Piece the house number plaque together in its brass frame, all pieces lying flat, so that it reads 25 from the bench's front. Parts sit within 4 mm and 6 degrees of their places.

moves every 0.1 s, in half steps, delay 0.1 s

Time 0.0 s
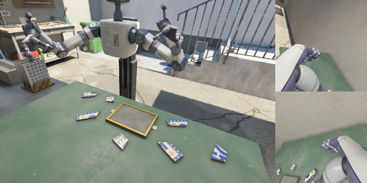C532 R380560431585538465457514411096t515488623i521606624m504606625r487607622l472604602e348589537 L538536427450534421417504555096t515512623i521394624m504394625r487393622l472396602e584590497

hold
Lm500502500
Li498500500m500519499r500511501l500502501
Li496500500m500544485r500542494l502524507
Li495500500m502555462r502563467l506554496
Lm502541456r503551448l507561468
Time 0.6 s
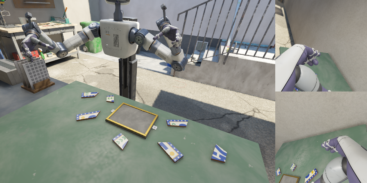C532 R380560431585538465457514411096t515488623i521606624m504606625r487607622l472604602e348589537 L538536427450534421417504555086t515512623i518395624m504428617r487423620l473411608e584590497

Li498500500m502518469l505539455
Ll501511465
Lm500501494l500500486
Lm500500495r500499495l501500495
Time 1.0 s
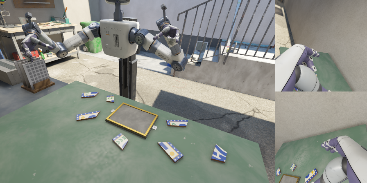C532 R380560431585538465457514411096t515488623i521606624m504606625r487607622l472604602e348589537 L538536427450534421417504555072t515512623i516395624m506457578r490461571l478462564e584590497

Rm500498500 Ll501499496
Ri498500500m500481499r500489501l500498501 Lr500500498l501500498
Ri496500500m500456485r500458494l502476507 Lr500500499l500500499
Ri495500500m502445462r502437467l506446496 Ll500500499
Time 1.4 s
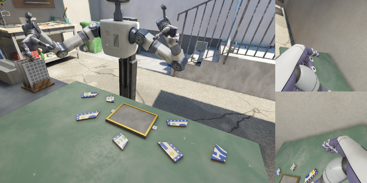C532 R380560431585538465457514411096t515488623i520606624m504594625r487599622l472602603e348589537 L538536427450534421417504555072t515512623i515395624m506457574r490460567l479462560e584590497

Rm502459456r503449447l507439468
Ri498500500m502482469r502477457l505461455
Rl501489465
Rm500499494r500500496l500500486
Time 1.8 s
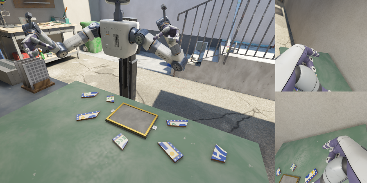C532 R380560431585538465457514411071t515488623i516605624m506544580r490540572l479537570e348589537 L538536427450534421417504555072t515512623i515395624m506457574r490460566l479461559e584590497

Rm500500495r500500498l500502495
R500506500r500500498l500501497 L500506500
R500520500r500500498e500518500 L500520500e500520500
R500534500r500500498l501500498e500536500 L500534500e501534499
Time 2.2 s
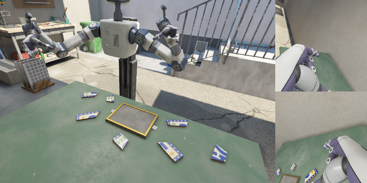C532 R380560431585538465457514411072t515488623i515605624m506543574r490540569l478539561e348589537 L538536427450534421417504555072t515512623i515395624m506457574r490460566l479461559e584590498

R500540500r500500498e500542497 L500540500e501540496
R499530499e500532497 L499530499e501530499
R500516500 L500516500e501516499
Rr500501499
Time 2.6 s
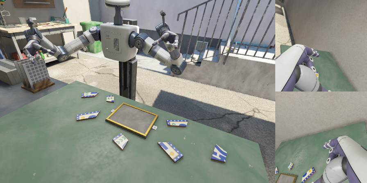C532 R379567431585538465457515411072t515488623i515605624m506543574r490539567l479539560e348596537 L538543427450534421417504555072t515512623i515395624m506457574r490460566l479461559e584597497

R501500501 L501500501
hold
hold
hold
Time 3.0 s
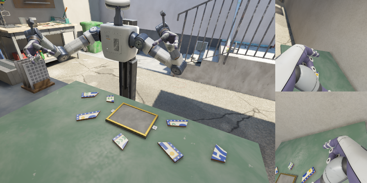C532 R380567431585538465457514411072t515488623i515605624m506543574r490540566l479539559e348597537 L538543427450534421417504555072t515512623i515395624m506457574r490460566l479461559e584597497

B500503500
B500511500
B500523500
B500535500
B500546500
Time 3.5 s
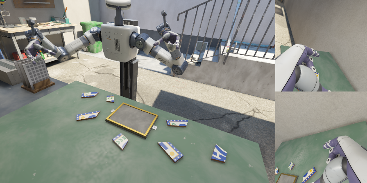C532 R382567430585538464457514411072t515488623i515605624m506543574r490540566l479539559e352597535 L541543426450534420417505555072t515512623i515395624m506457574r490460566l479461559e588597495

B500555500
B500562500
B500567500
B499569500
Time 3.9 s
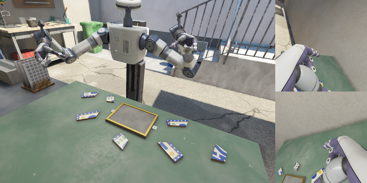C532 R402567420585538465457514411072t515488623i515605624m506543574r490540566l479539559e371597525 L561543415450534421416505555072t515512623i515395624m506457574r490460566l479461559e607597485

B499568500
B500565500
B500560500
B500553500
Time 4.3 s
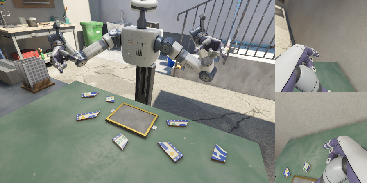C532 R428567406585538465457514411072t515488623i515605624m506543574r490540566l479539559e396597512 L587544402450534421417504555072t515512623i515395624m506457574r490460566l479461559e632597472

B500544500
B500534500
B500522500
B500510500
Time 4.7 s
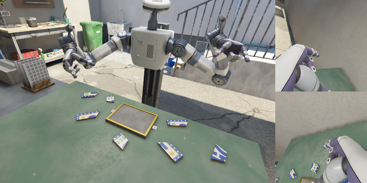C532 R446567397585539465457514411072t515488623i515605624m506543574r490540566l479539559e413597503 L604544393449534421417504555072t515512623i515394624m506457574r490460566l479461559e649597464

hold
hold
hold
hold
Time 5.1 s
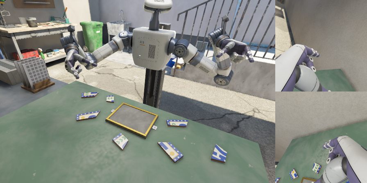C532 R446567397585538464457514411072t515488623i515605624m506543574r490540566l479539559e415597502 L605543392450534421417505555072t515512623i515395624m506457574r490460566l479461559e651597462

hold
R517506480513496496500t500510501i500490501 L497522477492502506500t500490501i500510501
R533516457527492490500t500512501i500489501 L491544455486502512500t500488501i500511501
R558530431542488485500t500514501i500486501 L487576427485504513500t500486501i500514501
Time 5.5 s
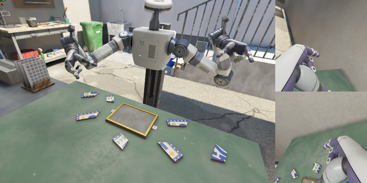C532 R448568396586538466457517411068t515490624i515603625m506543574r490540566l479539559e416596501 L605544391449532420417505555068t515510624i515397625m506457574r490460566l479461559e651599463

R576542418548488485500t500504501i500495501 L489594414489504512500t500498500i500503500e470566546
R583550419546490489500t500509501i500490501m500500498r500500498l500500498 L486604411497504506500t500493501i500509501m500500499r500500499l500500499e477546533
R586558425541494498500t500502500i500498500m501500500r500500499l500499500 L484608415507504498500t500498500i500502500m500500501r499500500l500499500e487522513
R582566432531500508500t500508500i500494500m500500499r500500499l500500499 L483608420515502490500t500492500i500507500m500500499r500500499l500500499e500498492
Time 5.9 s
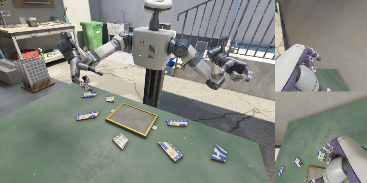C532 R461575382592537485468546418049t515502625i516590626m506543574r490540566l479539559e426586483 L602561375445522420418502557051t515499625i516409625m506457574r490460566l479461559e646612471

R580572438520506519500t500511500i500491500m500500497r500500497l500500498 L486610422524502484500t500498500i499500500m500500501r500500501l500500501e509478476
R575580442508512535500t500499500i499500500m500500501r500500501l500500501 L485610424532502478500t500498500i500503500r501500500e516456460
R570586448498516548500t500495499i500505499m500500502 L486612428539502474500i500499500r500500501e520438444
R557586455484518560500r500500502 L485610432545502471500
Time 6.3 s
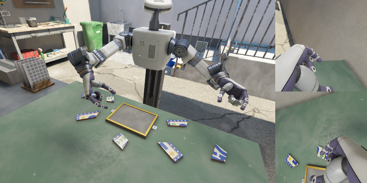C532 R477590369586550490460555427036t515512625i515581626m506543572r490540564l479539558e440580471 L599584360446539425419502559044t515494625i515414626m506457574r490460566l479461560e647609467

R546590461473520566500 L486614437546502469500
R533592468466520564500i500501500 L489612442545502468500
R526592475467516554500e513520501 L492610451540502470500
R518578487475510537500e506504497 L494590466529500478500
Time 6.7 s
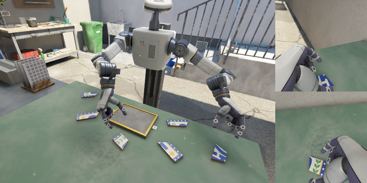C532 R486609360556577470433521428046t515505624i515588625m506544574r490540566l479539560e447584469 L596608347457570443420500560043t515493625i515413626m506457575r490460566l479461560e649594453

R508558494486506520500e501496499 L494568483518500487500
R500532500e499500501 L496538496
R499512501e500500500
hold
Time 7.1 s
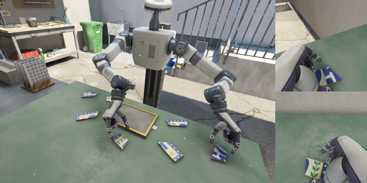C532 R488622357540582458428500431047t515504624i515588625m506544574r490540566l479539560e448585469 L596622343465582454420500560044t515493625i515413626m506457575r490460566l479461560e644595446

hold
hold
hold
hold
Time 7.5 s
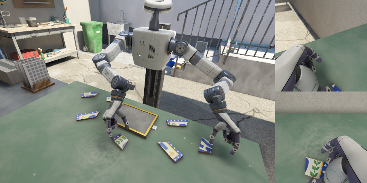C532 R488622358540582458428500431047t515504624i515588625m506544574r490540566l479539560e448585469 L596622343465582454420500561044t515493625i515413626m506457575r490460566l479461560e643595446

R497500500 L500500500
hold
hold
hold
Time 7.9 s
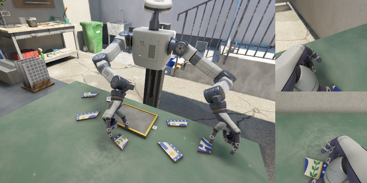C532 R487622358540582458428500431047t515504624i515588625m506544574r490540566l479539560e447585469 L596622343465582454420500561044t515493625i515413626m506457575r490460566l479461560e643595446

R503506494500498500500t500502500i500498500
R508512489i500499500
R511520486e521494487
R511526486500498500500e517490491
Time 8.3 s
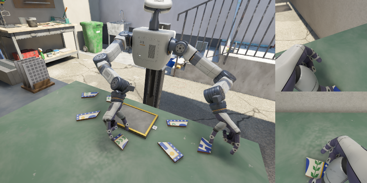C532 R488624356540582459428500430045t515506624i515587625m506544574r490540566l479539560e449585469 L596622343465582454420500561044t515493625i515413626m506457575r490460566l479461560e643595446

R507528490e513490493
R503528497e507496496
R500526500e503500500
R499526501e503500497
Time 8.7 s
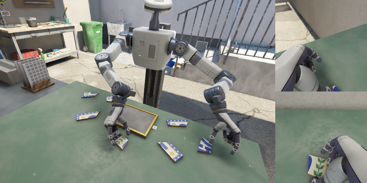C532 R489629355540582459429500430044t515506624i515587625m506544574r490540566l479539560e451583467 L596622343465582454420500561044t515493625i515413626m506457575r490460566l479461560e643595446

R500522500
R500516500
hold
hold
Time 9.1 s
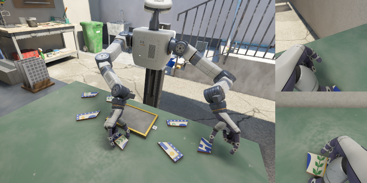C532 R489632355541582459429500430045t517506624i516588625m506544574r490540566l479539560e452583467 L596622343465582454420500561044t515493625i515413626m506457575r490460566l479461560e643595446

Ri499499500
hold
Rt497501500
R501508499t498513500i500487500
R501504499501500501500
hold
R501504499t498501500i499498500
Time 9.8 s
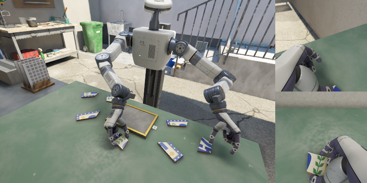C532 R489632355541582459429500429031t517514624i516578625m506544574r490540566l479539560e452583467 L596622343465582454420500561044t515493625i515413626m506457575r490460566l479461560e643595446

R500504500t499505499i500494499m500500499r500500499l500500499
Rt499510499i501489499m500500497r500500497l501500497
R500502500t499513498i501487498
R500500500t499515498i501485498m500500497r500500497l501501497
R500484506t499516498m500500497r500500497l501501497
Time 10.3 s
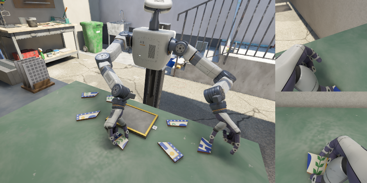C532 R489632355540582459429500430029t516515624i515576625m506544571r490540563l479539557e452583467 L596622343465582454420500561044t515493625i515413626m506457575r490460566l479461560e643595446

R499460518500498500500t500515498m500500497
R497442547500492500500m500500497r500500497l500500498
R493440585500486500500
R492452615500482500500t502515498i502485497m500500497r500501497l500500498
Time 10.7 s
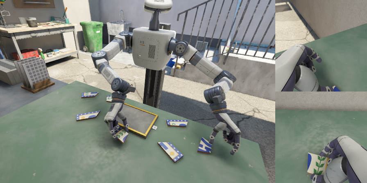C532 R489624361541582461431500427029t515516624i515576625m506544568r490540560l479540554e446580469 L596622343465582454420500561044t515493625i515413626m506457575r490460566l479461560e643595446

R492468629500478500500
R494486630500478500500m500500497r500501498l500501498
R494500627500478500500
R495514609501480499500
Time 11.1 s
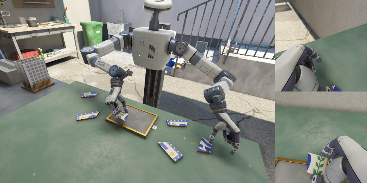C532 R488618386546582466442499419029t516516624i515576625m506544565r490541557l479540552e425578482 L596622343465582454420500561044t515493625i515413626m506457575r490460566l479461560e643595446

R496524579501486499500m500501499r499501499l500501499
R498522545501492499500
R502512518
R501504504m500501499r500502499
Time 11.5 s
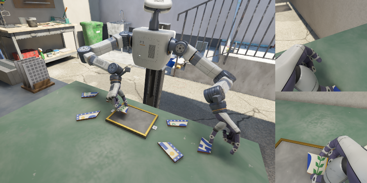C532 R487622400549582470448500414029t516516624i516576625m506545563r490542556l478542551e416581493 L596622343465582454420500561044t515493625i515413626m506457575r490460566l479461560e643595446

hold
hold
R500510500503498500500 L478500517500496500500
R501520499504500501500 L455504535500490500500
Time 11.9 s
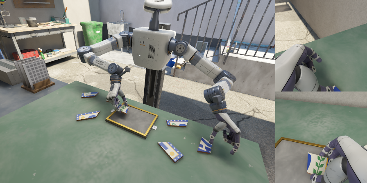C532 R487622400549582470449500414030t516516624i516576625m506545562r490543556l478542551e415581493 L596622343465582454420500560044t515493625i515413626m506457575r490460567l479461560e643595446

R500528500 L447512541500488500500
R500524500 L457518533500488500500
R497520500 L475516520
R496512501
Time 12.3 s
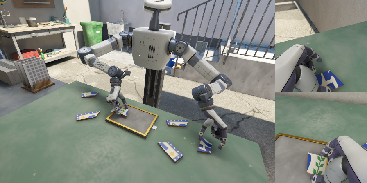C532 R487627400549583472449501414030t516516624i516576625m506545562r490543556l478542551e416583493 L587625350469582451416500554044t515493625i515413626m506457575r490460567l479461560e639601445

R494508503
R497506503 L500500500
R499504501
hold
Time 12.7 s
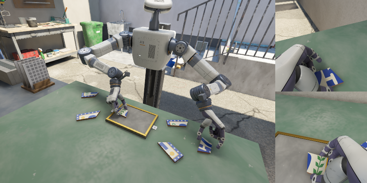C532 R486629401549583472449501414030t516516624i516576625m506545562r490543556l478542551e416584494 L586625351469582451416500554044t515493625i515413626m506457575r490460567l479461560e638602445

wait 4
L499502499
hold
hold
hold
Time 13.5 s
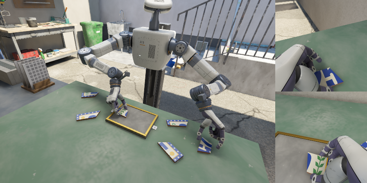C532 R486629401549583472449501414030t516516624i516576625m506545562r490543556l478542551e416584494 L586625351469582451416500554044t515493625i515413626m506457575r490460567l479461560e638602445

Rt501512498i500489498 L500514500t500502500
R500502500500498500500t500504500i500496500 L499528501t500497500i500504500m500500499r500500499l500500499
R500500500t500499500i500501500 L499534501t500499500i500501500
R499494499501502499500t500497500i501503500 L500528500t500496500i500504500
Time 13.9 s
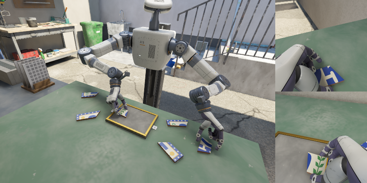C532 R487629401549583472449501414031t517515624i515576625m506545562r490543556l478542551e416584494 L586629351469582451416500554042t515493625i515415626m506457574r490460566l478461559e638603445

R491472497507506496500t500495500i500505500 L501520499t500500499i500499500e501500501
R480444495514512488500t499494500i500507500m500499505r500498504l500499504 L500514500m500500501l501500501
R453426494525526474500t499496500m500498507l500499503 Lt499501500
R426428493536542460500t499499500m500498507r500498507l501498506 Li499498499
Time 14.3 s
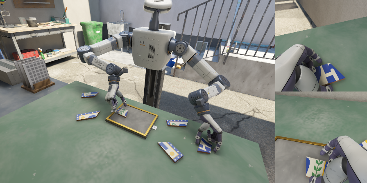C532 R484622400552581474445509417039t516509625i516583625m506545565r490542558l478541553e415580493 L586632351469581451416500554040t516492624i516416626m506457574r490460566l479461560e638604446

R405440495536556451500i499501500m500500506r500500504l500500503 Li499497499
R400454498527562451500m500500505r500500504l500501503 Lt498501500i499497500
R395468505515570456500r500500502l500500502 Lt497502500
R393474510505574463500r500500502
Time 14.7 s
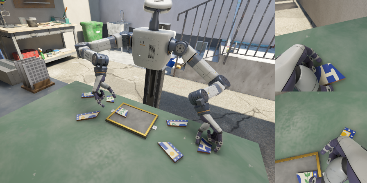C532 R466609399566568467427545448040t515509624i515585625m506543573r490541563l478541557e410574498 L586632351469581451416500554041t516492624i515414625m506457575r490460566l479461560e638604446

R393480519497578472500r500500502
R394482523491582483500l501500501 L500508500t497502500
R402486530489584495500r500499501l501500501
R406488531489586503500
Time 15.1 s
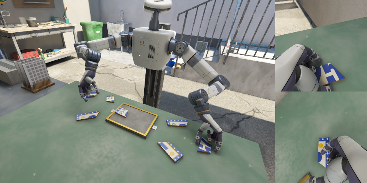C532 R444605402549556433419558490040t515509625i515585625m506543574r490541566l479540559e404575509 L586632351469581451416500554042t516492625i515413625m506457575r490460566l479461560e638604446

R413488535490586510500l500499501 Lt496502500
R420492537493582516500 Lt498498500i500503500m500500499l500500499
R427494538496580521500e515488464 Lt499492500i500509500m500500497r500499498l500500498
R436496535502576521500e516474457 Lt500487499i501514499r500500497l500500497
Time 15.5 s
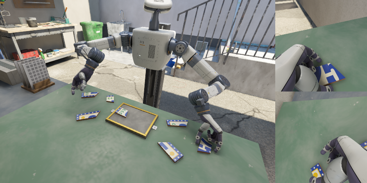C532 R423603411493553416423551538040t515509625i515585625m506543574r490540566l478539560e404575509 L586632351469581451416500554040t516491625i515415625m506457573r490460565l479461559e638604446

R452496529505562518500e516462457 Lt500487499i501513499m500500497r500500497
R469498520506544514500e512462467 Lt499490499m500500497r500500497l501500497
R485500510503524508500e508478480 Lt498496500i500502500m500500497r500500497
Re504490490 Lt497501500i499498500m500500497r500499498l500499498
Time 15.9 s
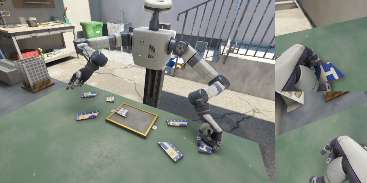C532 R414602416462553424435543562040t515509625i515585625m506543574r490540566l478539560e406569504 L586632351469581451416500554029t518484624i516424625m506457570r490460562l479461556e638604446

Lm500500499r500499500l500499500
Lm500500502r500500502l500500502
R501500499
Lt498501500m500500503r500500503l500501502
hold
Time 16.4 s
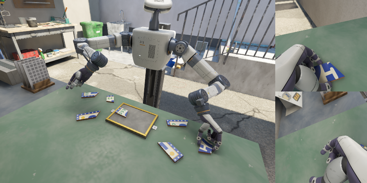C532 R414602416461553425436543563040t515509625i515585625m506543574r490540566l478539560e407568502 L586632351469581451416500554030t517484624i515422625m506457571r491460563l479461557e638604446

R500502497
hold
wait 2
L500506500503498500500t498499500i500501500m500500501l500500501
Lt498494499i500506500l500499500
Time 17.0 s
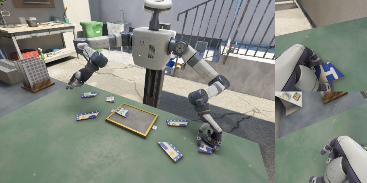C532 R414602416461553425436543563040t515509625i515585625m506543574r490540566l478539560e407568502 L586632351469581451416500554030t517484624i515422625m506457572r491459564l479461558e638604446

L500504500t499489499i501511499m500500497r499500497l500499498
L500504500501502499500t499486498i501514498l501499497
hold
Lt499485498i501515498m500500497r500500497l501499498
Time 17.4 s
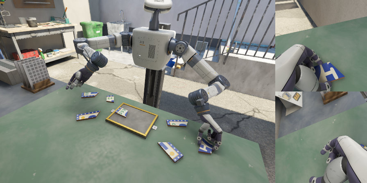C532 R414603416461553425436543563040t515509625i515585625m506543574r490540566l478539560e407568502 L586632351469582451416500554027t517482624i516424625m506457569r490459562l479460556e638604446

L500502500m500500497l500500498
L499496501m500500497r500499497l500500498
L490478504500506500500m500500497r500499497l500500498
L475456512500514500500
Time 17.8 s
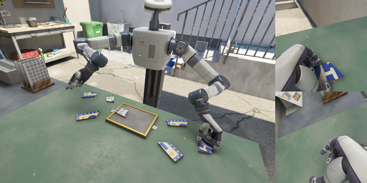C532 R414603415461553425436543563040t515509625i515585625m506543574r490540566l478539560e407568502 L586631351469582452416500554027t516482625i515424625m506457566r490459559l478460553e638604446

L448442525500530500500
L419442538500544500500t502486497m500499498r500499499l500499499
L400454546500556500500e510476493
L395468549500558500500e504482490
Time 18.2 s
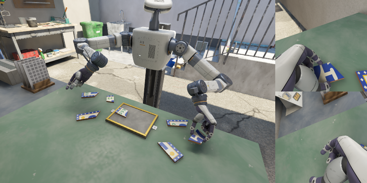C532 R414602416461553425436543563040t515509625i515585625m506543574r490540566l478539560e407568502 L573621357459582460430500571027t515482624i515424625m506456563r490458557l478459552e639601445

L391478550500562500500
L388484550500562500500
L388488550501562501500
L388492550500562503500
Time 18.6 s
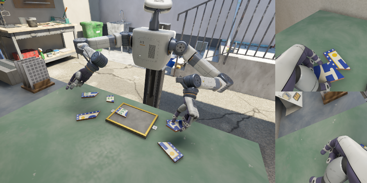C532 R414603415461553425436543563040t515509625i515585625m506543574r490540566l478539560e407568502 L551617367447582480465500594028t515482624i515424625m506455563r490458557l478459551e638599442

L386496549500562503500
L388502547500562500500
L385506547500562500500t502485498r500499499
L383510549500562500500
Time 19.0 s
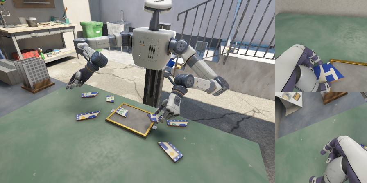C532 R414602415461553425436543563040t515509625i515585625m506543574r490540566l478539560e407568502 L529616378443582504507500600028t515482624i515424625m506455563r490458557l478459551e631603437

L391514547501558501500
L400520543501554501500
L426524531499540501500
L452526521499526501500
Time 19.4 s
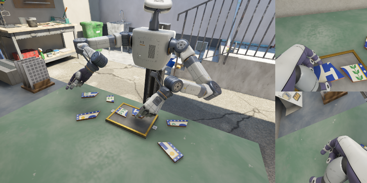C532 R414603415461553425436543564040t515509625i515585625m506543574r490540566l478539560e407568502 L506620389450582527547500588027t516482625i515424626m506455563r490457556l478459551e615608429

L479518510
hold
L500502500500500500500
hold
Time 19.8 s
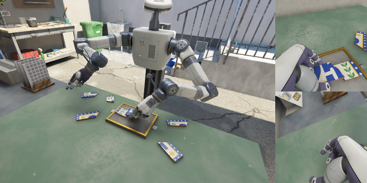C532 R414603415461553425435543563040t515509625i515585625m506543574r490540566l478539560e407568502 L503622390451582530552500586027t516482625i515424626m506455563r490457556l478459551e613609429

hold
L501508501503500500500
L503518506504498501500
L503526506
L501524501e506502506
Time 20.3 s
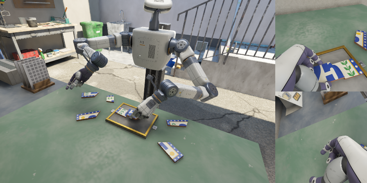C532 R414603415461553425436543563040t515509625i515585625m506543574r490540566l478539560e407568502 L504625391450581531551499586027t516482625i515424625m506455563r490457556l478459551e613610430

L500518500
L497512500
L494510503501500499500
L494506503t503485497
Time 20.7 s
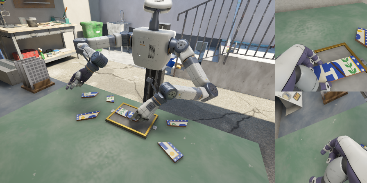C532 R414603415461553425436543563040t515509625i515585625m506543574r490540566l478539560e407568502 L503628391450581531551499586027t516482625i515424625m506455563r490457556l478459551e614611431

hold
hold
Lt501489498i501511498
Lt499496500i500504500
Lt499501500i500499500
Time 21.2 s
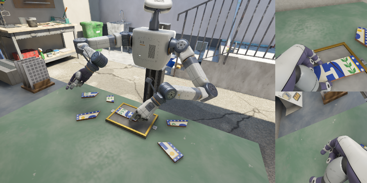C532 R414603415461553425436543563040t515509625i515585625m506543574r490540566l478539560e407568502 L503628391450581531551498586028t518482624i515424625m506455563r490457556l478459551e613611431

L500496500t499503500i500497500
L500478500t500504500i500495500
L500458500t499506500i500493500m500501505r500502504l500501501
L500450500i500496500m500502507r500501503l501502505
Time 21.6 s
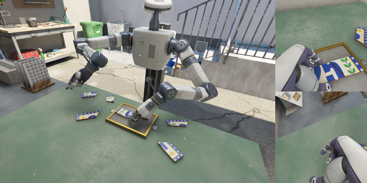C532 R414603415461553425436543563040t515509625i515585625m506543574r490540566l478539560e407568502 L503626391450581531551498586034t517486625i515420626m506456563r490457556l478459551e613610430

L500456500t499502500m500502507r500502507l500501504
L500474500t499500500m500500506r500500504l500501503
Lm500499505r500500504l500500502
Lr500500502
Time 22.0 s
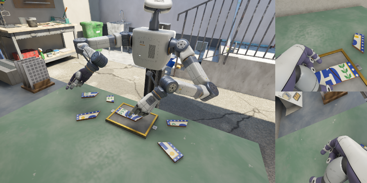C532 R414603416461553425436543563040t515509625i515585625m506543574r490540566l478539560e407568502 L503619391450581531551498586037t516489625i515417626m506458571r490459562l478460556e612608428

Lr500500502l501500502
Lr500500502
Lr500500502l500500502 B500501496
Lr500501501 B500505486
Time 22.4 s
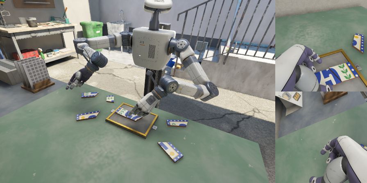C532 R414603416461553425436543563040t515509625i515585625m506543574r490540566l478539560e407568502 L503619391451581531551498586038t515489625i515417626m506457574r490459565l479461558e612608428

Ll500500501 B500511472
B500517457
B499522445
B498526434
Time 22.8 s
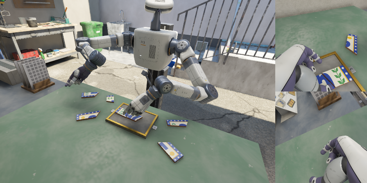C532 R408603425454553429442543569040t515509625i515585625m506543574r490540566l478539560e408568510 L494619393454581536559498581038t515489625i515417626m506457574r490460566l478461559e608608421

B497529427
B495531423
B493530424
B492528428
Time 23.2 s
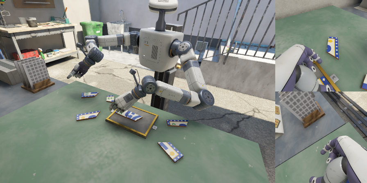C532 R400603450440553440457543580040t515509625i515585625m506543574r490540566l478539560e417568532 L477619401462581545574498567038t515489625i515417626m506457574r490460566l478461559e594608404

B491524435
B491520445
B493516456
B495511470
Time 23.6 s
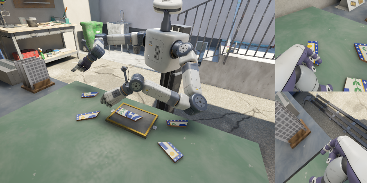C532 R398602475430553451472543586040t515509625i515585625m506543574r490540566l478539560e431568553 L466619412471581551585498552038t515489625i515417626m506457574r490460566l478461559e580608394

B498504486
hold
hold
hold
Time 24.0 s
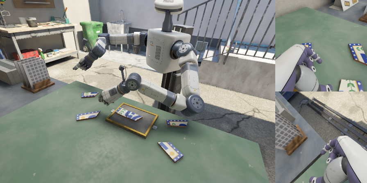C532 R398603480428553454476543587040t515509625i515585625m506543574r490540566l478539560e435568559 L463619415473581552587498549038t515489625i515417626m506457574r490460566l478461559e576608391

hold
L500498511487506493500t500503500i500497500
L499496527471512486500
L495498548453520480500
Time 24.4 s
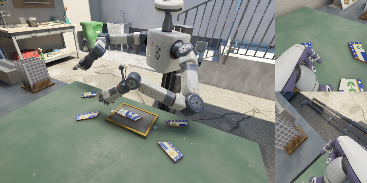C532 R398602480428553454476543587040t515509625i515585625m506543574r490540566l478539560e435568559 L463619416476584548588498547040t515490625i515416626m506457574r490460566l478461559e575607391

L495504559440526473500
L495510565432530473500
L498512565429528476500
L500516564432528481500
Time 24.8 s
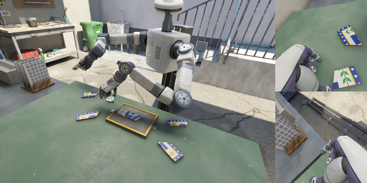C532 R398603480428553454476543587040t515509625i515585625m506543574r490540566l478539560e435568559 L463621426497599511595499531042t515492625i515414626m506457574r490460566l478461559e560603391

L501518557436526486500
L502520547449520490500
L502518532465514494500
L500510517483508497500
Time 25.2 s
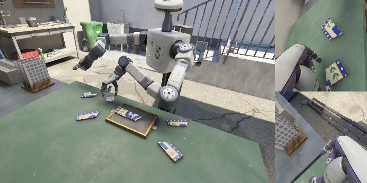C532 R398603480428553454476543587040t515509625i515585625m506543574r490540566l478539560e435568559 L464624435505596471599500516042t515492625i515414626m506457574r490460566l478461559e544600396

hold
hold
L500500500500500500500
hold
L500508500t500498500i500502500
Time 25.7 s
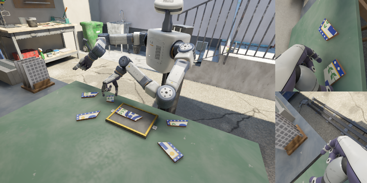C532 R398603480428553454476543587040t515509625i515585625m506543574r490540566l478539560e435568559 L464625436504594466599500514042t515492625i515414626m506457574r490460566l478461559e542600397

L500522500t500493500i500507500m500500498r500500498l501500499
L500532500t500497500i500503500m501500500r499500500l501500500
L500532500t500501500i500499500m500500501r500500501
L500524500
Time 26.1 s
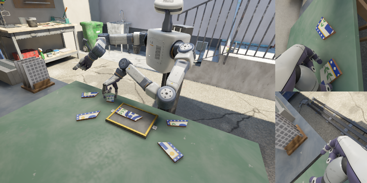C532 R398603480428553454476543587040t515509625i515585625m506543574r490540566l478539560e435568559 L464629436505594466599500513035t515488625i515419626m507457573r490460565l479461559e543601397

L500516500
L500510500i500499500
hold
Lt500501500
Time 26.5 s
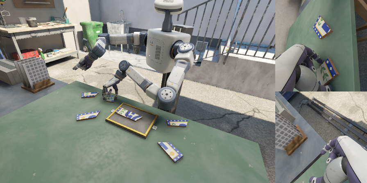C532 R398602480428553454476543587040t515509625i515585625m506543574r490540566l478539560e435568559 L464631436504594466599500514040t515491625i515416626m506457575r490460566l479461559e544603398

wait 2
L501504499t501489500i500511500
L501502499500498500500
Li500511500
L501502499500500500500t501492500i500506500
Lt501499499
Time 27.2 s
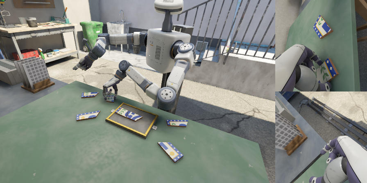C532 R398603480428553454476543587040t515509625i515585625m506543574r490540566l478539560e435568559 L464631436505594466599500515028t514483625i515425626m506457575r490460566l479461559e544603398

Lt501494499i501509498m500500498r500500498l500500499
L500500500t501488498i502514497m500500497r500500497l500500497
L501494499500502500500t501488498m500500497e501490493
L510472490500512500500t501486498m500500497r500500497
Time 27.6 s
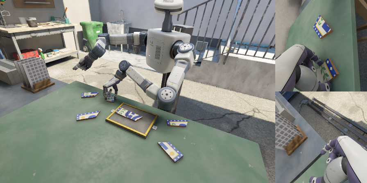C532 R398603480428553454476543587040t515509625i515585625m506543574r490540566l478539560e435568559 L464631436505594466599500514027t515483624i515427625m506457573r490460565l479461558e544603398

L522450477500526500500m500500497r500500497l501499498
L545444457500550500500m500500497l501499498
L564450439500572500500m500500497r500500497l500499498
L575462428500584500500
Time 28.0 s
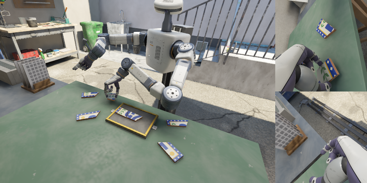C532 R398603480428553454476543587040t515509625i515585625m506543574r490540566l478539560e435568559 L470623430497594466599500490026t515483624i515427625m506456569r491460561l479460555e559594387

L575472428500584500500m500500497r500500497l500500498
L568480432500580500500e640424471
L563486435503574500500m500500497r499499498l500499498
L561490434503572500500
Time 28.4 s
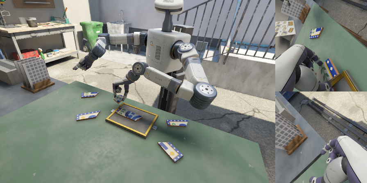C532 R398602480428553454476543587040t515509625i515585625m506543574r490540566l478539560e435568559 L482618418481594471583499444026t515483624i515427625m506456566r491460558l479459553e582583380

L561494434503572500500
L562494430500576500500m500499499r500499499l500500499
L565498430500580500500
L568502427500584500500
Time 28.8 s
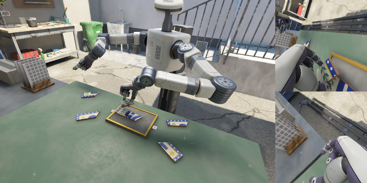C532 R398602480428553454476543587040t515509625i515585625m506543574r490540566l478539560e435568559 L495616404468594486539499408027t515483624i515427625m506456563r490459557l478458551e598576381

L569506425501586499500m500499499r500498499
L568510424501586499500
L565514427501584499500e465500494
L558520437500574497500e465498494
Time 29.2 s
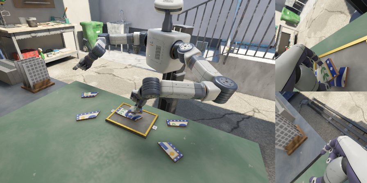C532 R398603480428553454476543587040t515509625i515585625m506543574r490540566l478539560e435568559 L507617392465594504489500401027t515483624i515427625m506455562r490457556l478459551e596577380

L544524451499556496500
L529526470499536496500
L514516486499518499500
hold
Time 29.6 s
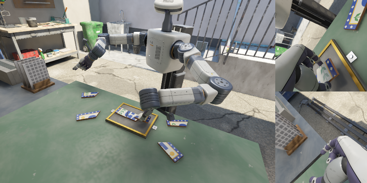C532 R398603480428553454476543587040t515509625i515585625m506543574r490540566l478539560e435568559 L516621382469594517451500413027t515483624i515427625m506455562r490457556l478459551e591577380

L501500499
hold
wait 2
L499510501499500499500
L497518503499498499500
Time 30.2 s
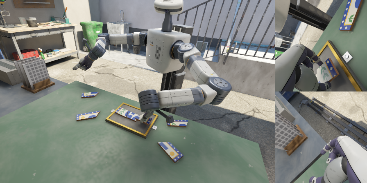C532 R398603480428553454476543587040t515509625i515585625m506543574r490540566l478539560e435568559 L517622381470594518449500414027t515483624i515427625m506455562r490457556l478459551e591577380

L497524503
L499524501
L504520504
L507514507
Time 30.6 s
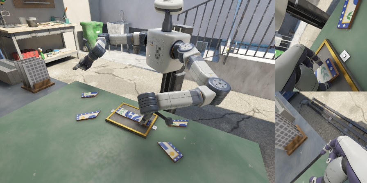C532 R398603480428553454476543587040t515509625i515585625m506543574r490540566l478539560e435568559 L517626382471594517450500414027t515483624i515427625m506455562r490457556l478459551e590578380

L507508507
L507506507
hold
hold
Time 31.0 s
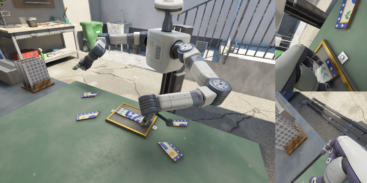C532 R398603480428553454476543587040t515509625i515585625m506543574r490540566l478539560e435568559 L518628383470594517450500414027t515483624i515427625m506455562r490457556l478459551e592579380

hold
R507496490510504498500t499496500i500504500e500482472 Lt501490498i501509498
R515492481523508497500e500464442 Lt500497500i500503500
R526486464539512494500e504444404 L500500500t500501500i500499500
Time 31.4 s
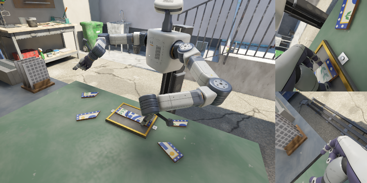C532 R398603480428554456477541588041t515509625i515585625m506543574r490540566l478539560e435567557 L518628383471594517450500414027t515483624i515427625m506455562r490457556l478459551e592579380

R535488453549514492500t500498500e519430374 L500494497500498500500t500503500i500497500e501500499
R546490438556516491500e543404344 L504480493500486500500t500505500i500495500
R553494431556516491500e569402328 L511466486500470500500t500506500i500492500m500501505r500502504l500500503
R560500427551514491500e585432337 L521462476500448500500t500502500i500495500m500502507r500501504l500501503
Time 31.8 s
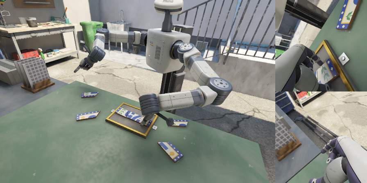C532 R405601472429568481486513598046t515505625i515588625m506543574r490540566l478539560e439554534 L518627383470594516452500412032t514486624i515424625m506455562r490457556l478459551e593578380

R564514425538508489500e587474361 L528470468500432500500m500501508r500502507l501502506
R561530428521502487500e570508396 L529478464500424500500m500500506r500501504l500501504
R557544433508496486500e551532427 L528482463501420501500m500500505r500500503
R551556444495490485500e519552466 L526486464501420501500r500500502l500500502
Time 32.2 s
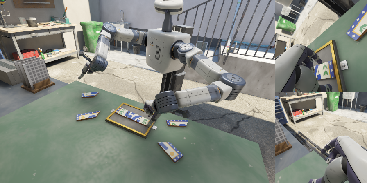C532 R417603458433574505492486599046t515505625i515588625m506543574r490540566l478539560e455546505 L523621377467594502493500400036t514488624i515419625m506456571r490459562l478460556e607571382

R546566450487488485500e503566489 L526490464500420500500r500500502
R535568461481488488500e490570504 L525492466499420501500r500500502
R526566473483490489500 L525494466499422501500r500500502l501500501
R515554484487492493500e489558512 L528496463500420503500r500501501e540470522
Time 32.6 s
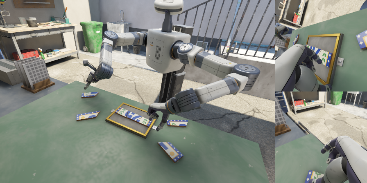C532 R427616447441580496485493599046t515505625i515588625m506543574r490540566l478539560e457558500 L528619369471594484546500411036t515488624i515419625m506457574r490459565l478460558e622562388

R507538493493496496500e493552510 L526498461501420501500r500501501e542452535
R501524499e496538507 L523500461499418501500
L526504461499418499500
L522500463499422501500
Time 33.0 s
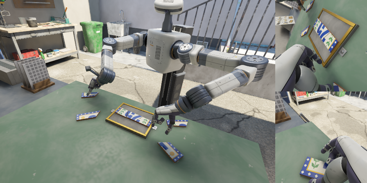C532 R429624445444582490481500598046t515505625i515588625m506543574r490540566l478539560e456567502 L534619361483594472586500448036t515488624i515419625m506457574r490460566l479460559e631553395

L521502464499428501500
L518506467500430500500e500476506
L518508467500432500500e501498501
L519510466500432500500
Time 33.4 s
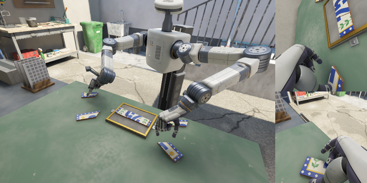C532 R429625445444582490481500598046t515505625i515588625m506543574r490540566l478539560e456567502 L539619353500594466600499497036t515488624i515419625m506457574r490460566l479460559e633546398

L521514464499430501500
L518518464499434501500
L514522471499448501500
L508522480500466500500
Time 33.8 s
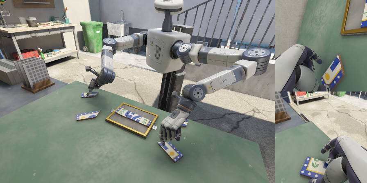C532 R429624445444582490481500598046t515505625i515588625m506543574r490540566l478539560e456567502 L543622347514594469591500542036t515488624i515419625m506457574r490460566l479460559e632549396

L506514491
hold
hold
hold
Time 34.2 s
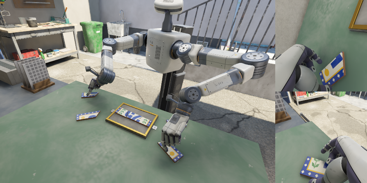C532 R429625445444582490481500598046t515505625i515588625m506543574r490540566l478539560e456567502 L544625344519594472583500555036t515488624i515419625m506457574r490460566l479460559e630551395

R500514500t500502500i500499500e501516499
R503528500t500503500i500496500e503532503
R503534500t500502500i500499500e504534501
R500528500t500505500i500495500l500500499
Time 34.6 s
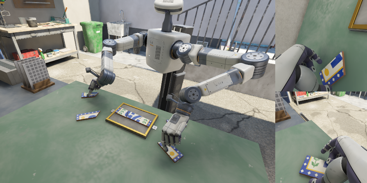C532 R429627445444582490481500598044t515506625i515587625m506543574r490540566l478539560e456570502 L544625344519594472583500555036t515488624i515419625m506457574r490460566l479460559e630551395

R500520500t500500499i500501500l501500500
R500512500t500499500
R500506500
hold
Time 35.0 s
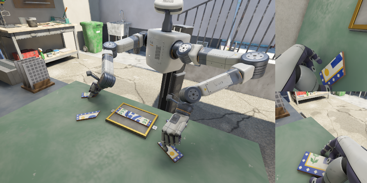C532 R429631445444582490481500598042t515508624i515586625m506543574r490540566l479539560e457574502 L544625344519594472583500555036t515488624i515419625m506457574r490460566l479460559e630551395

hold
hold
Rt499511500i500488500
hold
Rt499510500i500489500
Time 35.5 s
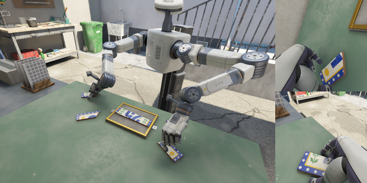C532 R429632445444582489481500598041t516508625i515584626m506543574r490540566l479539560e457574502 L544625344519594472583500555036t515488624i515419625m506457574r490460566l479460559e630551395

Rt499499500i500499500
Rt500503499i501495499r500500499l500500499
Rt500509499i502489498m500500497r500500497l500500498
R500498500t500513498i502486497l500500497
R501492499500498500500i501488498m500500497r500500497
R511472494500490500500t500516498i501486498m500500497r500500497l501501497
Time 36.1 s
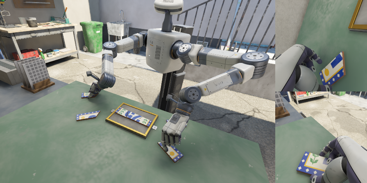C532 R429632445444582489481500598031t516514624i516575625m506543572r490540564l479539558e457574502 L544625344519594472583500555036t515488624i515419625m506457574r490460566l479460559e630551395

R527452490499480501500m500500497r500500497
R558442478497456500500m500500497r500500497l501501498
R583444466499436499500m500500497r500500497l500500498e481462520
R603454457497422497500e485456516
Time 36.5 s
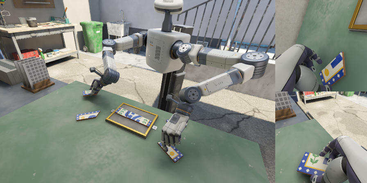C532 R434624442446582481467501594030t515515624i515575625m506544568r490540560l479540555e454568504 L544625344519594472583500555036t515488624i515419625m506457574r490460566l479460559e630551395

R602468454497418497500t502515498m500500497r500501498l500500498
R604478453497416497500
R602482454499418496500
R602486452499418496500m500501498r499501499l500501499
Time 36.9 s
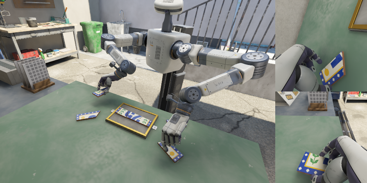C532 R455617432466582454422503563030t515515624i515575625m506544565r490540558l479540552e452560506 L544625344519594472583500555036t515488624i515419625m506457574r490460566l479460559e630552395

R601490450499416496500
R602496449499416496500
R600498449501416496500r500501499l500501499
R598500447501418496500
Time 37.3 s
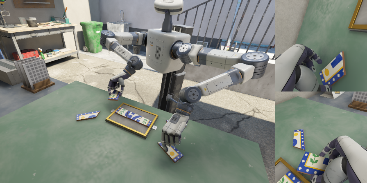C532 R477615422499582443401506510030t516514624i515575625m506545563r490541557l478541551e452555507 L544625344519594472583500555036t515488624i515419625m506457574r490460566l479460559e630552395

R599502446501416496500
R601506444501418496500e506520491
R601510444501418496500e505556489
R599516443503420494500e512590484
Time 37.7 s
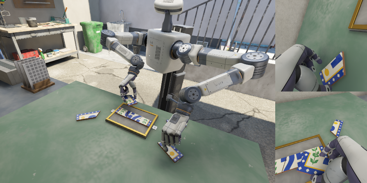C532 R499615412531583453411508455030t516514624i515575625m506545563r490542556l478542551e452555506 L544625344519594472583500555036t515488624i515419625m506457574r490460566l479460559e630552395

R591520446501424496500e526594473
R569526458500444497500e529578475
R545530471500464497500e525564483
R521518484500482497500e515536490
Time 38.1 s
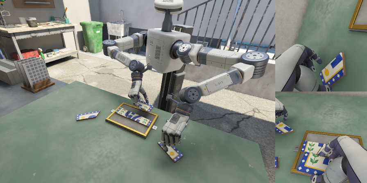C532 R517619403552582476444511418030t516514624i515575625m506545563r490542556l478542551e457571502 L544625344519594472583500555036t515488624i515419625m506457574r490460566l479460559e630552394

Re506516497
hold
hold
hold
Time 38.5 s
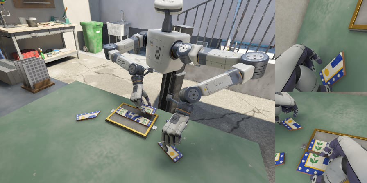C532 R520621401554582480451511414030t516514624i515575625m506545563r490542556l478542551e458576501 L544625344519594472583500555036t515488624i515419625m506457574r490460566l479460559e630552395

R500510497503502497500e504518501 L500506500t501506500i500494500
R500520497503502494500e507532501 L500512500
R503526497t503515498r500501499e509538503 L500518500
R501524499e509534503 L500522500
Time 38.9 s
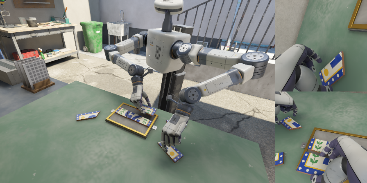C532 R520623401556581480450513414030t516514624i515575625m506545563r490542556l478542551e459579501 L544625344519594472583500555042t515492624i515414625m506457574r490460566l479460559e630552394

R504516499 L500524500
R506510497 L501526501
R503506497 L501520501
L500514500
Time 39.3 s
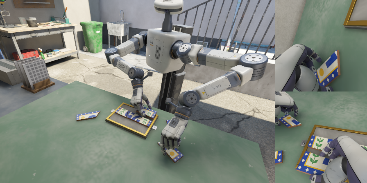C532 R521627400556580480450514414030t517514624i515575625m506545563r490543555l478542551e460584501 L544630344519594472583500555044t515494624i515413625m506457574r490460566l479460559e629553393

R500502500
L500504500t500499500
Lt500499500
Rt500515498
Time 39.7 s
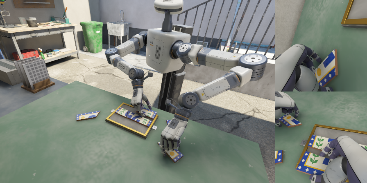C532 R521627400556580480450513414030t517514624i515575625m506545563r490543555l478542551e461584501 L544631344519594472583500555045t515495624i515413625m506457574r490460566l479460559e629554393

hold
Rt500508499i501493499 Lt500487500i500512500
Rt501500500i500499500
R500498500494498503500t501498500i500502500 Li501512500
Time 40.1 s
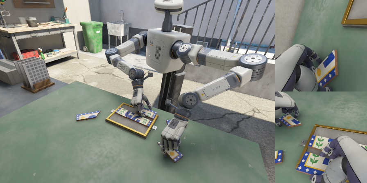C532 R521627400556580480450514414031t517514624i515576625m506545563r490543555l478542551e461584501 L544631344519594472583500555038t514490624i514417625m506457574r490460566l479460559e629554393

R500494503479500510500t501496500i500504500 Lt502492500i501505500
R501492504472500515500t500497500 Lt502500500i501503500
R500494503471500513500t500498500i500503500m500500501r500500501l500500501 Lt501495499i501508499m500500499r500500498l500500499
R494498494479500510500t499501500i500502500m500499506r500499504l500498504 L500502500t502490499i502514498m500500497r500500497l500500497
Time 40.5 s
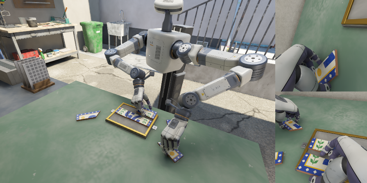C532 R521626400550581470450498413037t517510624i515579625m506545563r490543555l478542551e460586503 L544631344519594471583500555031t514485624i515422626m506457574r490460566l479460559e629554393

R491502486t498501500m500498507r500497505l501497504 L501500501t502487499i502515498
R490500479i500501500m500499507r500498506l501498505 L499492501500502500500t502485498i502516497m500500497r500500497
R490500479t498502500m500500504 L497480503500506500500t501485498m500500497r500500497l501499498
R493500485r500500503l500500503 L489466506500516500500m500500497l501499498
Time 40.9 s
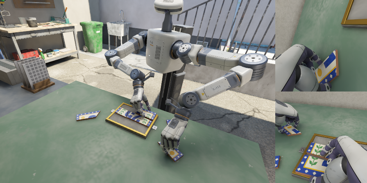C532 R519626397548580464450491414036t516511624i515581625m506543571r490540562l479539556e460588504 L544630344518594471584500554029t515485624i515424625m506456570r490460562l479460556e629553394

R496500493r500500502 L479460516501528499500m500500497r500500497l501499498
R497500497m500500501 L468460522501540499500i501515498m500500497l500500498
L464468526501548499500m500500497r500499497l500500498
R501492501 L461474526499550499500
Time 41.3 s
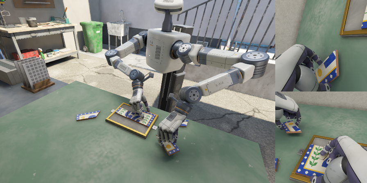C532 R519626396548580464450491414035t515512624i515581625m506543572r490540564l478539558e460587503 L539623348513594469593499536030t515485624i515424625m506456566r491460559l479459553e630551394

R503482506 L461480526499552499500m500500497l500499498
R493468507500504497500 L461484526500552497500m500499498r499499498
R476456507503512489500m500500501r500500501l501500501 L461486526501552499500
R446450509505526474500 L461488526501552499500
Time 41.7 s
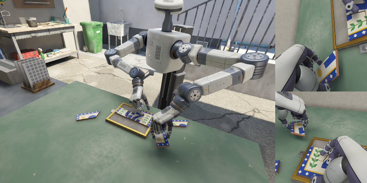C532 R518622397548579463449492415035t515512624i515581625m506543572r490540564l478539558e459586503 L531620353503594466600497501030t515485624i515424626m506456563r490459557l479458551e629552394

R414454514511542457500m500500501r500500502 L461490526499552499500m500499499r500498499
R389464520512554445500l500500501 L461490526499552499500
R380474526512556442500m500500501 L459492528500552497500
R379482530510558440500 L458494526500552497500
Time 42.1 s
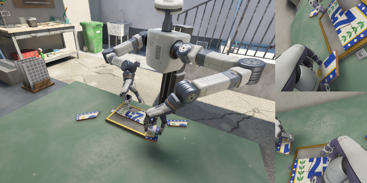C532 R501613399558566452427516434035t515512624i515581625m506543573r490540566l479539559e454586511 L523618358491594467594497466030t515485624i515424626m506455562r490457556l478458551e626557391

R380486535509560442500 L459496525497552497500
R383488537507560443500 L462496525499552499500
R382488542505562443500 L462496525499552499500
R383488546503562445500 L462498525499550499500
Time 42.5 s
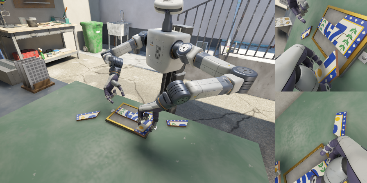C532 R477609406556546431420551468035t515512624i515581625m506543574r490540566l479539560e448592524 L515617363481594471576495435030t515485624i515424626m506455562r490457556l478458551e618566386

R384490552500562445500 L459498525497550497500e439538480
R384490557500562445500 L459498525499552499500
R388494561499560446500 L459498525499552499500
R392494566496560446500 L461502523499552499500
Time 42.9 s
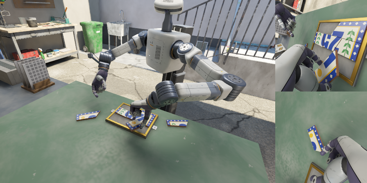C532 R453606416536528411438579500035t515512624i515581625m506543574r490540566l479539560e446597536 L506616369473594478548494413030t515485624i515424626m506455562r490457556l478458551e606574382

R394494570495562448500 L459502525496552499500
R398494574495562448500 L459502525496550499500
R402494578493562449500 L459502525497550500500
R410494582492562448500 L459504525499550499500
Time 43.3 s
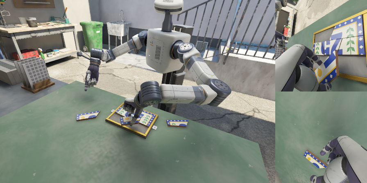C532 R431605430504518402475595516035t515512624i515581625m506543574r490540566l479539560e445600547 L498617374467594487515491401030t515485624i515424626m506455562r490457556l478458551e591580380

R412494588489564448500 L459506525499550499500
R415494591489564448500 L458506523497550500500
R421496593488562449500e508516549 L461508523497550500500e424500504
R427496599486564448500 L462510522497546500500
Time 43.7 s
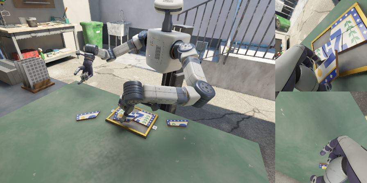C532 R412603447467516407517598511035t515512624i515581625m506543574r490540566l479539560e445602558 L490618379464593498480490403030t515485624i515424626m506455562r490457556l478458551e575583381

R432496602484564448500 L468512519497540500500t500485497
R440494603482564449500 L475512515497530500500
R445496603482564449500 L485514510500520500500
R452494604482564449500 L492512506500512500500
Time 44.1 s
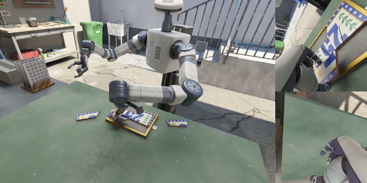C532 R397603469437524426550585485035t515512624i515581625m506543574r490540566l479539560e447604568 L484620383465593506456489411030t514484624i515424626m506455562r490457556l478458551e563583382

R459494605479564449500
R466494604478562451500
R473494599478560451500
R480494584481552459500
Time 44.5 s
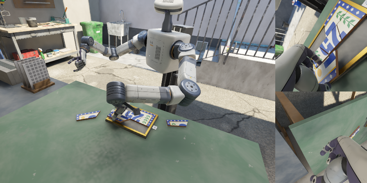C532 R389602490422541453562560450035t515512624i515581625m506543574r490540566l479539560e450605579 L483622383465593507452489413030t514484624i515424626m506455562r490457556l478458551e560584383

R486494564485540469500
R494498538490524482500
R497498517
hold
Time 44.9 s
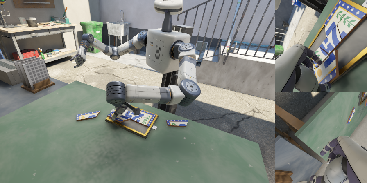C532 R387602503422553467558543430035t515512624i515581625m506543574r490540566l479539560e453605586 L483621383465593507453489413030t514484624i515424626m506455562r490457556l478458551e561584383

R500498500500500500500
R500500500
L500502500
L501510499497500500500
L501518499494500500500
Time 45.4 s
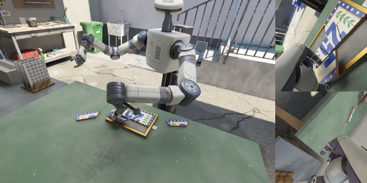C532 R387602503422553468558542430035t515512624i515581625m506543574r490540566l479539560e453605586 L483622383465593507453489413030t514484624i515424626m506455562r490457556l478458551e561584383

L501522499
L500520500
L497514503
L494510503
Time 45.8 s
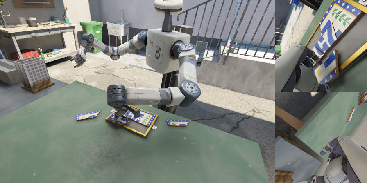C532 R387602503422553468558542430035t515512624i515581625m506543574r490540566l479539560e453605586 L483626383465594505453487413030t514484624i515424626m506455562r490457556l478458551e561585383

L494506503
L499504501
hold
R500500500
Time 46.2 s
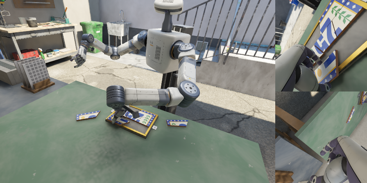C532 R387602503422553468558542430035t515512624i515581625m506543574r490540566l479539560e453605586 L483627384465593505453487413030t514485624i515424626m506455562r490457556l478458551e561586383

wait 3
Lt500489499i501512498
L499500499501498499500t500496500i500504500
L499496496513500493500t500501500i500499500
L499492496527500487500t500503500i500497500
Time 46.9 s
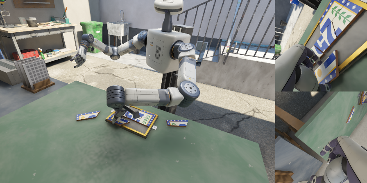C532 R387602503422553468558542430035t515512624i515581625m506543574r490540566l479539560e453605586 L483627383466594506453488412032t514486624i515424626m506455562r490457556l478458551e561586383

L496492499531500485500t500504500i500495500e456486511
L497496503525500488500e463482506
Re501504496 L503500511513500493500t500501500m500501505r500501502l500502502
L510502518t501500500m500501506r500502506l500502505
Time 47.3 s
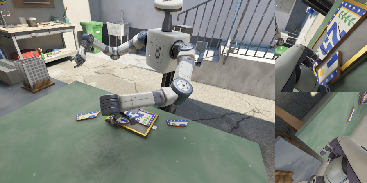C532 R387602503422553468558542430035t515512624i515581625m506543574r490540566l479539560e453605586 L483626384474594523453509412038t514489624i515419626m506455562r490457556l478458551e553584385

L513502521t501499500m500500506r500502506
L512500520m500501505
L506498514r500500502l501500502
Lr500500502
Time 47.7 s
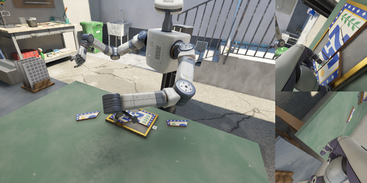C532 R387602503422553468558542430035t515512624i515581625m506543574r490540566l479539560e453606585 L485626388475594523453509412037t515489624i515418626m506456571r490459562l478460556e557585384

Lm500500501l500500502
L500498500m500500502r500500502l500500502
L500488497m500500502r500500502
L497478494m500500502
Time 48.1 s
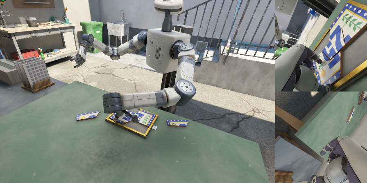C532 R387602503422553468558542430035t515512624i515581625m506543574r490540566l479539560e453606585 L485626388475594523453509412036t515489624i515418626m506457572r490459564l478461558e557585384

L499472496493498504500r500501501l501500501
L501472501483498509500
L503474503478496512500
L503478503479496510500
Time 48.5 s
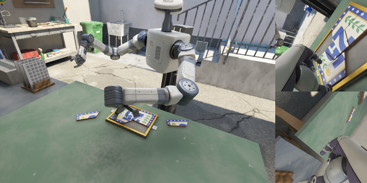C532 R387602503422553468558542430035t515512624i515581625m506543574r490540566l479539560e453606585 L485621388471594516453501412036t515489624i515418626m506457574r490460566l479461559e559583383

L501486501
Le507488496
L499500499500500500500
hold
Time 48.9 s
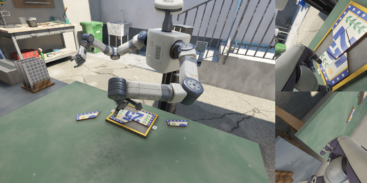C532 R387602503422553468558542430035t515512624i515581625m506543574r490540566l479539560e453606585 L485618388467594509455493411036t515489624i515418626m506457574r490460566l479461559e563580382

hold
B500500503
B500500511
B500500524
B500500537
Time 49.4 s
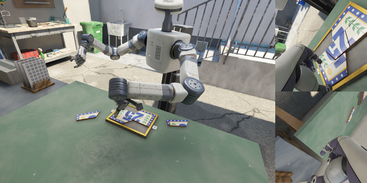C532 R387602501422553467558542431035t515512624i515581625m506543574r490540566l479539560e452606584 L486618387467594508456492410036t515489624i515418626m506457574r490460566l479461559e564580382

B500500549
B500500559
B499501568
B499501573
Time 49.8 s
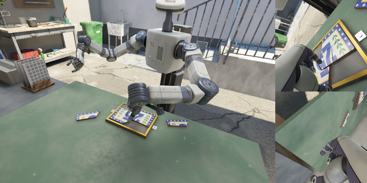C532 R391602477427553457567542439035t515512624i515581625m506543574r490540566l479539560e445606569 L504618377466594504468492405036t515489624i515418626m506457574r490460566l479461559e583580383

L501500501 B500501577
B500500580
B500500580
B500500578
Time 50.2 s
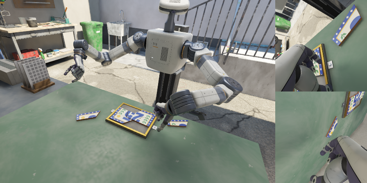C532 R407602435440553440580543458035t515512624i515581625m506543574r490540566l479539560e436606533 L542618367466594495493493401036t515489624i515418626m506457574r490460566l479461559e620580393

B500501572
B500501565
B500501557
B500500547
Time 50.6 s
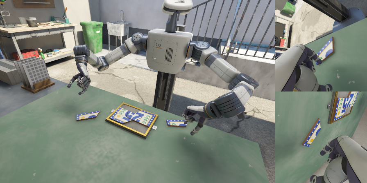C532 R426602407452553430586543473035t515512624i515581625m506543574r490540566l479539560e436606513 L571618365468594489511493401036t515489624i515418626m506457574r490460566l479461559e640580403

B500500536
B500500524
hold
hold
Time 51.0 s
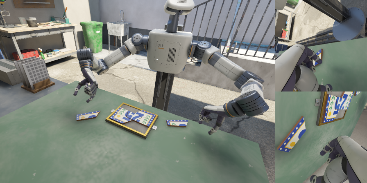C532 R439602393460553425589543483035t515512624i515581625m506543574r490540566l479539560e437606498 L588618366469594486522493403036t515489624i515418626m506457574r490460566l479461559e652581412

hold
hold
hold
hold
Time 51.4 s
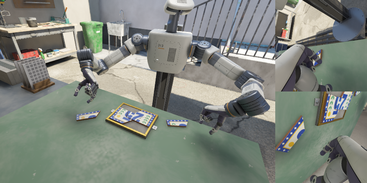C532 R439602392461553425589542483035t515512624i515581625m506543574r490540566l479539560e437606498 L588618367469594486522493403036t515489624i515418626m506457574r490460566l479461559e652580412

R500498500510496498500t500495500i500505500 L493496504501484496500t500502500i500497499
R499494499523490497500 L486492509504466490500
R497488497540482496500 L479492513510444484500t500502500
R499488496551476496500 L476494516512430481500
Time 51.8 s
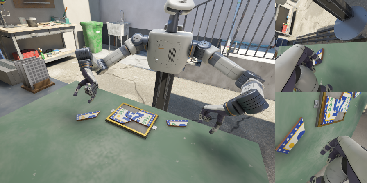C532 R439602392463558427590543489040t515509625i515585625m506543574r490540566l479539560e437603495 L587618367474595484532493406039t515490624i514416625m506457574r490460566l479461559e653580412

R500486494555472500500e503418411 L473496516517424480500
R501488496558470503500e506406416 L473498516519422483500
R499490496557468507500e507392423 L472500515521422487500
R499492496555468509500e519394426 L473500516522422488500
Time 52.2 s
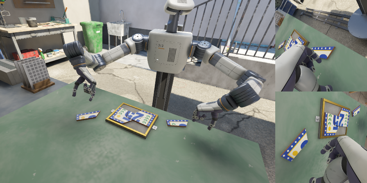C532 R440600392475581447589541521042t515508624i515586625m506543574r490540566l479539560e437588479 L583617370495599486573494431040t515491624i514415625m506457574r490460566l479461559e656580414

R500494497548470513500e529410433 L476500513521430493500
R503498497541472515500e533422443 L482500510518438495500
R503500497536472515500e532416450 L483502509518442498500
R503502497536472515500e540412453 L483502512520440500500e510504507
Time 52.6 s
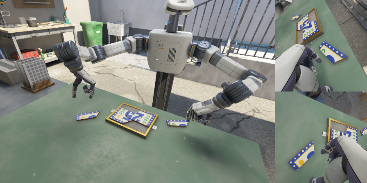C532 R440600393477593472578535552042t515508624i515586625m506543574r490540566l479539560e442569465 L579617373505600500596495473040t515491624i514415625m506457574r490460566l479461559e659580416

R503504497536470518500e551416450 L483502512521440501500e521496512
R504510499536466521500e564430448 L483502512521436504500e524494515
R503512500534460525500e571444449 L483504512521430507500e527492521
R501516501534456528500e569464455 L483506514521426510500
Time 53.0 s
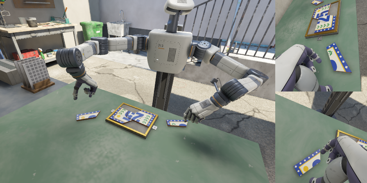C532 R441600393470595489561528574042t515508624i515586625m506543574r490540566l479539560e451553455 L575617376501599515599496514040t515491624i514415625m506457574r490460566l479461559e663580418

R503520503533452529500e555484467 L482506516521424512500
R504526504529448528500e532494478 L482506516520422517500
R504532504525446526500 L481508517519422518500
R503542506522444524500 L481510520516420521500
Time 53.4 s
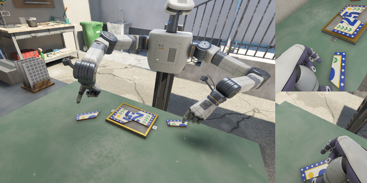C532 R441604393455589497528518594042t515508624i515586625m506543574r490540566l479539560e462548448 L571618379483595526579498561040t515491624i514415625m506457574r490460566l479461559e669579423

R504552504519442521500 L481512523515420522500
R503560506516444515500 L482514522510422524500
R503570506514448511500 L482518522507424524500
R501566504511462505500 L483520517505436521500
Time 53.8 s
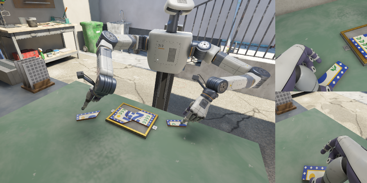C532 R441613394445583488487506599042t515508624i515586625m506543574r490540566l479539560e462548449 L566621383457588518536499593040t515491624i514415625m506457574r490460566l479461559e674581428

R501554501506478503500 L487522513502452516500
R500532500 L493516504499470510500
R500514500500498500500 L499510501
hold
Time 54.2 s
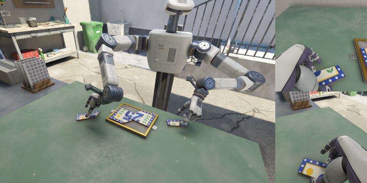C532 R441624394445582482469500595042t515508624i515586625m506543574r490540566l479539560e461552449 L563624386443582501502500600040t515491624i514415625m506457574r490460566l479461559e672589430

L500500500500500500500
hold
L499502499t500498500i500502500
L500514500t500499500
L500528500
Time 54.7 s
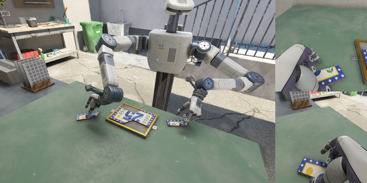C532 R441625394445582482469500595042t515508624i515586625m506543574r490540566l479539560e461552449 L563625386443582500501500600039t515490624i514416625m506457574r490460566l479461559e672590430

L500534500
L500530500
L500520500
L500512500
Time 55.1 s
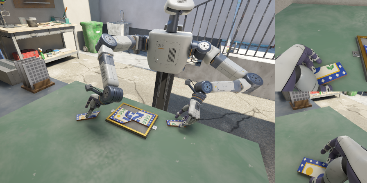C532 R441624394445582482469500595042t515508624i515586625m506543574r490540566l479539560e461552449 L563630386443582500501500600038t515490624i514417625m506457574r490460566l479461559e672592431

L500506500
hold
hold
hold
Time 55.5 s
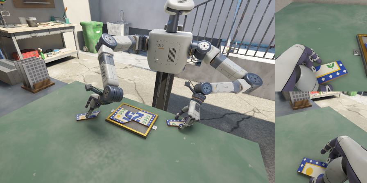C532 R441624394445582482469500595042t515508624i515586625m506543574r490540566l479539560e461552449 L563632386443582501501500600038t516490624i515417625m506457574r490460566l479461559e672593431

L500502500500498500500t499489500i500512500
hold
Lt499489500i500512500
Lt499495500i501500500
Lt499498499i501504499
Lt500492498i502509498m500500497r500500497l500500497
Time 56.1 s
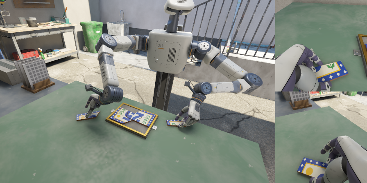C532 R441624394445582482469500595042t515508624i515586625m506543574r490540566l479539560e461552449 L563631386442582500500500600026t516482625i515426625m506457574r490460566l479461559e672593431

L499500499t500489498i502514498
L497492500i501512498m500500497r500500497
L489472503500504500500t500486498i501513498m500500497r500500497l501500498
L475452509501506501500t501485497i501513497m500500497l501499498
L444442521503514500500i501514497m500500497r500500497l501499498e463492461
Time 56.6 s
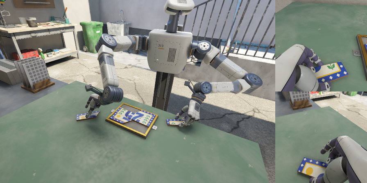C532 R441624394445582482469500595042t515508624i515586625m506543574r490540566l479539560e461552449 L562630386443582501501500600024t515481624i516428625m506457570r490460562l479461556e671592431

Re496506501 L414446534506520500500t501487498i501513498m500500497r500500497l500500498e437502445
L393458541507526498500t501486498i501514497m500500497l500500498e415510438
L386470543507528498500m500500497r500499498l500500498e404516441
L385480544507528498500l500499498e397514445
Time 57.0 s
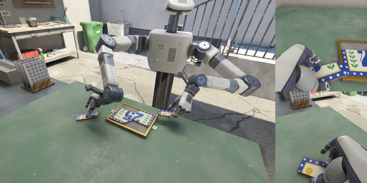C532 R441625394445582482469500595042t515508624i515586625m506543574r490540566l479539560e460553449 L547620392443582511513496599024t515481624i515428625m506457566r491460559l479460553e660593421

L385488544508528500500m500499498r499499499e393514452
L385494544507528498500e390512461
R500500500 L383500543507528498500m500499499r499499499l500499499e389508468
L388508544507526498500e392506476
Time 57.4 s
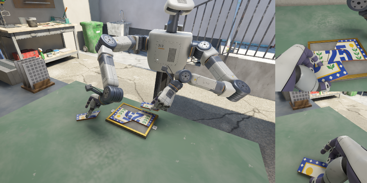C532 R441624394445582482469500595042t515508624i515586625m506543574r490540566l479539560e460553449 L524617402448581526532491594024t515481624i514428625m506456563r490459557l479459552e639595412

L396516541507524498500
L423520531504518499500t502485497r500498499
L452522518503510500500
L479514507
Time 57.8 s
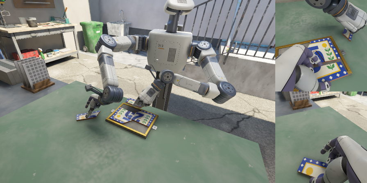C532 R441625394445582482469500595042t515508624i515586625m506543574r490540566l479539560e460553449 L504620410455581537547486587025t516481624i514428625m506455563r490458556l478458551e620597408

L494506503500502500500
L500500500
L500500500500500500500
hold
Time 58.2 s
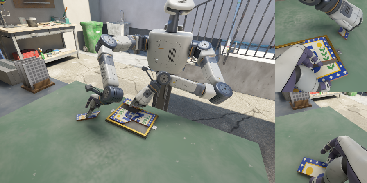C532 R441625394445582482469500595042t515508624i515586625m506543574r490540566l479539560e460553449 L501621411456581539549486586024t516481624i514428625m506455563r490457556l478458551e617598409

R500508500t500504500i500496500 L501504499503500503500
R501522499t501509500i501492500m500500498r500500498l500500498 L501514499507500504500
R501532499t500501500i500499500m500501500r499500500l501500500 L501522499509500503500
R500532500r500500501 L500524500507500501500
R500524500m500500501r500500501l500500501 L497518500
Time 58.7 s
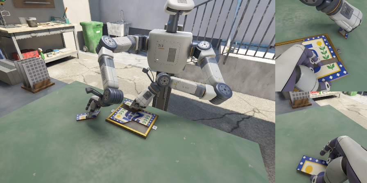C532 R441628394445582482469500595034t515513625i516581625m506543573r490540565l479539559e461555448 L502624411454579542549483585024t516481624i514428625m506455563r490457556l478458551e618600410

R501516501 L494514503
R501508501 L494506503
L499504501
L500504500
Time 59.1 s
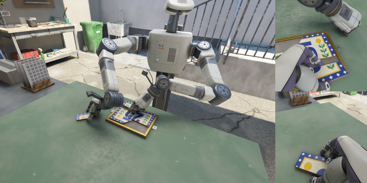C532 R442632394445582482469500595039t515509624i515584625m506543574r490540566l478539560e461557448 L501627412454578543549482585024t516481624i514428625m506455563r490457556l478458551e617602410

hold
hold
hold
Rt500512500i500488500 Lt500493499i501507499
R499502499500498500500 L500498500496500501500t500501500i500501500
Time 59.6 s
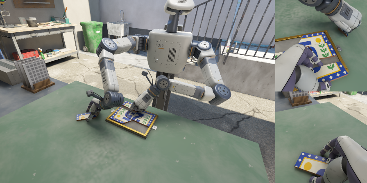C532 R442632394445582482469500595037t516511625i515582625m506543574r490540566l478539560e461557448 L501627412454578543549482585025t516481624i514428625m506455563r490457556l478458551e618602411

Rt499512500i500488500 L501494501483500509500t500502500i500498500
Rt499498500i500499500 L501492504469500515500t500504500i500496500
Rt499502499i500494499r500500499 L499494504466500518500e519518512
Rt500509498i501489498m500500497r500500497l501500498 L494500503471500516500t500501500i500496500m500501503r500502502l500501502
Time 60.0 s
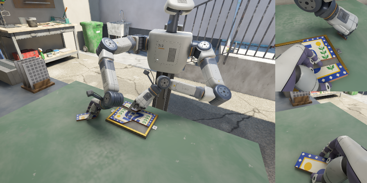C532 R441632394445582482468500595028t516516625i515575626m506543574r490540566l478539560e461557448 L501626412448580530550501587030t516485624i514425625m506455563r490457556l478458551e620604412

R500502500t500514497i501486497 L491502492482500510500m500501507r500501504l500501503
Rm500500497r500500497l501501497 L488502483t499499500m500502507r500503504l501502506
Rt500515498i501485497m500500497r500500497 L488500478m500500506r500503503
Ri502485497m500500497r500500497l501500497 L488500480r500502503
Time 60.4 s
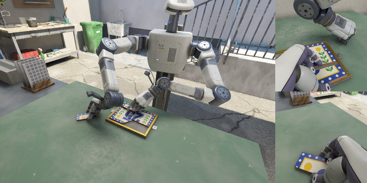C532 R441632394445582482468500595026t516518624i515574625m506543571r490540563l479539557e461557448 L499626410444579523550510586031t516485624i514422625m506457570r490460560l478460555e621606413

R500498500m500500497r500500497l500500498 L493500487t500499500i501500500r500500502
R501492499501500499500 Ll500500501
R507470496504490493500m500500497r500501497l500500498 Lr500499501
R518448493507478487500 L500496500m500500501r500500502l500500501
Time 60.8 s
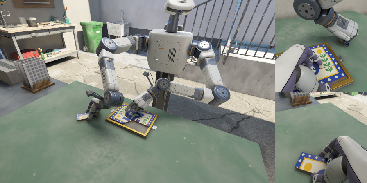C532 R442630394447583481466500594026t515518624i515574625m506543567r490540559l479540554e460555449 L497626407444580524550510586030t515484624i515422625m506456572r490460563l478460558e619605413

R537434488514458480500t502515497m500500497r500501498l500501498 L503488503m500500502l500500501
R553432482519438474500 L506476506499500499500r500500502
R562442476525426474500m500501498r499501498l500501499 L513458501494500497500l501500501
R565454473527424481500 L521444490489502495500r500499502e510458479
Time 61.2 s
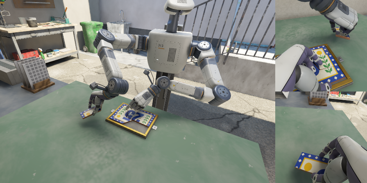C532 R450619391466591476439498579026t515518624i515574625m506543564r490541557l478541552e458547452 L498623408445580523550510586030t515484624i515422625m506456574r490460565l478460559e619604412

R567468473525422488500 L545434471473504488500e528438471
R572474472520420494500m500501499r500502499l500501499 L570434456456506480500
R575482475516418498500 L591442446443508478500
R575484475509418503500 L597456443437508478500
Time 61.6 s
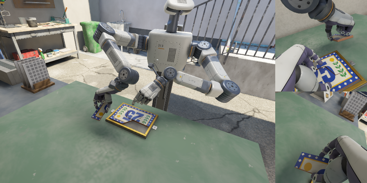C532 R465613385486597478406494535026t515518624i515574625m506545563r490543556l478541551e458539454 L509611401453588506554524581030t515484624i515422625m506456574r490460566l479460559e625594407

R575492475501416504500 L601470439436508480500e594456510
R572500475496418504500 L599478440433508483500e601466522
R570506476487418502500 L604484436432508487500e611478538
R569512478480420498500 L604490439432508490500e613494553
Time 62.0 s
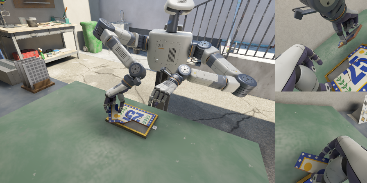C532 R480612380497597474403491478027t515518624i515574625m506545562r490543556l478542551e458534456 L529604387463587467563549561030t515484624i515422625m506456574r490460566l479460559e643585409

R568518479474420492500 L604494439433508494500e611502566
R565522479474422486500 L595496442435508498500e600510572
R559530479473426479500 L576500453448508500500
R552534478474432475500e437582536 L553504468465506499500
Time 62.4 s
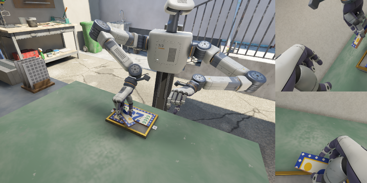C532 R494615375520591463427488432027t515518624i515574625m506545562r490543556l478542551e451536461 L549602374463566434567568530030t515484624i515422625m506456574r490460566l479460559e664584421

R538536484480446478500e450586529 L525502483482502502500
R522532488486464483500e464578523 L507502493493500502500
R508520494491482489500
Rt503515497
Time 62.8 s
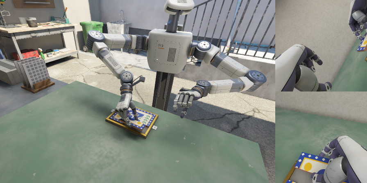C532 R502621372544582463453486413027t515518624i515574625m506545562r490543556l478542551e441553467 L553602371462557428567571521030t515484624i515422625m506456574r490460566l479460559e670586427

R499500499
hold
hold
R501512499 L500500500
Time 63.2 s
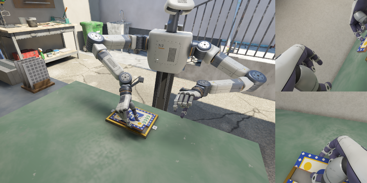C532 R502621372545581462453486413027t517518624i515574625m506545562r490543556l478542551e440554467 L554602371462557428567571521030t515484624i515422625m506456574r490460566l479460559e670586427

R501522499501498501500t500515497
R504526499
R504522499
R504516499
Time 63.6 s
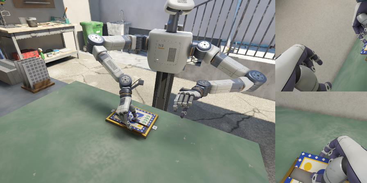C532 R503625372545581463454486412027t516518624i515574625m506545562r490543556l478542551e441556466 L554602371462557428567571521030t515484624i515422625m506456574r490460566l479460559e670586427

R504510499
R504504499
R503504500
hold
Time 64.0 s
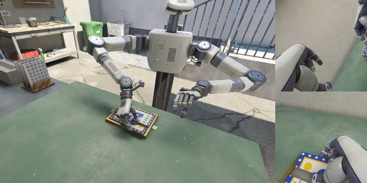C532 R504627371545581463454486413027t516518624i515574625m506545562r490543556l478542551e441558465 L554602371462557428567571521030t515484624i515422625m506456574r490460566l479460559e670586427

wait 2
Rt500507499i500493499
R499500499504500499500t499500500i500499500e500502500
R497498497515500493500t500498500i500502500e503490497
R497494497527500487500t500497500i500504500
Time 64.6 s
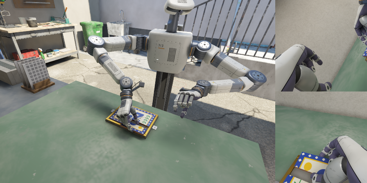C532 R504627371545582464453487412028t516517624i515574625m506545562r490543556l478542551e441558465 L554602371462557428567571521030t515484624i515422625m506456574r490460566l479460559e670586427

R499494499528500485500i500503500
R499494501525500488500i500502500m500500501r500499501l500500501
R504498513515500493500i500502500m500499505r500498504l500498504
R509496520t499500500m500498507r500499503l500499503
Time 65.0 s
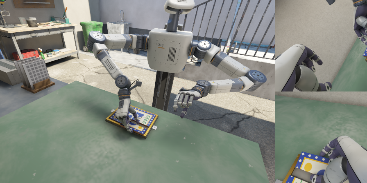C532 R504627372553582478453507412032t516514624i515578625m506545563r490543556l478542551e444550463 L554602371462557427567571521030t515484624i515422625m506456574r490460566l479460559e670586427

R513500527m500499505r500499502
R512500522m500500503r500500502l501500502
R506502514i500499500
R504500507m500500501r500500502
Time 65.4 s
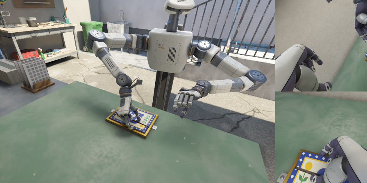C532 R506626376554582480453510412033t515514624i515580625m506544569r490541559l478541554e443549465 L554602371462557428567571521030t515484624i515422625m506456574r490460566l479460559e670586427

Rm500500501r500500502l500500501
R500496500
R499488496m500500501r500499501l500499501
R497476494501502499500r500499501
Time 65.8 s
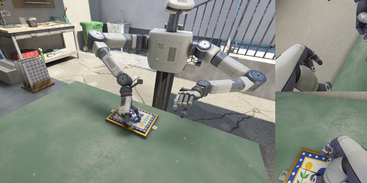C532 R506626377554582480453510412032t515514624i515579625m506544570r490542562l478540556e442550465 L554602371462557428567571521030t515484624i515422625m506456574r490460566l479460559e670586427

R500456494501508490500m500500502r500500502l501500501e502472507
R503440494502516480500m500500503r500500502l501500502
R507432493506530462500r500500502
R508432491512544445500
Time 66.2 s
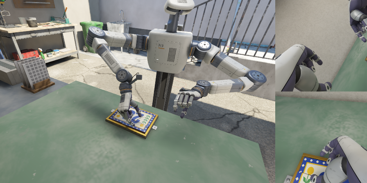C532 R506618376558578478449513415032t515514624i515579625m506544572r490541564l479540558e442545466 L554602371462557428567571521030t515484624i515422625m506456574r490460566l479460559e670586427

R503442489514552436500r500499501l500500501
R498448487516552435500e485516516
R494458489516550437500r500500501e486518514
R488458489516552435500e485520516
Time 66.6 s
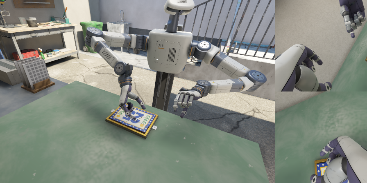C532 R508605373575554462436544437032t515514624i515579625m506544574r490540565l479539559e439547470 L554602371462557428567571521030t515484624i515422625m506456574r490460566l479460559e670586427

R483466492516552435500e485524516
R479466490517550436500e485520519 L500500500
R474472492517550436500e486522517
R470472493519550435500e485518521
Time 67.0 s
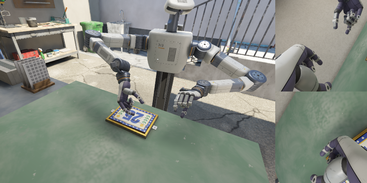C532 R505597370575525439446577466032t515514624i515579625m506544574r490540566l479539559e436551474 L554602371462557428567571521030t515484624i515422625m506456574r490460566l479460559e670586427

R466476498520550433500
R463480498521550435500
R460482501521550435500
R459486502520548436500
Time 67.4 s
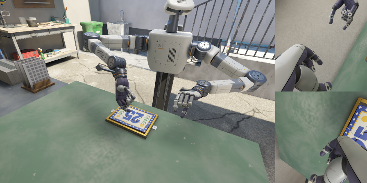C532 R497591368556505417479597492032t515514624i515579625m506544574r490540566l479539559e433555478 L554602371462557428567571521030t515484624i515422625m506456574r490460566l479460559e670586427

R456488505521548435500
R455490506521548432500
R456492511520548433500e485510530
R454494514521546435500e486508529
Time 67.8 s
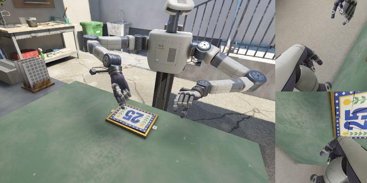C532 R488588369526500403524597506032t515514624i515579625m506544574r490540566l479539559e430559483 L554602371462557428567571521030t515484624i515422625m506456574r490460566l479460559e670586427

R454494516523546433500e488504530
R455496518521544432500
R458496521523544430500
R458496523523544430500
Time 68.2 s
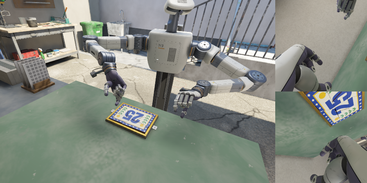C532 R476587372493512401571571503032t515514624i515579625m506544574r490540566l479539559e427561491 L554602371462557428567571521030t515484624i515422625m506456574r490460566l479460559e670586427

R458498526523544430500
R459498528523542430500
R464496526521540432500
R468496527520536436500
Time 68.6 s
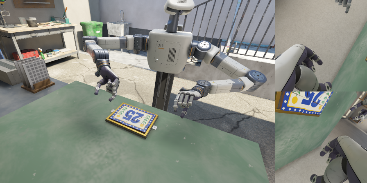C532 R468587377477532408593536489032t515514624i515579625m506544574r490540566l479539559e425562497 L554602371462557428567571521030t515484624i515422625m506456574r490460566l479460559e670586427

R475496523516530449500
R483496517512520462500
R493498507505510480500
R496500501
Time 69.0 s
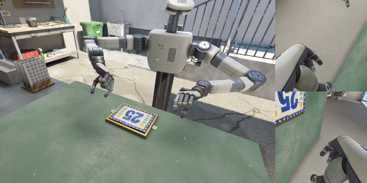C532 R463587382474551418596503471032t515514624i515579625m506544574r490540566l479539559e423563503 L554602371462557428567571521030t515484624i515422625m506456574r490460566l479460559e670586427

hold
R500500500501500501500
R500500500
hold
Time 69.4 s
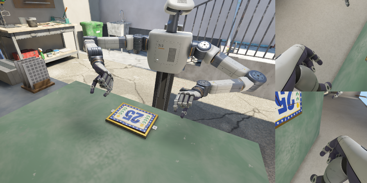C532 R463587382474553419595500470032t515514624i515579625m506544574r490540566l479539559e423563503 L554602371462557428567571521030t515484624i515422625m506456574r490460566l479460559e670586427

hold
L489500506518496498500t500488500i500512500
L479500513537492497500
L466500523559488496500t500488500i500511500
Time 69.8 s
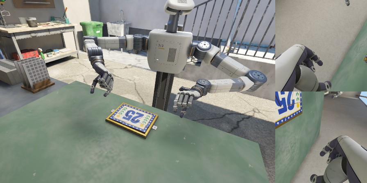C532 R463587382474553419595500470032t515514624i515579625m506544574r490540566l479539559e423563503 L552602372464565434567568530018t515476625i515431626m506456574r490460566l479460559e668584424

L459506528574486499500t500497499i500504499
L457510530584484503500t500498500i500503500e444462449
Re499492501 L457518530585484507500t500498499i500504499e447472457
L460524530584484514500t500492498i501509498m500500498r500500497l500500498e457488470
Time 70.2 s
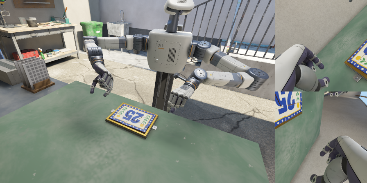C532 R463587382474553419595500470032t515514624i515579625m506544574r490540566l479539559e423563503 L545605378468589466562546563011t515472624i515436625m506456574r490460566l479460559e661579416

L461534529582484521500t500499500i500501500m500500501r500501500l500501500e467508482
L464550529578484526500t500495499i500504499m500500499r500500499l500500499e476526493
L467564526573484526500t500502501i500498501m500500501r500500501l500500501e483538500
L476566519548488519500t500502501i500496501l500500501e492540506
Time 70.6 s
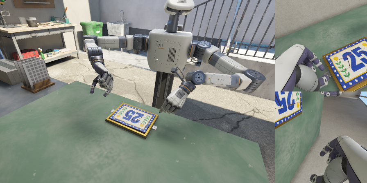C532 R463587382474553419595500470032t515514624i515579625m506544574r490540566l479539559e423562503 L537613386456589513550512586004t515467623i516441624m506456573r490460565l479461558e654579412

L487560510527494512500i499495501r500500501
L496548504
L499538501t500501500
L500526500
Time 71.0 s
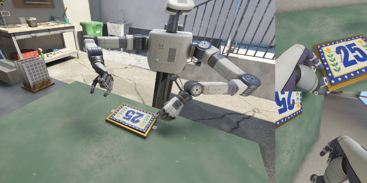C532 R463587382474553419595500470032t515514624i515579625m506544574r490540566l479539559e423562503 L534625388449582527546500589008t515470624i515436625m506456574r490460566l479461559e652587414

L500520500
hold
hold
L500500500
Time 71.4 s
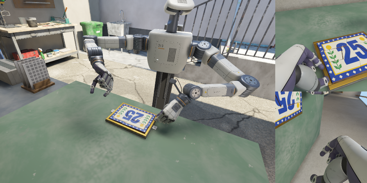C532 R463587382474553419595500470032t515514624i515579625m506544574r490540566l479539559e423562503 L534627388449582526546500589009t515470624i515436625m506456574r490460566l479461559e652588414

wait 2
L494502503
L490502507
L489500506
L489502506
hold
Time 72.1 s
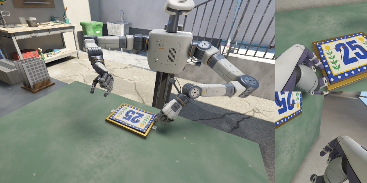C532 R463587382474553419595500470032t515514624i515579625m506544574r490540566l479539559e423562503 L533627389449582526546500589009t515470624i515436625m506456574r490460566l479461559e651589414

L494502503
hold
L499502501
Li500499501
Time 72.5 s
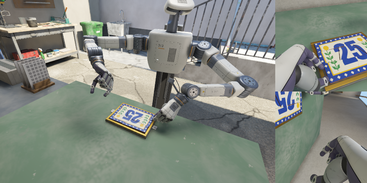C532 R463587382474553419595500470032t515514624i515579625m506544574r490540566l479539559e423562503 L532627389449582526546500589009t515470624i515437625m506456574r490460566l479461559e650589413

hold
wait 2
R497502503495494517500t500506500i500494500 L501498499t499507501i499494500
R494504506489486534500t500512500i500488500 L506492497t499521500i499480499
R493506507484476554500t500512500i500488500 L510480496t500527500i500476499
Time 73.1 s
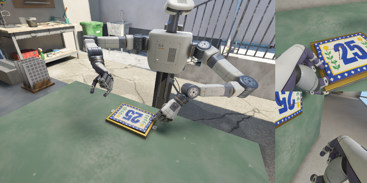C532 R463587382473551418596503471031t515515624i515578625m506544574r490540566l479539559e423562503 L532627390449582526546500589010t515471624i515435626m506456574r490460566l479461559e650589414

R492506509481468565500t500511500i500488500 L510470496t500517499i500486499
R496504510480462572500t500510500i500495500 L507464496500498500500t500504500i500497500
R497504511480462575500t500503500i501495500 L503462494499496501500t500497500
R500502511480462575500t500503500 L504452490494492503500
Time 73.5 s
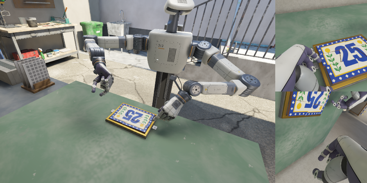C532 R461587384474529408591540487009t515529624i515563626m506544574r490540566l479539559e423562505 L534622389449582526546500589043t515493624i515415625m506456574r490460566l479461559e652587413

R502502513480460572500i500496499 L510444484487488504500e511480500
R506502514481458574500t500507498i500493498m500500499r500500499l500500499 L515434476477480506500
R510504515483458572500t500502499i500498499m500500501r500499500l500499500e497492511 L516436469470472508500
R512504517483458572500t500506498i501494498m500500499r500500499l500500499e499488513 L521440461466468509500
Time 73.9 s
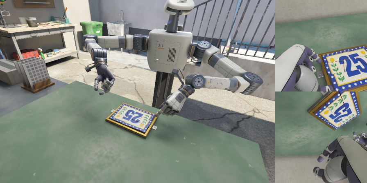C532 R462587386492507401561580500003t515533624i516559625m506544574r490540566l478539559e422562508 L535611385445582515538509592040t515491624i515416625m506456574r490460566l479461559e654583413

R513506518481456571500t500496501i500504501m500500501r500500501l501500501 L520446459463466509500
R517506519483454572500t500502500i500499500m500500499r500501500l501500500 L522452457462464508500
R519508521483454572500t501506498i501495498m500500497r500500497l500500498 L519456457463464506500
R520510522484454571500t501512496i501489496r500500497l500500497 L519462457462464505500
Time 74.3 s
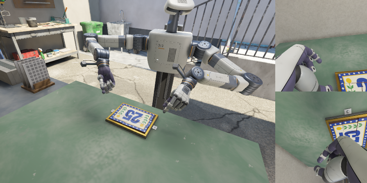C532 R466588390521497402514599501001t515534624i516558624m506544574r490540566l479539559e422561510 L539600376441578482515533593040t515491624i515416625m506456574r490460566l479461559e654585414

R522514524486452570500t500497501i499505501m500500502r500500501l500500501 L518466456462464505500e473520493
R523516525486452570500t499499501i499503501m500500502r500500502l500500501 L518470459462464502500
R522518526484452568500t499497502i499504502m500500499r500500499l500501500 L516470457463466501500
R522522532486450570500t500504499i500496499l500500498 L515476462467470499500
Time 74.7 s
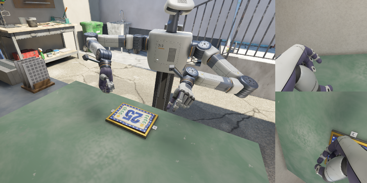C532 R472590395551505414468594487000t516538623i516556624m506544573r490540565l479539559e422560513 L543592366447568449492556582039t515490624i515416625m506456574r490460566l479461559e649589413

R520524534487450568500t500496501i499504501m500500502r500500501l500500501 L511482469472474500500
R520526534487450568500t500495501m500500502e500494514 L508490477479482499500
R520530534487448568500i499505502m500500502e500490511 L507492484484488499500
R518532534487448568500m500500501
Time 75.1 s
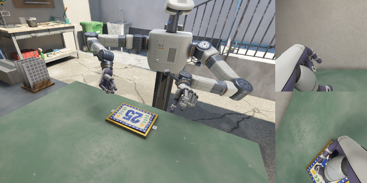C532 R477597403571531437435564459002t515535624i516559625m506544574r490540565l478539559e422559517 L546588358459555427478572566039t515490624i515416625m506456574r490460566l479461559e643593412

R515536537487448568500 L501498499497496500500
R513542538487448568500
R511548538488448567500
R508558538490448565500
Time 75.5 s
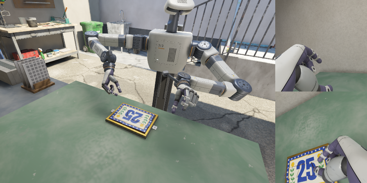C532 R480604410570557456432532434004t515533624i515560626m506544574r490540566l478539559e422560519 L547587358461553425477573564039t515490624i515416625m506456574r490460566l479461559e643593412

R506564534490450560500
R503564525492464543500
R500558514495480526500
R500548506499492510500
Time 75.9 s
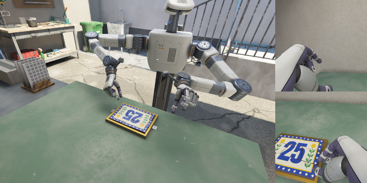C532 R480619418553580473452502412004t515533624i515560626m506544574r490540566l478539559e422562520 L547587358461553425477573564039t515490624i515416625m506456574r490460566l479461559e643593412

R501538501
R500528500501500501500
R500520500
R500510500500500500500
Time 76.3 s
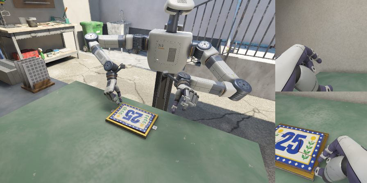C532 R481626418551582474454500411004t515533624i515560626m506544574r490540566l478539559e422564518 L547587358461553425477573564039t515490624i515416625m506456574r490460566l479461559e643593412

R500504500
hold
hold
hold
R506500497
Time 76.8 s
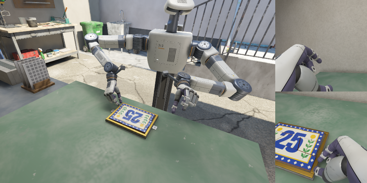C532 R480627418551582474454500411004t515533624i515560626m506544574r490540566l478539559e422564518 L547587358461553425477573564039t515490624i515416625m506456574r490460566l479461559e643593412

R510500496
R511500494
R508500494
R506500497
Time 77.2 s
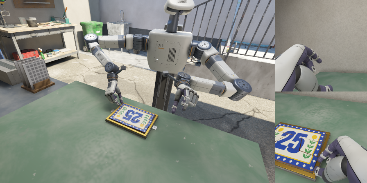C532 R482627417551582474454500411004t515533624i515560626m506544574r490540566l478539559e422565516 L547587358461553425477573564039t515490624i515416625m506456574r490460566l479461559e643593412

R504500499
hold
hold
hold
R496496501t500488500i499511500 L490508502511510500500t500489500i500512500
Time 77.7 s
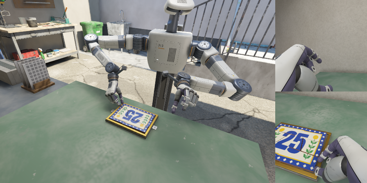C532 R483627417551582474454500411004t515533624i515560626m506544574r490540566l478539559e422565516 L547587358461553425477573564039t515490624i515416625m506456574r490460566l479461559e643593412

R492490503t500472499i499523499 L479518505524522501500
R490480504t500476500i500522500e499484513 L466528509538536501500t500490500i501512500e521474498
R493470504501502501500t500487500 L456538513548544499500t500491500i501513500e524464495
R492454500507512501500t500498500 L451548514555550498500t500491500i501512500
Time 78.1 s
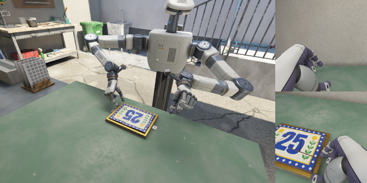C532 R481625417551582474454500411035t515512624i515579625m506544574r490540566l478539559e422564517 L542591359451563439486563576024t515480625i515427626m506456574r490460566l479461559e645591412

R490444496516526501500 L448556514558552495500t500490500i500506500
R486440492528546500500 L446564512558552492500t500499499i500503499
R481444490538562498500 L446572512555550489500t501495498i501508498m500500499r500500499l500500499
R477452489544572495500 L451582511549546489500t500499500i500502500m500500501r499500500l501500500
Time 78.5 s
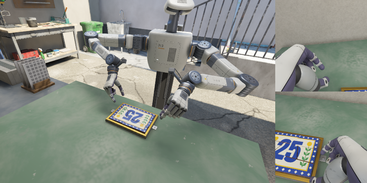C532 R479614417545585474436511424039t515509624i515584626m506544574r490540566l478539559e422557511 L531604364441581492522525594009t515472624i516438625m506456574r490460566l479461559e644583409

R477460489542574491500e518456415 L456586508539538491500t500494499i500505499m500500499r500500499l500500499
R477468489539574485500e521458423 L472576506525526494500t501490498i501507497m500500497r500500497l500500497
R476472491536576482500e521466435 L486558503513514496500t500501500i500499500m500500501r500500501l500500501
R474476492532576478500e520474447 L497544503t500498500i500502500m500500501r500499500l501500500
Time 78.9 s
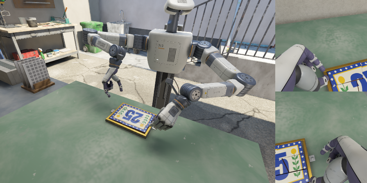C532 R475607415540589478412531464039t515509624i515584626m506544574r490540566l478539559e425551500 L524618367447582523543502590000t516466623i516445624m506456573r490460565l479461558e638583407

R474476492529578475500e516480460 L499536501t499503502i499493503m500500502r500500502l500500502
R473482491525578474500 L500528500t500498500i500501500
R474484492524578473500 L500520500t499501501i499496501r500500501l500500501
R473488493519578471500 L500512500
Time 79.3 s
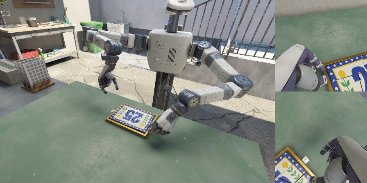C532 R470602414542587474414547520039t515510624i515584626m506544574r490540566l478539559e428547491 L523626367449582526545500589002t515466624i516442625m506456574r490460566l478461559e637585407

R474490495514576471500 Lt500501501
R474492495509578470500
R476492493507578470500e493504516 Li500499500
R477496495507578470500e492504520
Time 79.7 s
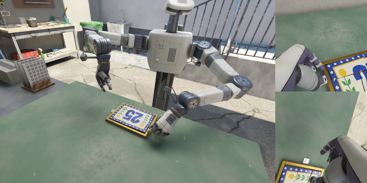C532 R465600412541582460448557564039t515510624i515584626m506544574r490540566l478539559e428548490 L523627367449582525545500589003t515466625i516440625m506456574r490460566l479461560e637586407

R477496495504580470500
R476498496501580470500
R477500495497578472500
R477502495495580470500
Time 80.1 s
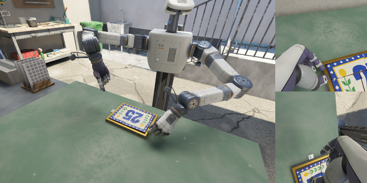C532 R460598410530576442501560580039t515510624i515584626m506544574r490540566l478539559e426550495 L523627367449582525545500589003t515466625i516440625m506456574r490460566l479461560e637586407

R480504495494580472500
R480506495491580472500
R481506493488578472500e490510554
R480508492485578472500
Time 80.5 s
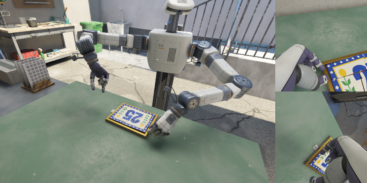C532 R455599408508569428554558562039t515510624i515584626m506544574r490540566l478539559e423553504 L523627367449582525545500589003t515466625i516440625m506456574r490460566l479461560e637586407

R480508492484578473500
R480512492481578476500
R483512492480572478500
R487510493481556482500
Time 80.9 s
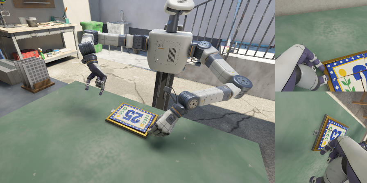C532 R449600406479562425585549517039t515510624i515584626m506544574r490540566l478539559e422556515 L523627367449582525545500589003t515466625i516440625m506456574r490460566l479461560e637586407

R491508494484538488500
R497506497491520494500
hold
R500500500500502500500
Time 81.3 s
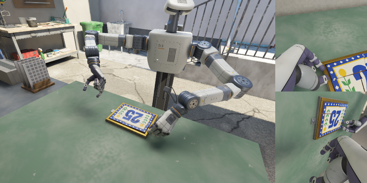C532 R447602405462557427590541486039t515510624i515584626m506544574r490540566l478539559e422558519 L523627367449582525545500589003t515466625i516440625m506456574r490460566l479461560e637586407

hold
hold
hold
L496500501
L490500502
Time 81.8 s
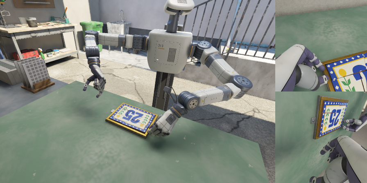C532 R447602405462557428590541485039t515510624i515584626m506544574r490540566l478539559e422558519 L523627367449582525545500589003t515466625i516440625m506456574r490460566l479461560e637586407

L489500503
L490500504
L494502503
hold
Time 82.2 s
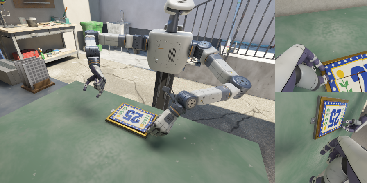C532 R447602405462557428590541485039t515510624i515584626m506544574r490540566l478539559e422558519 L521627368449582525545500589003t515466625i516440625m506456574r490460566l479461560e635586407

L499502501
Lt500501499
hold
hold
hold
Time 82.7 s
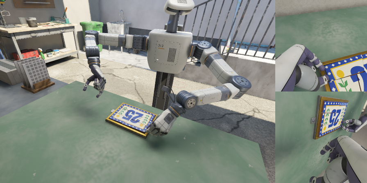C532 R447602405462557428590541485039t515510624i515584626m506544574r490540566l478539559e422558519 L521627368449582525545500589004t515467624i516440625m506456574r490460566l479461560e635587407

L504494496t500512501i499485500
L508486491t500523501i499471499
L511474488e513480498
L514464491i500489500e511476497
L511450494499498501500e514474497
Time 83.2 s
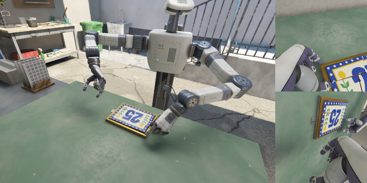C532 R447602405462557428590541485039t515510624i515584626m506544574r490540566l478539559e422558519 L522625367449582526545500589035t515486625i515416625m506456574r490460566l479461560e636585407

L511442497492492503500i500503501e517480500
L523422497477480506500i500502500e533484506
L539408494463466509500e547490515
L551410493454456511500
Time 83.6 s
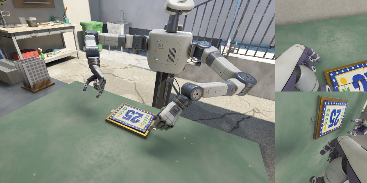C532 R446602405462557428590541485039t515510624i515584626m506544574r490540566l478539559e422558519 L525613365446582517539507592039t515490625i515416626m506456574r490460566l479461560e640581407

L552424492448450511500
L552438489444448509500
L551448488442448508500
L548456488445450505500e489534506
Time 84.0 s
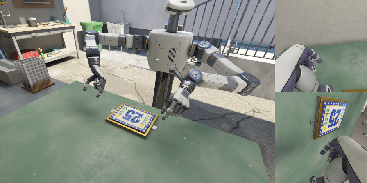C532 R447602405462557428590541485039t515510624i515584626m506544574r490540566l478539559e422557519 L537595361443574464503546589039t515490625i515416625m506456574r490460566l479461560e647586411

L544464489451454502500
L534476491459464499500
L523488494472474498500
L510496496486486497500
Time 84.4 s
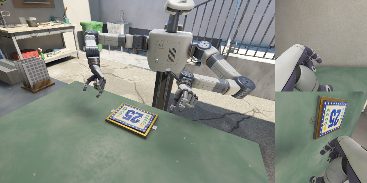C532 R447602405462557428590541485039t515510624i515584626m506544574r490540566l478539559e422557519 L545588358455557431481569570039t515490625i515416625m506456574r490460566l479461560e645590411

hold
hold
L500502500500500500500
hold
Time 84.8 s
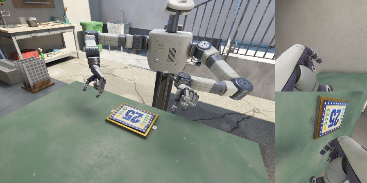C532 R447602405462557428590541485039t515510624i515584626m506544574r490540566l478539559e422557519 L547587358460553425477573564039t515490625i515416625m506456574r490460566l479461560e643591411

hold
hold
hold
hold
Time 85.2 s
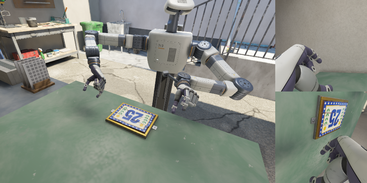C532 R447602405462557428590541485039t515510624i515584626m506544574r490540566l478539559e422557519 L547587358460553425477573564039t515490625i515416625m506456574r490460566l479461560e643591411

hold
hold
hold
hold
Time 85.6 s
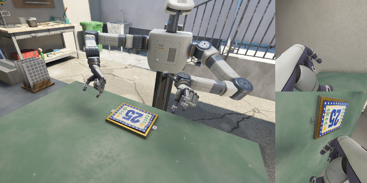C532 R447602405462557428590541485039t515510624i515584626m506544574r490540566l478539559e422557519 L547587358460553425477573564039t515490625i515416625m506456574r490460566l479461560e643591411

done
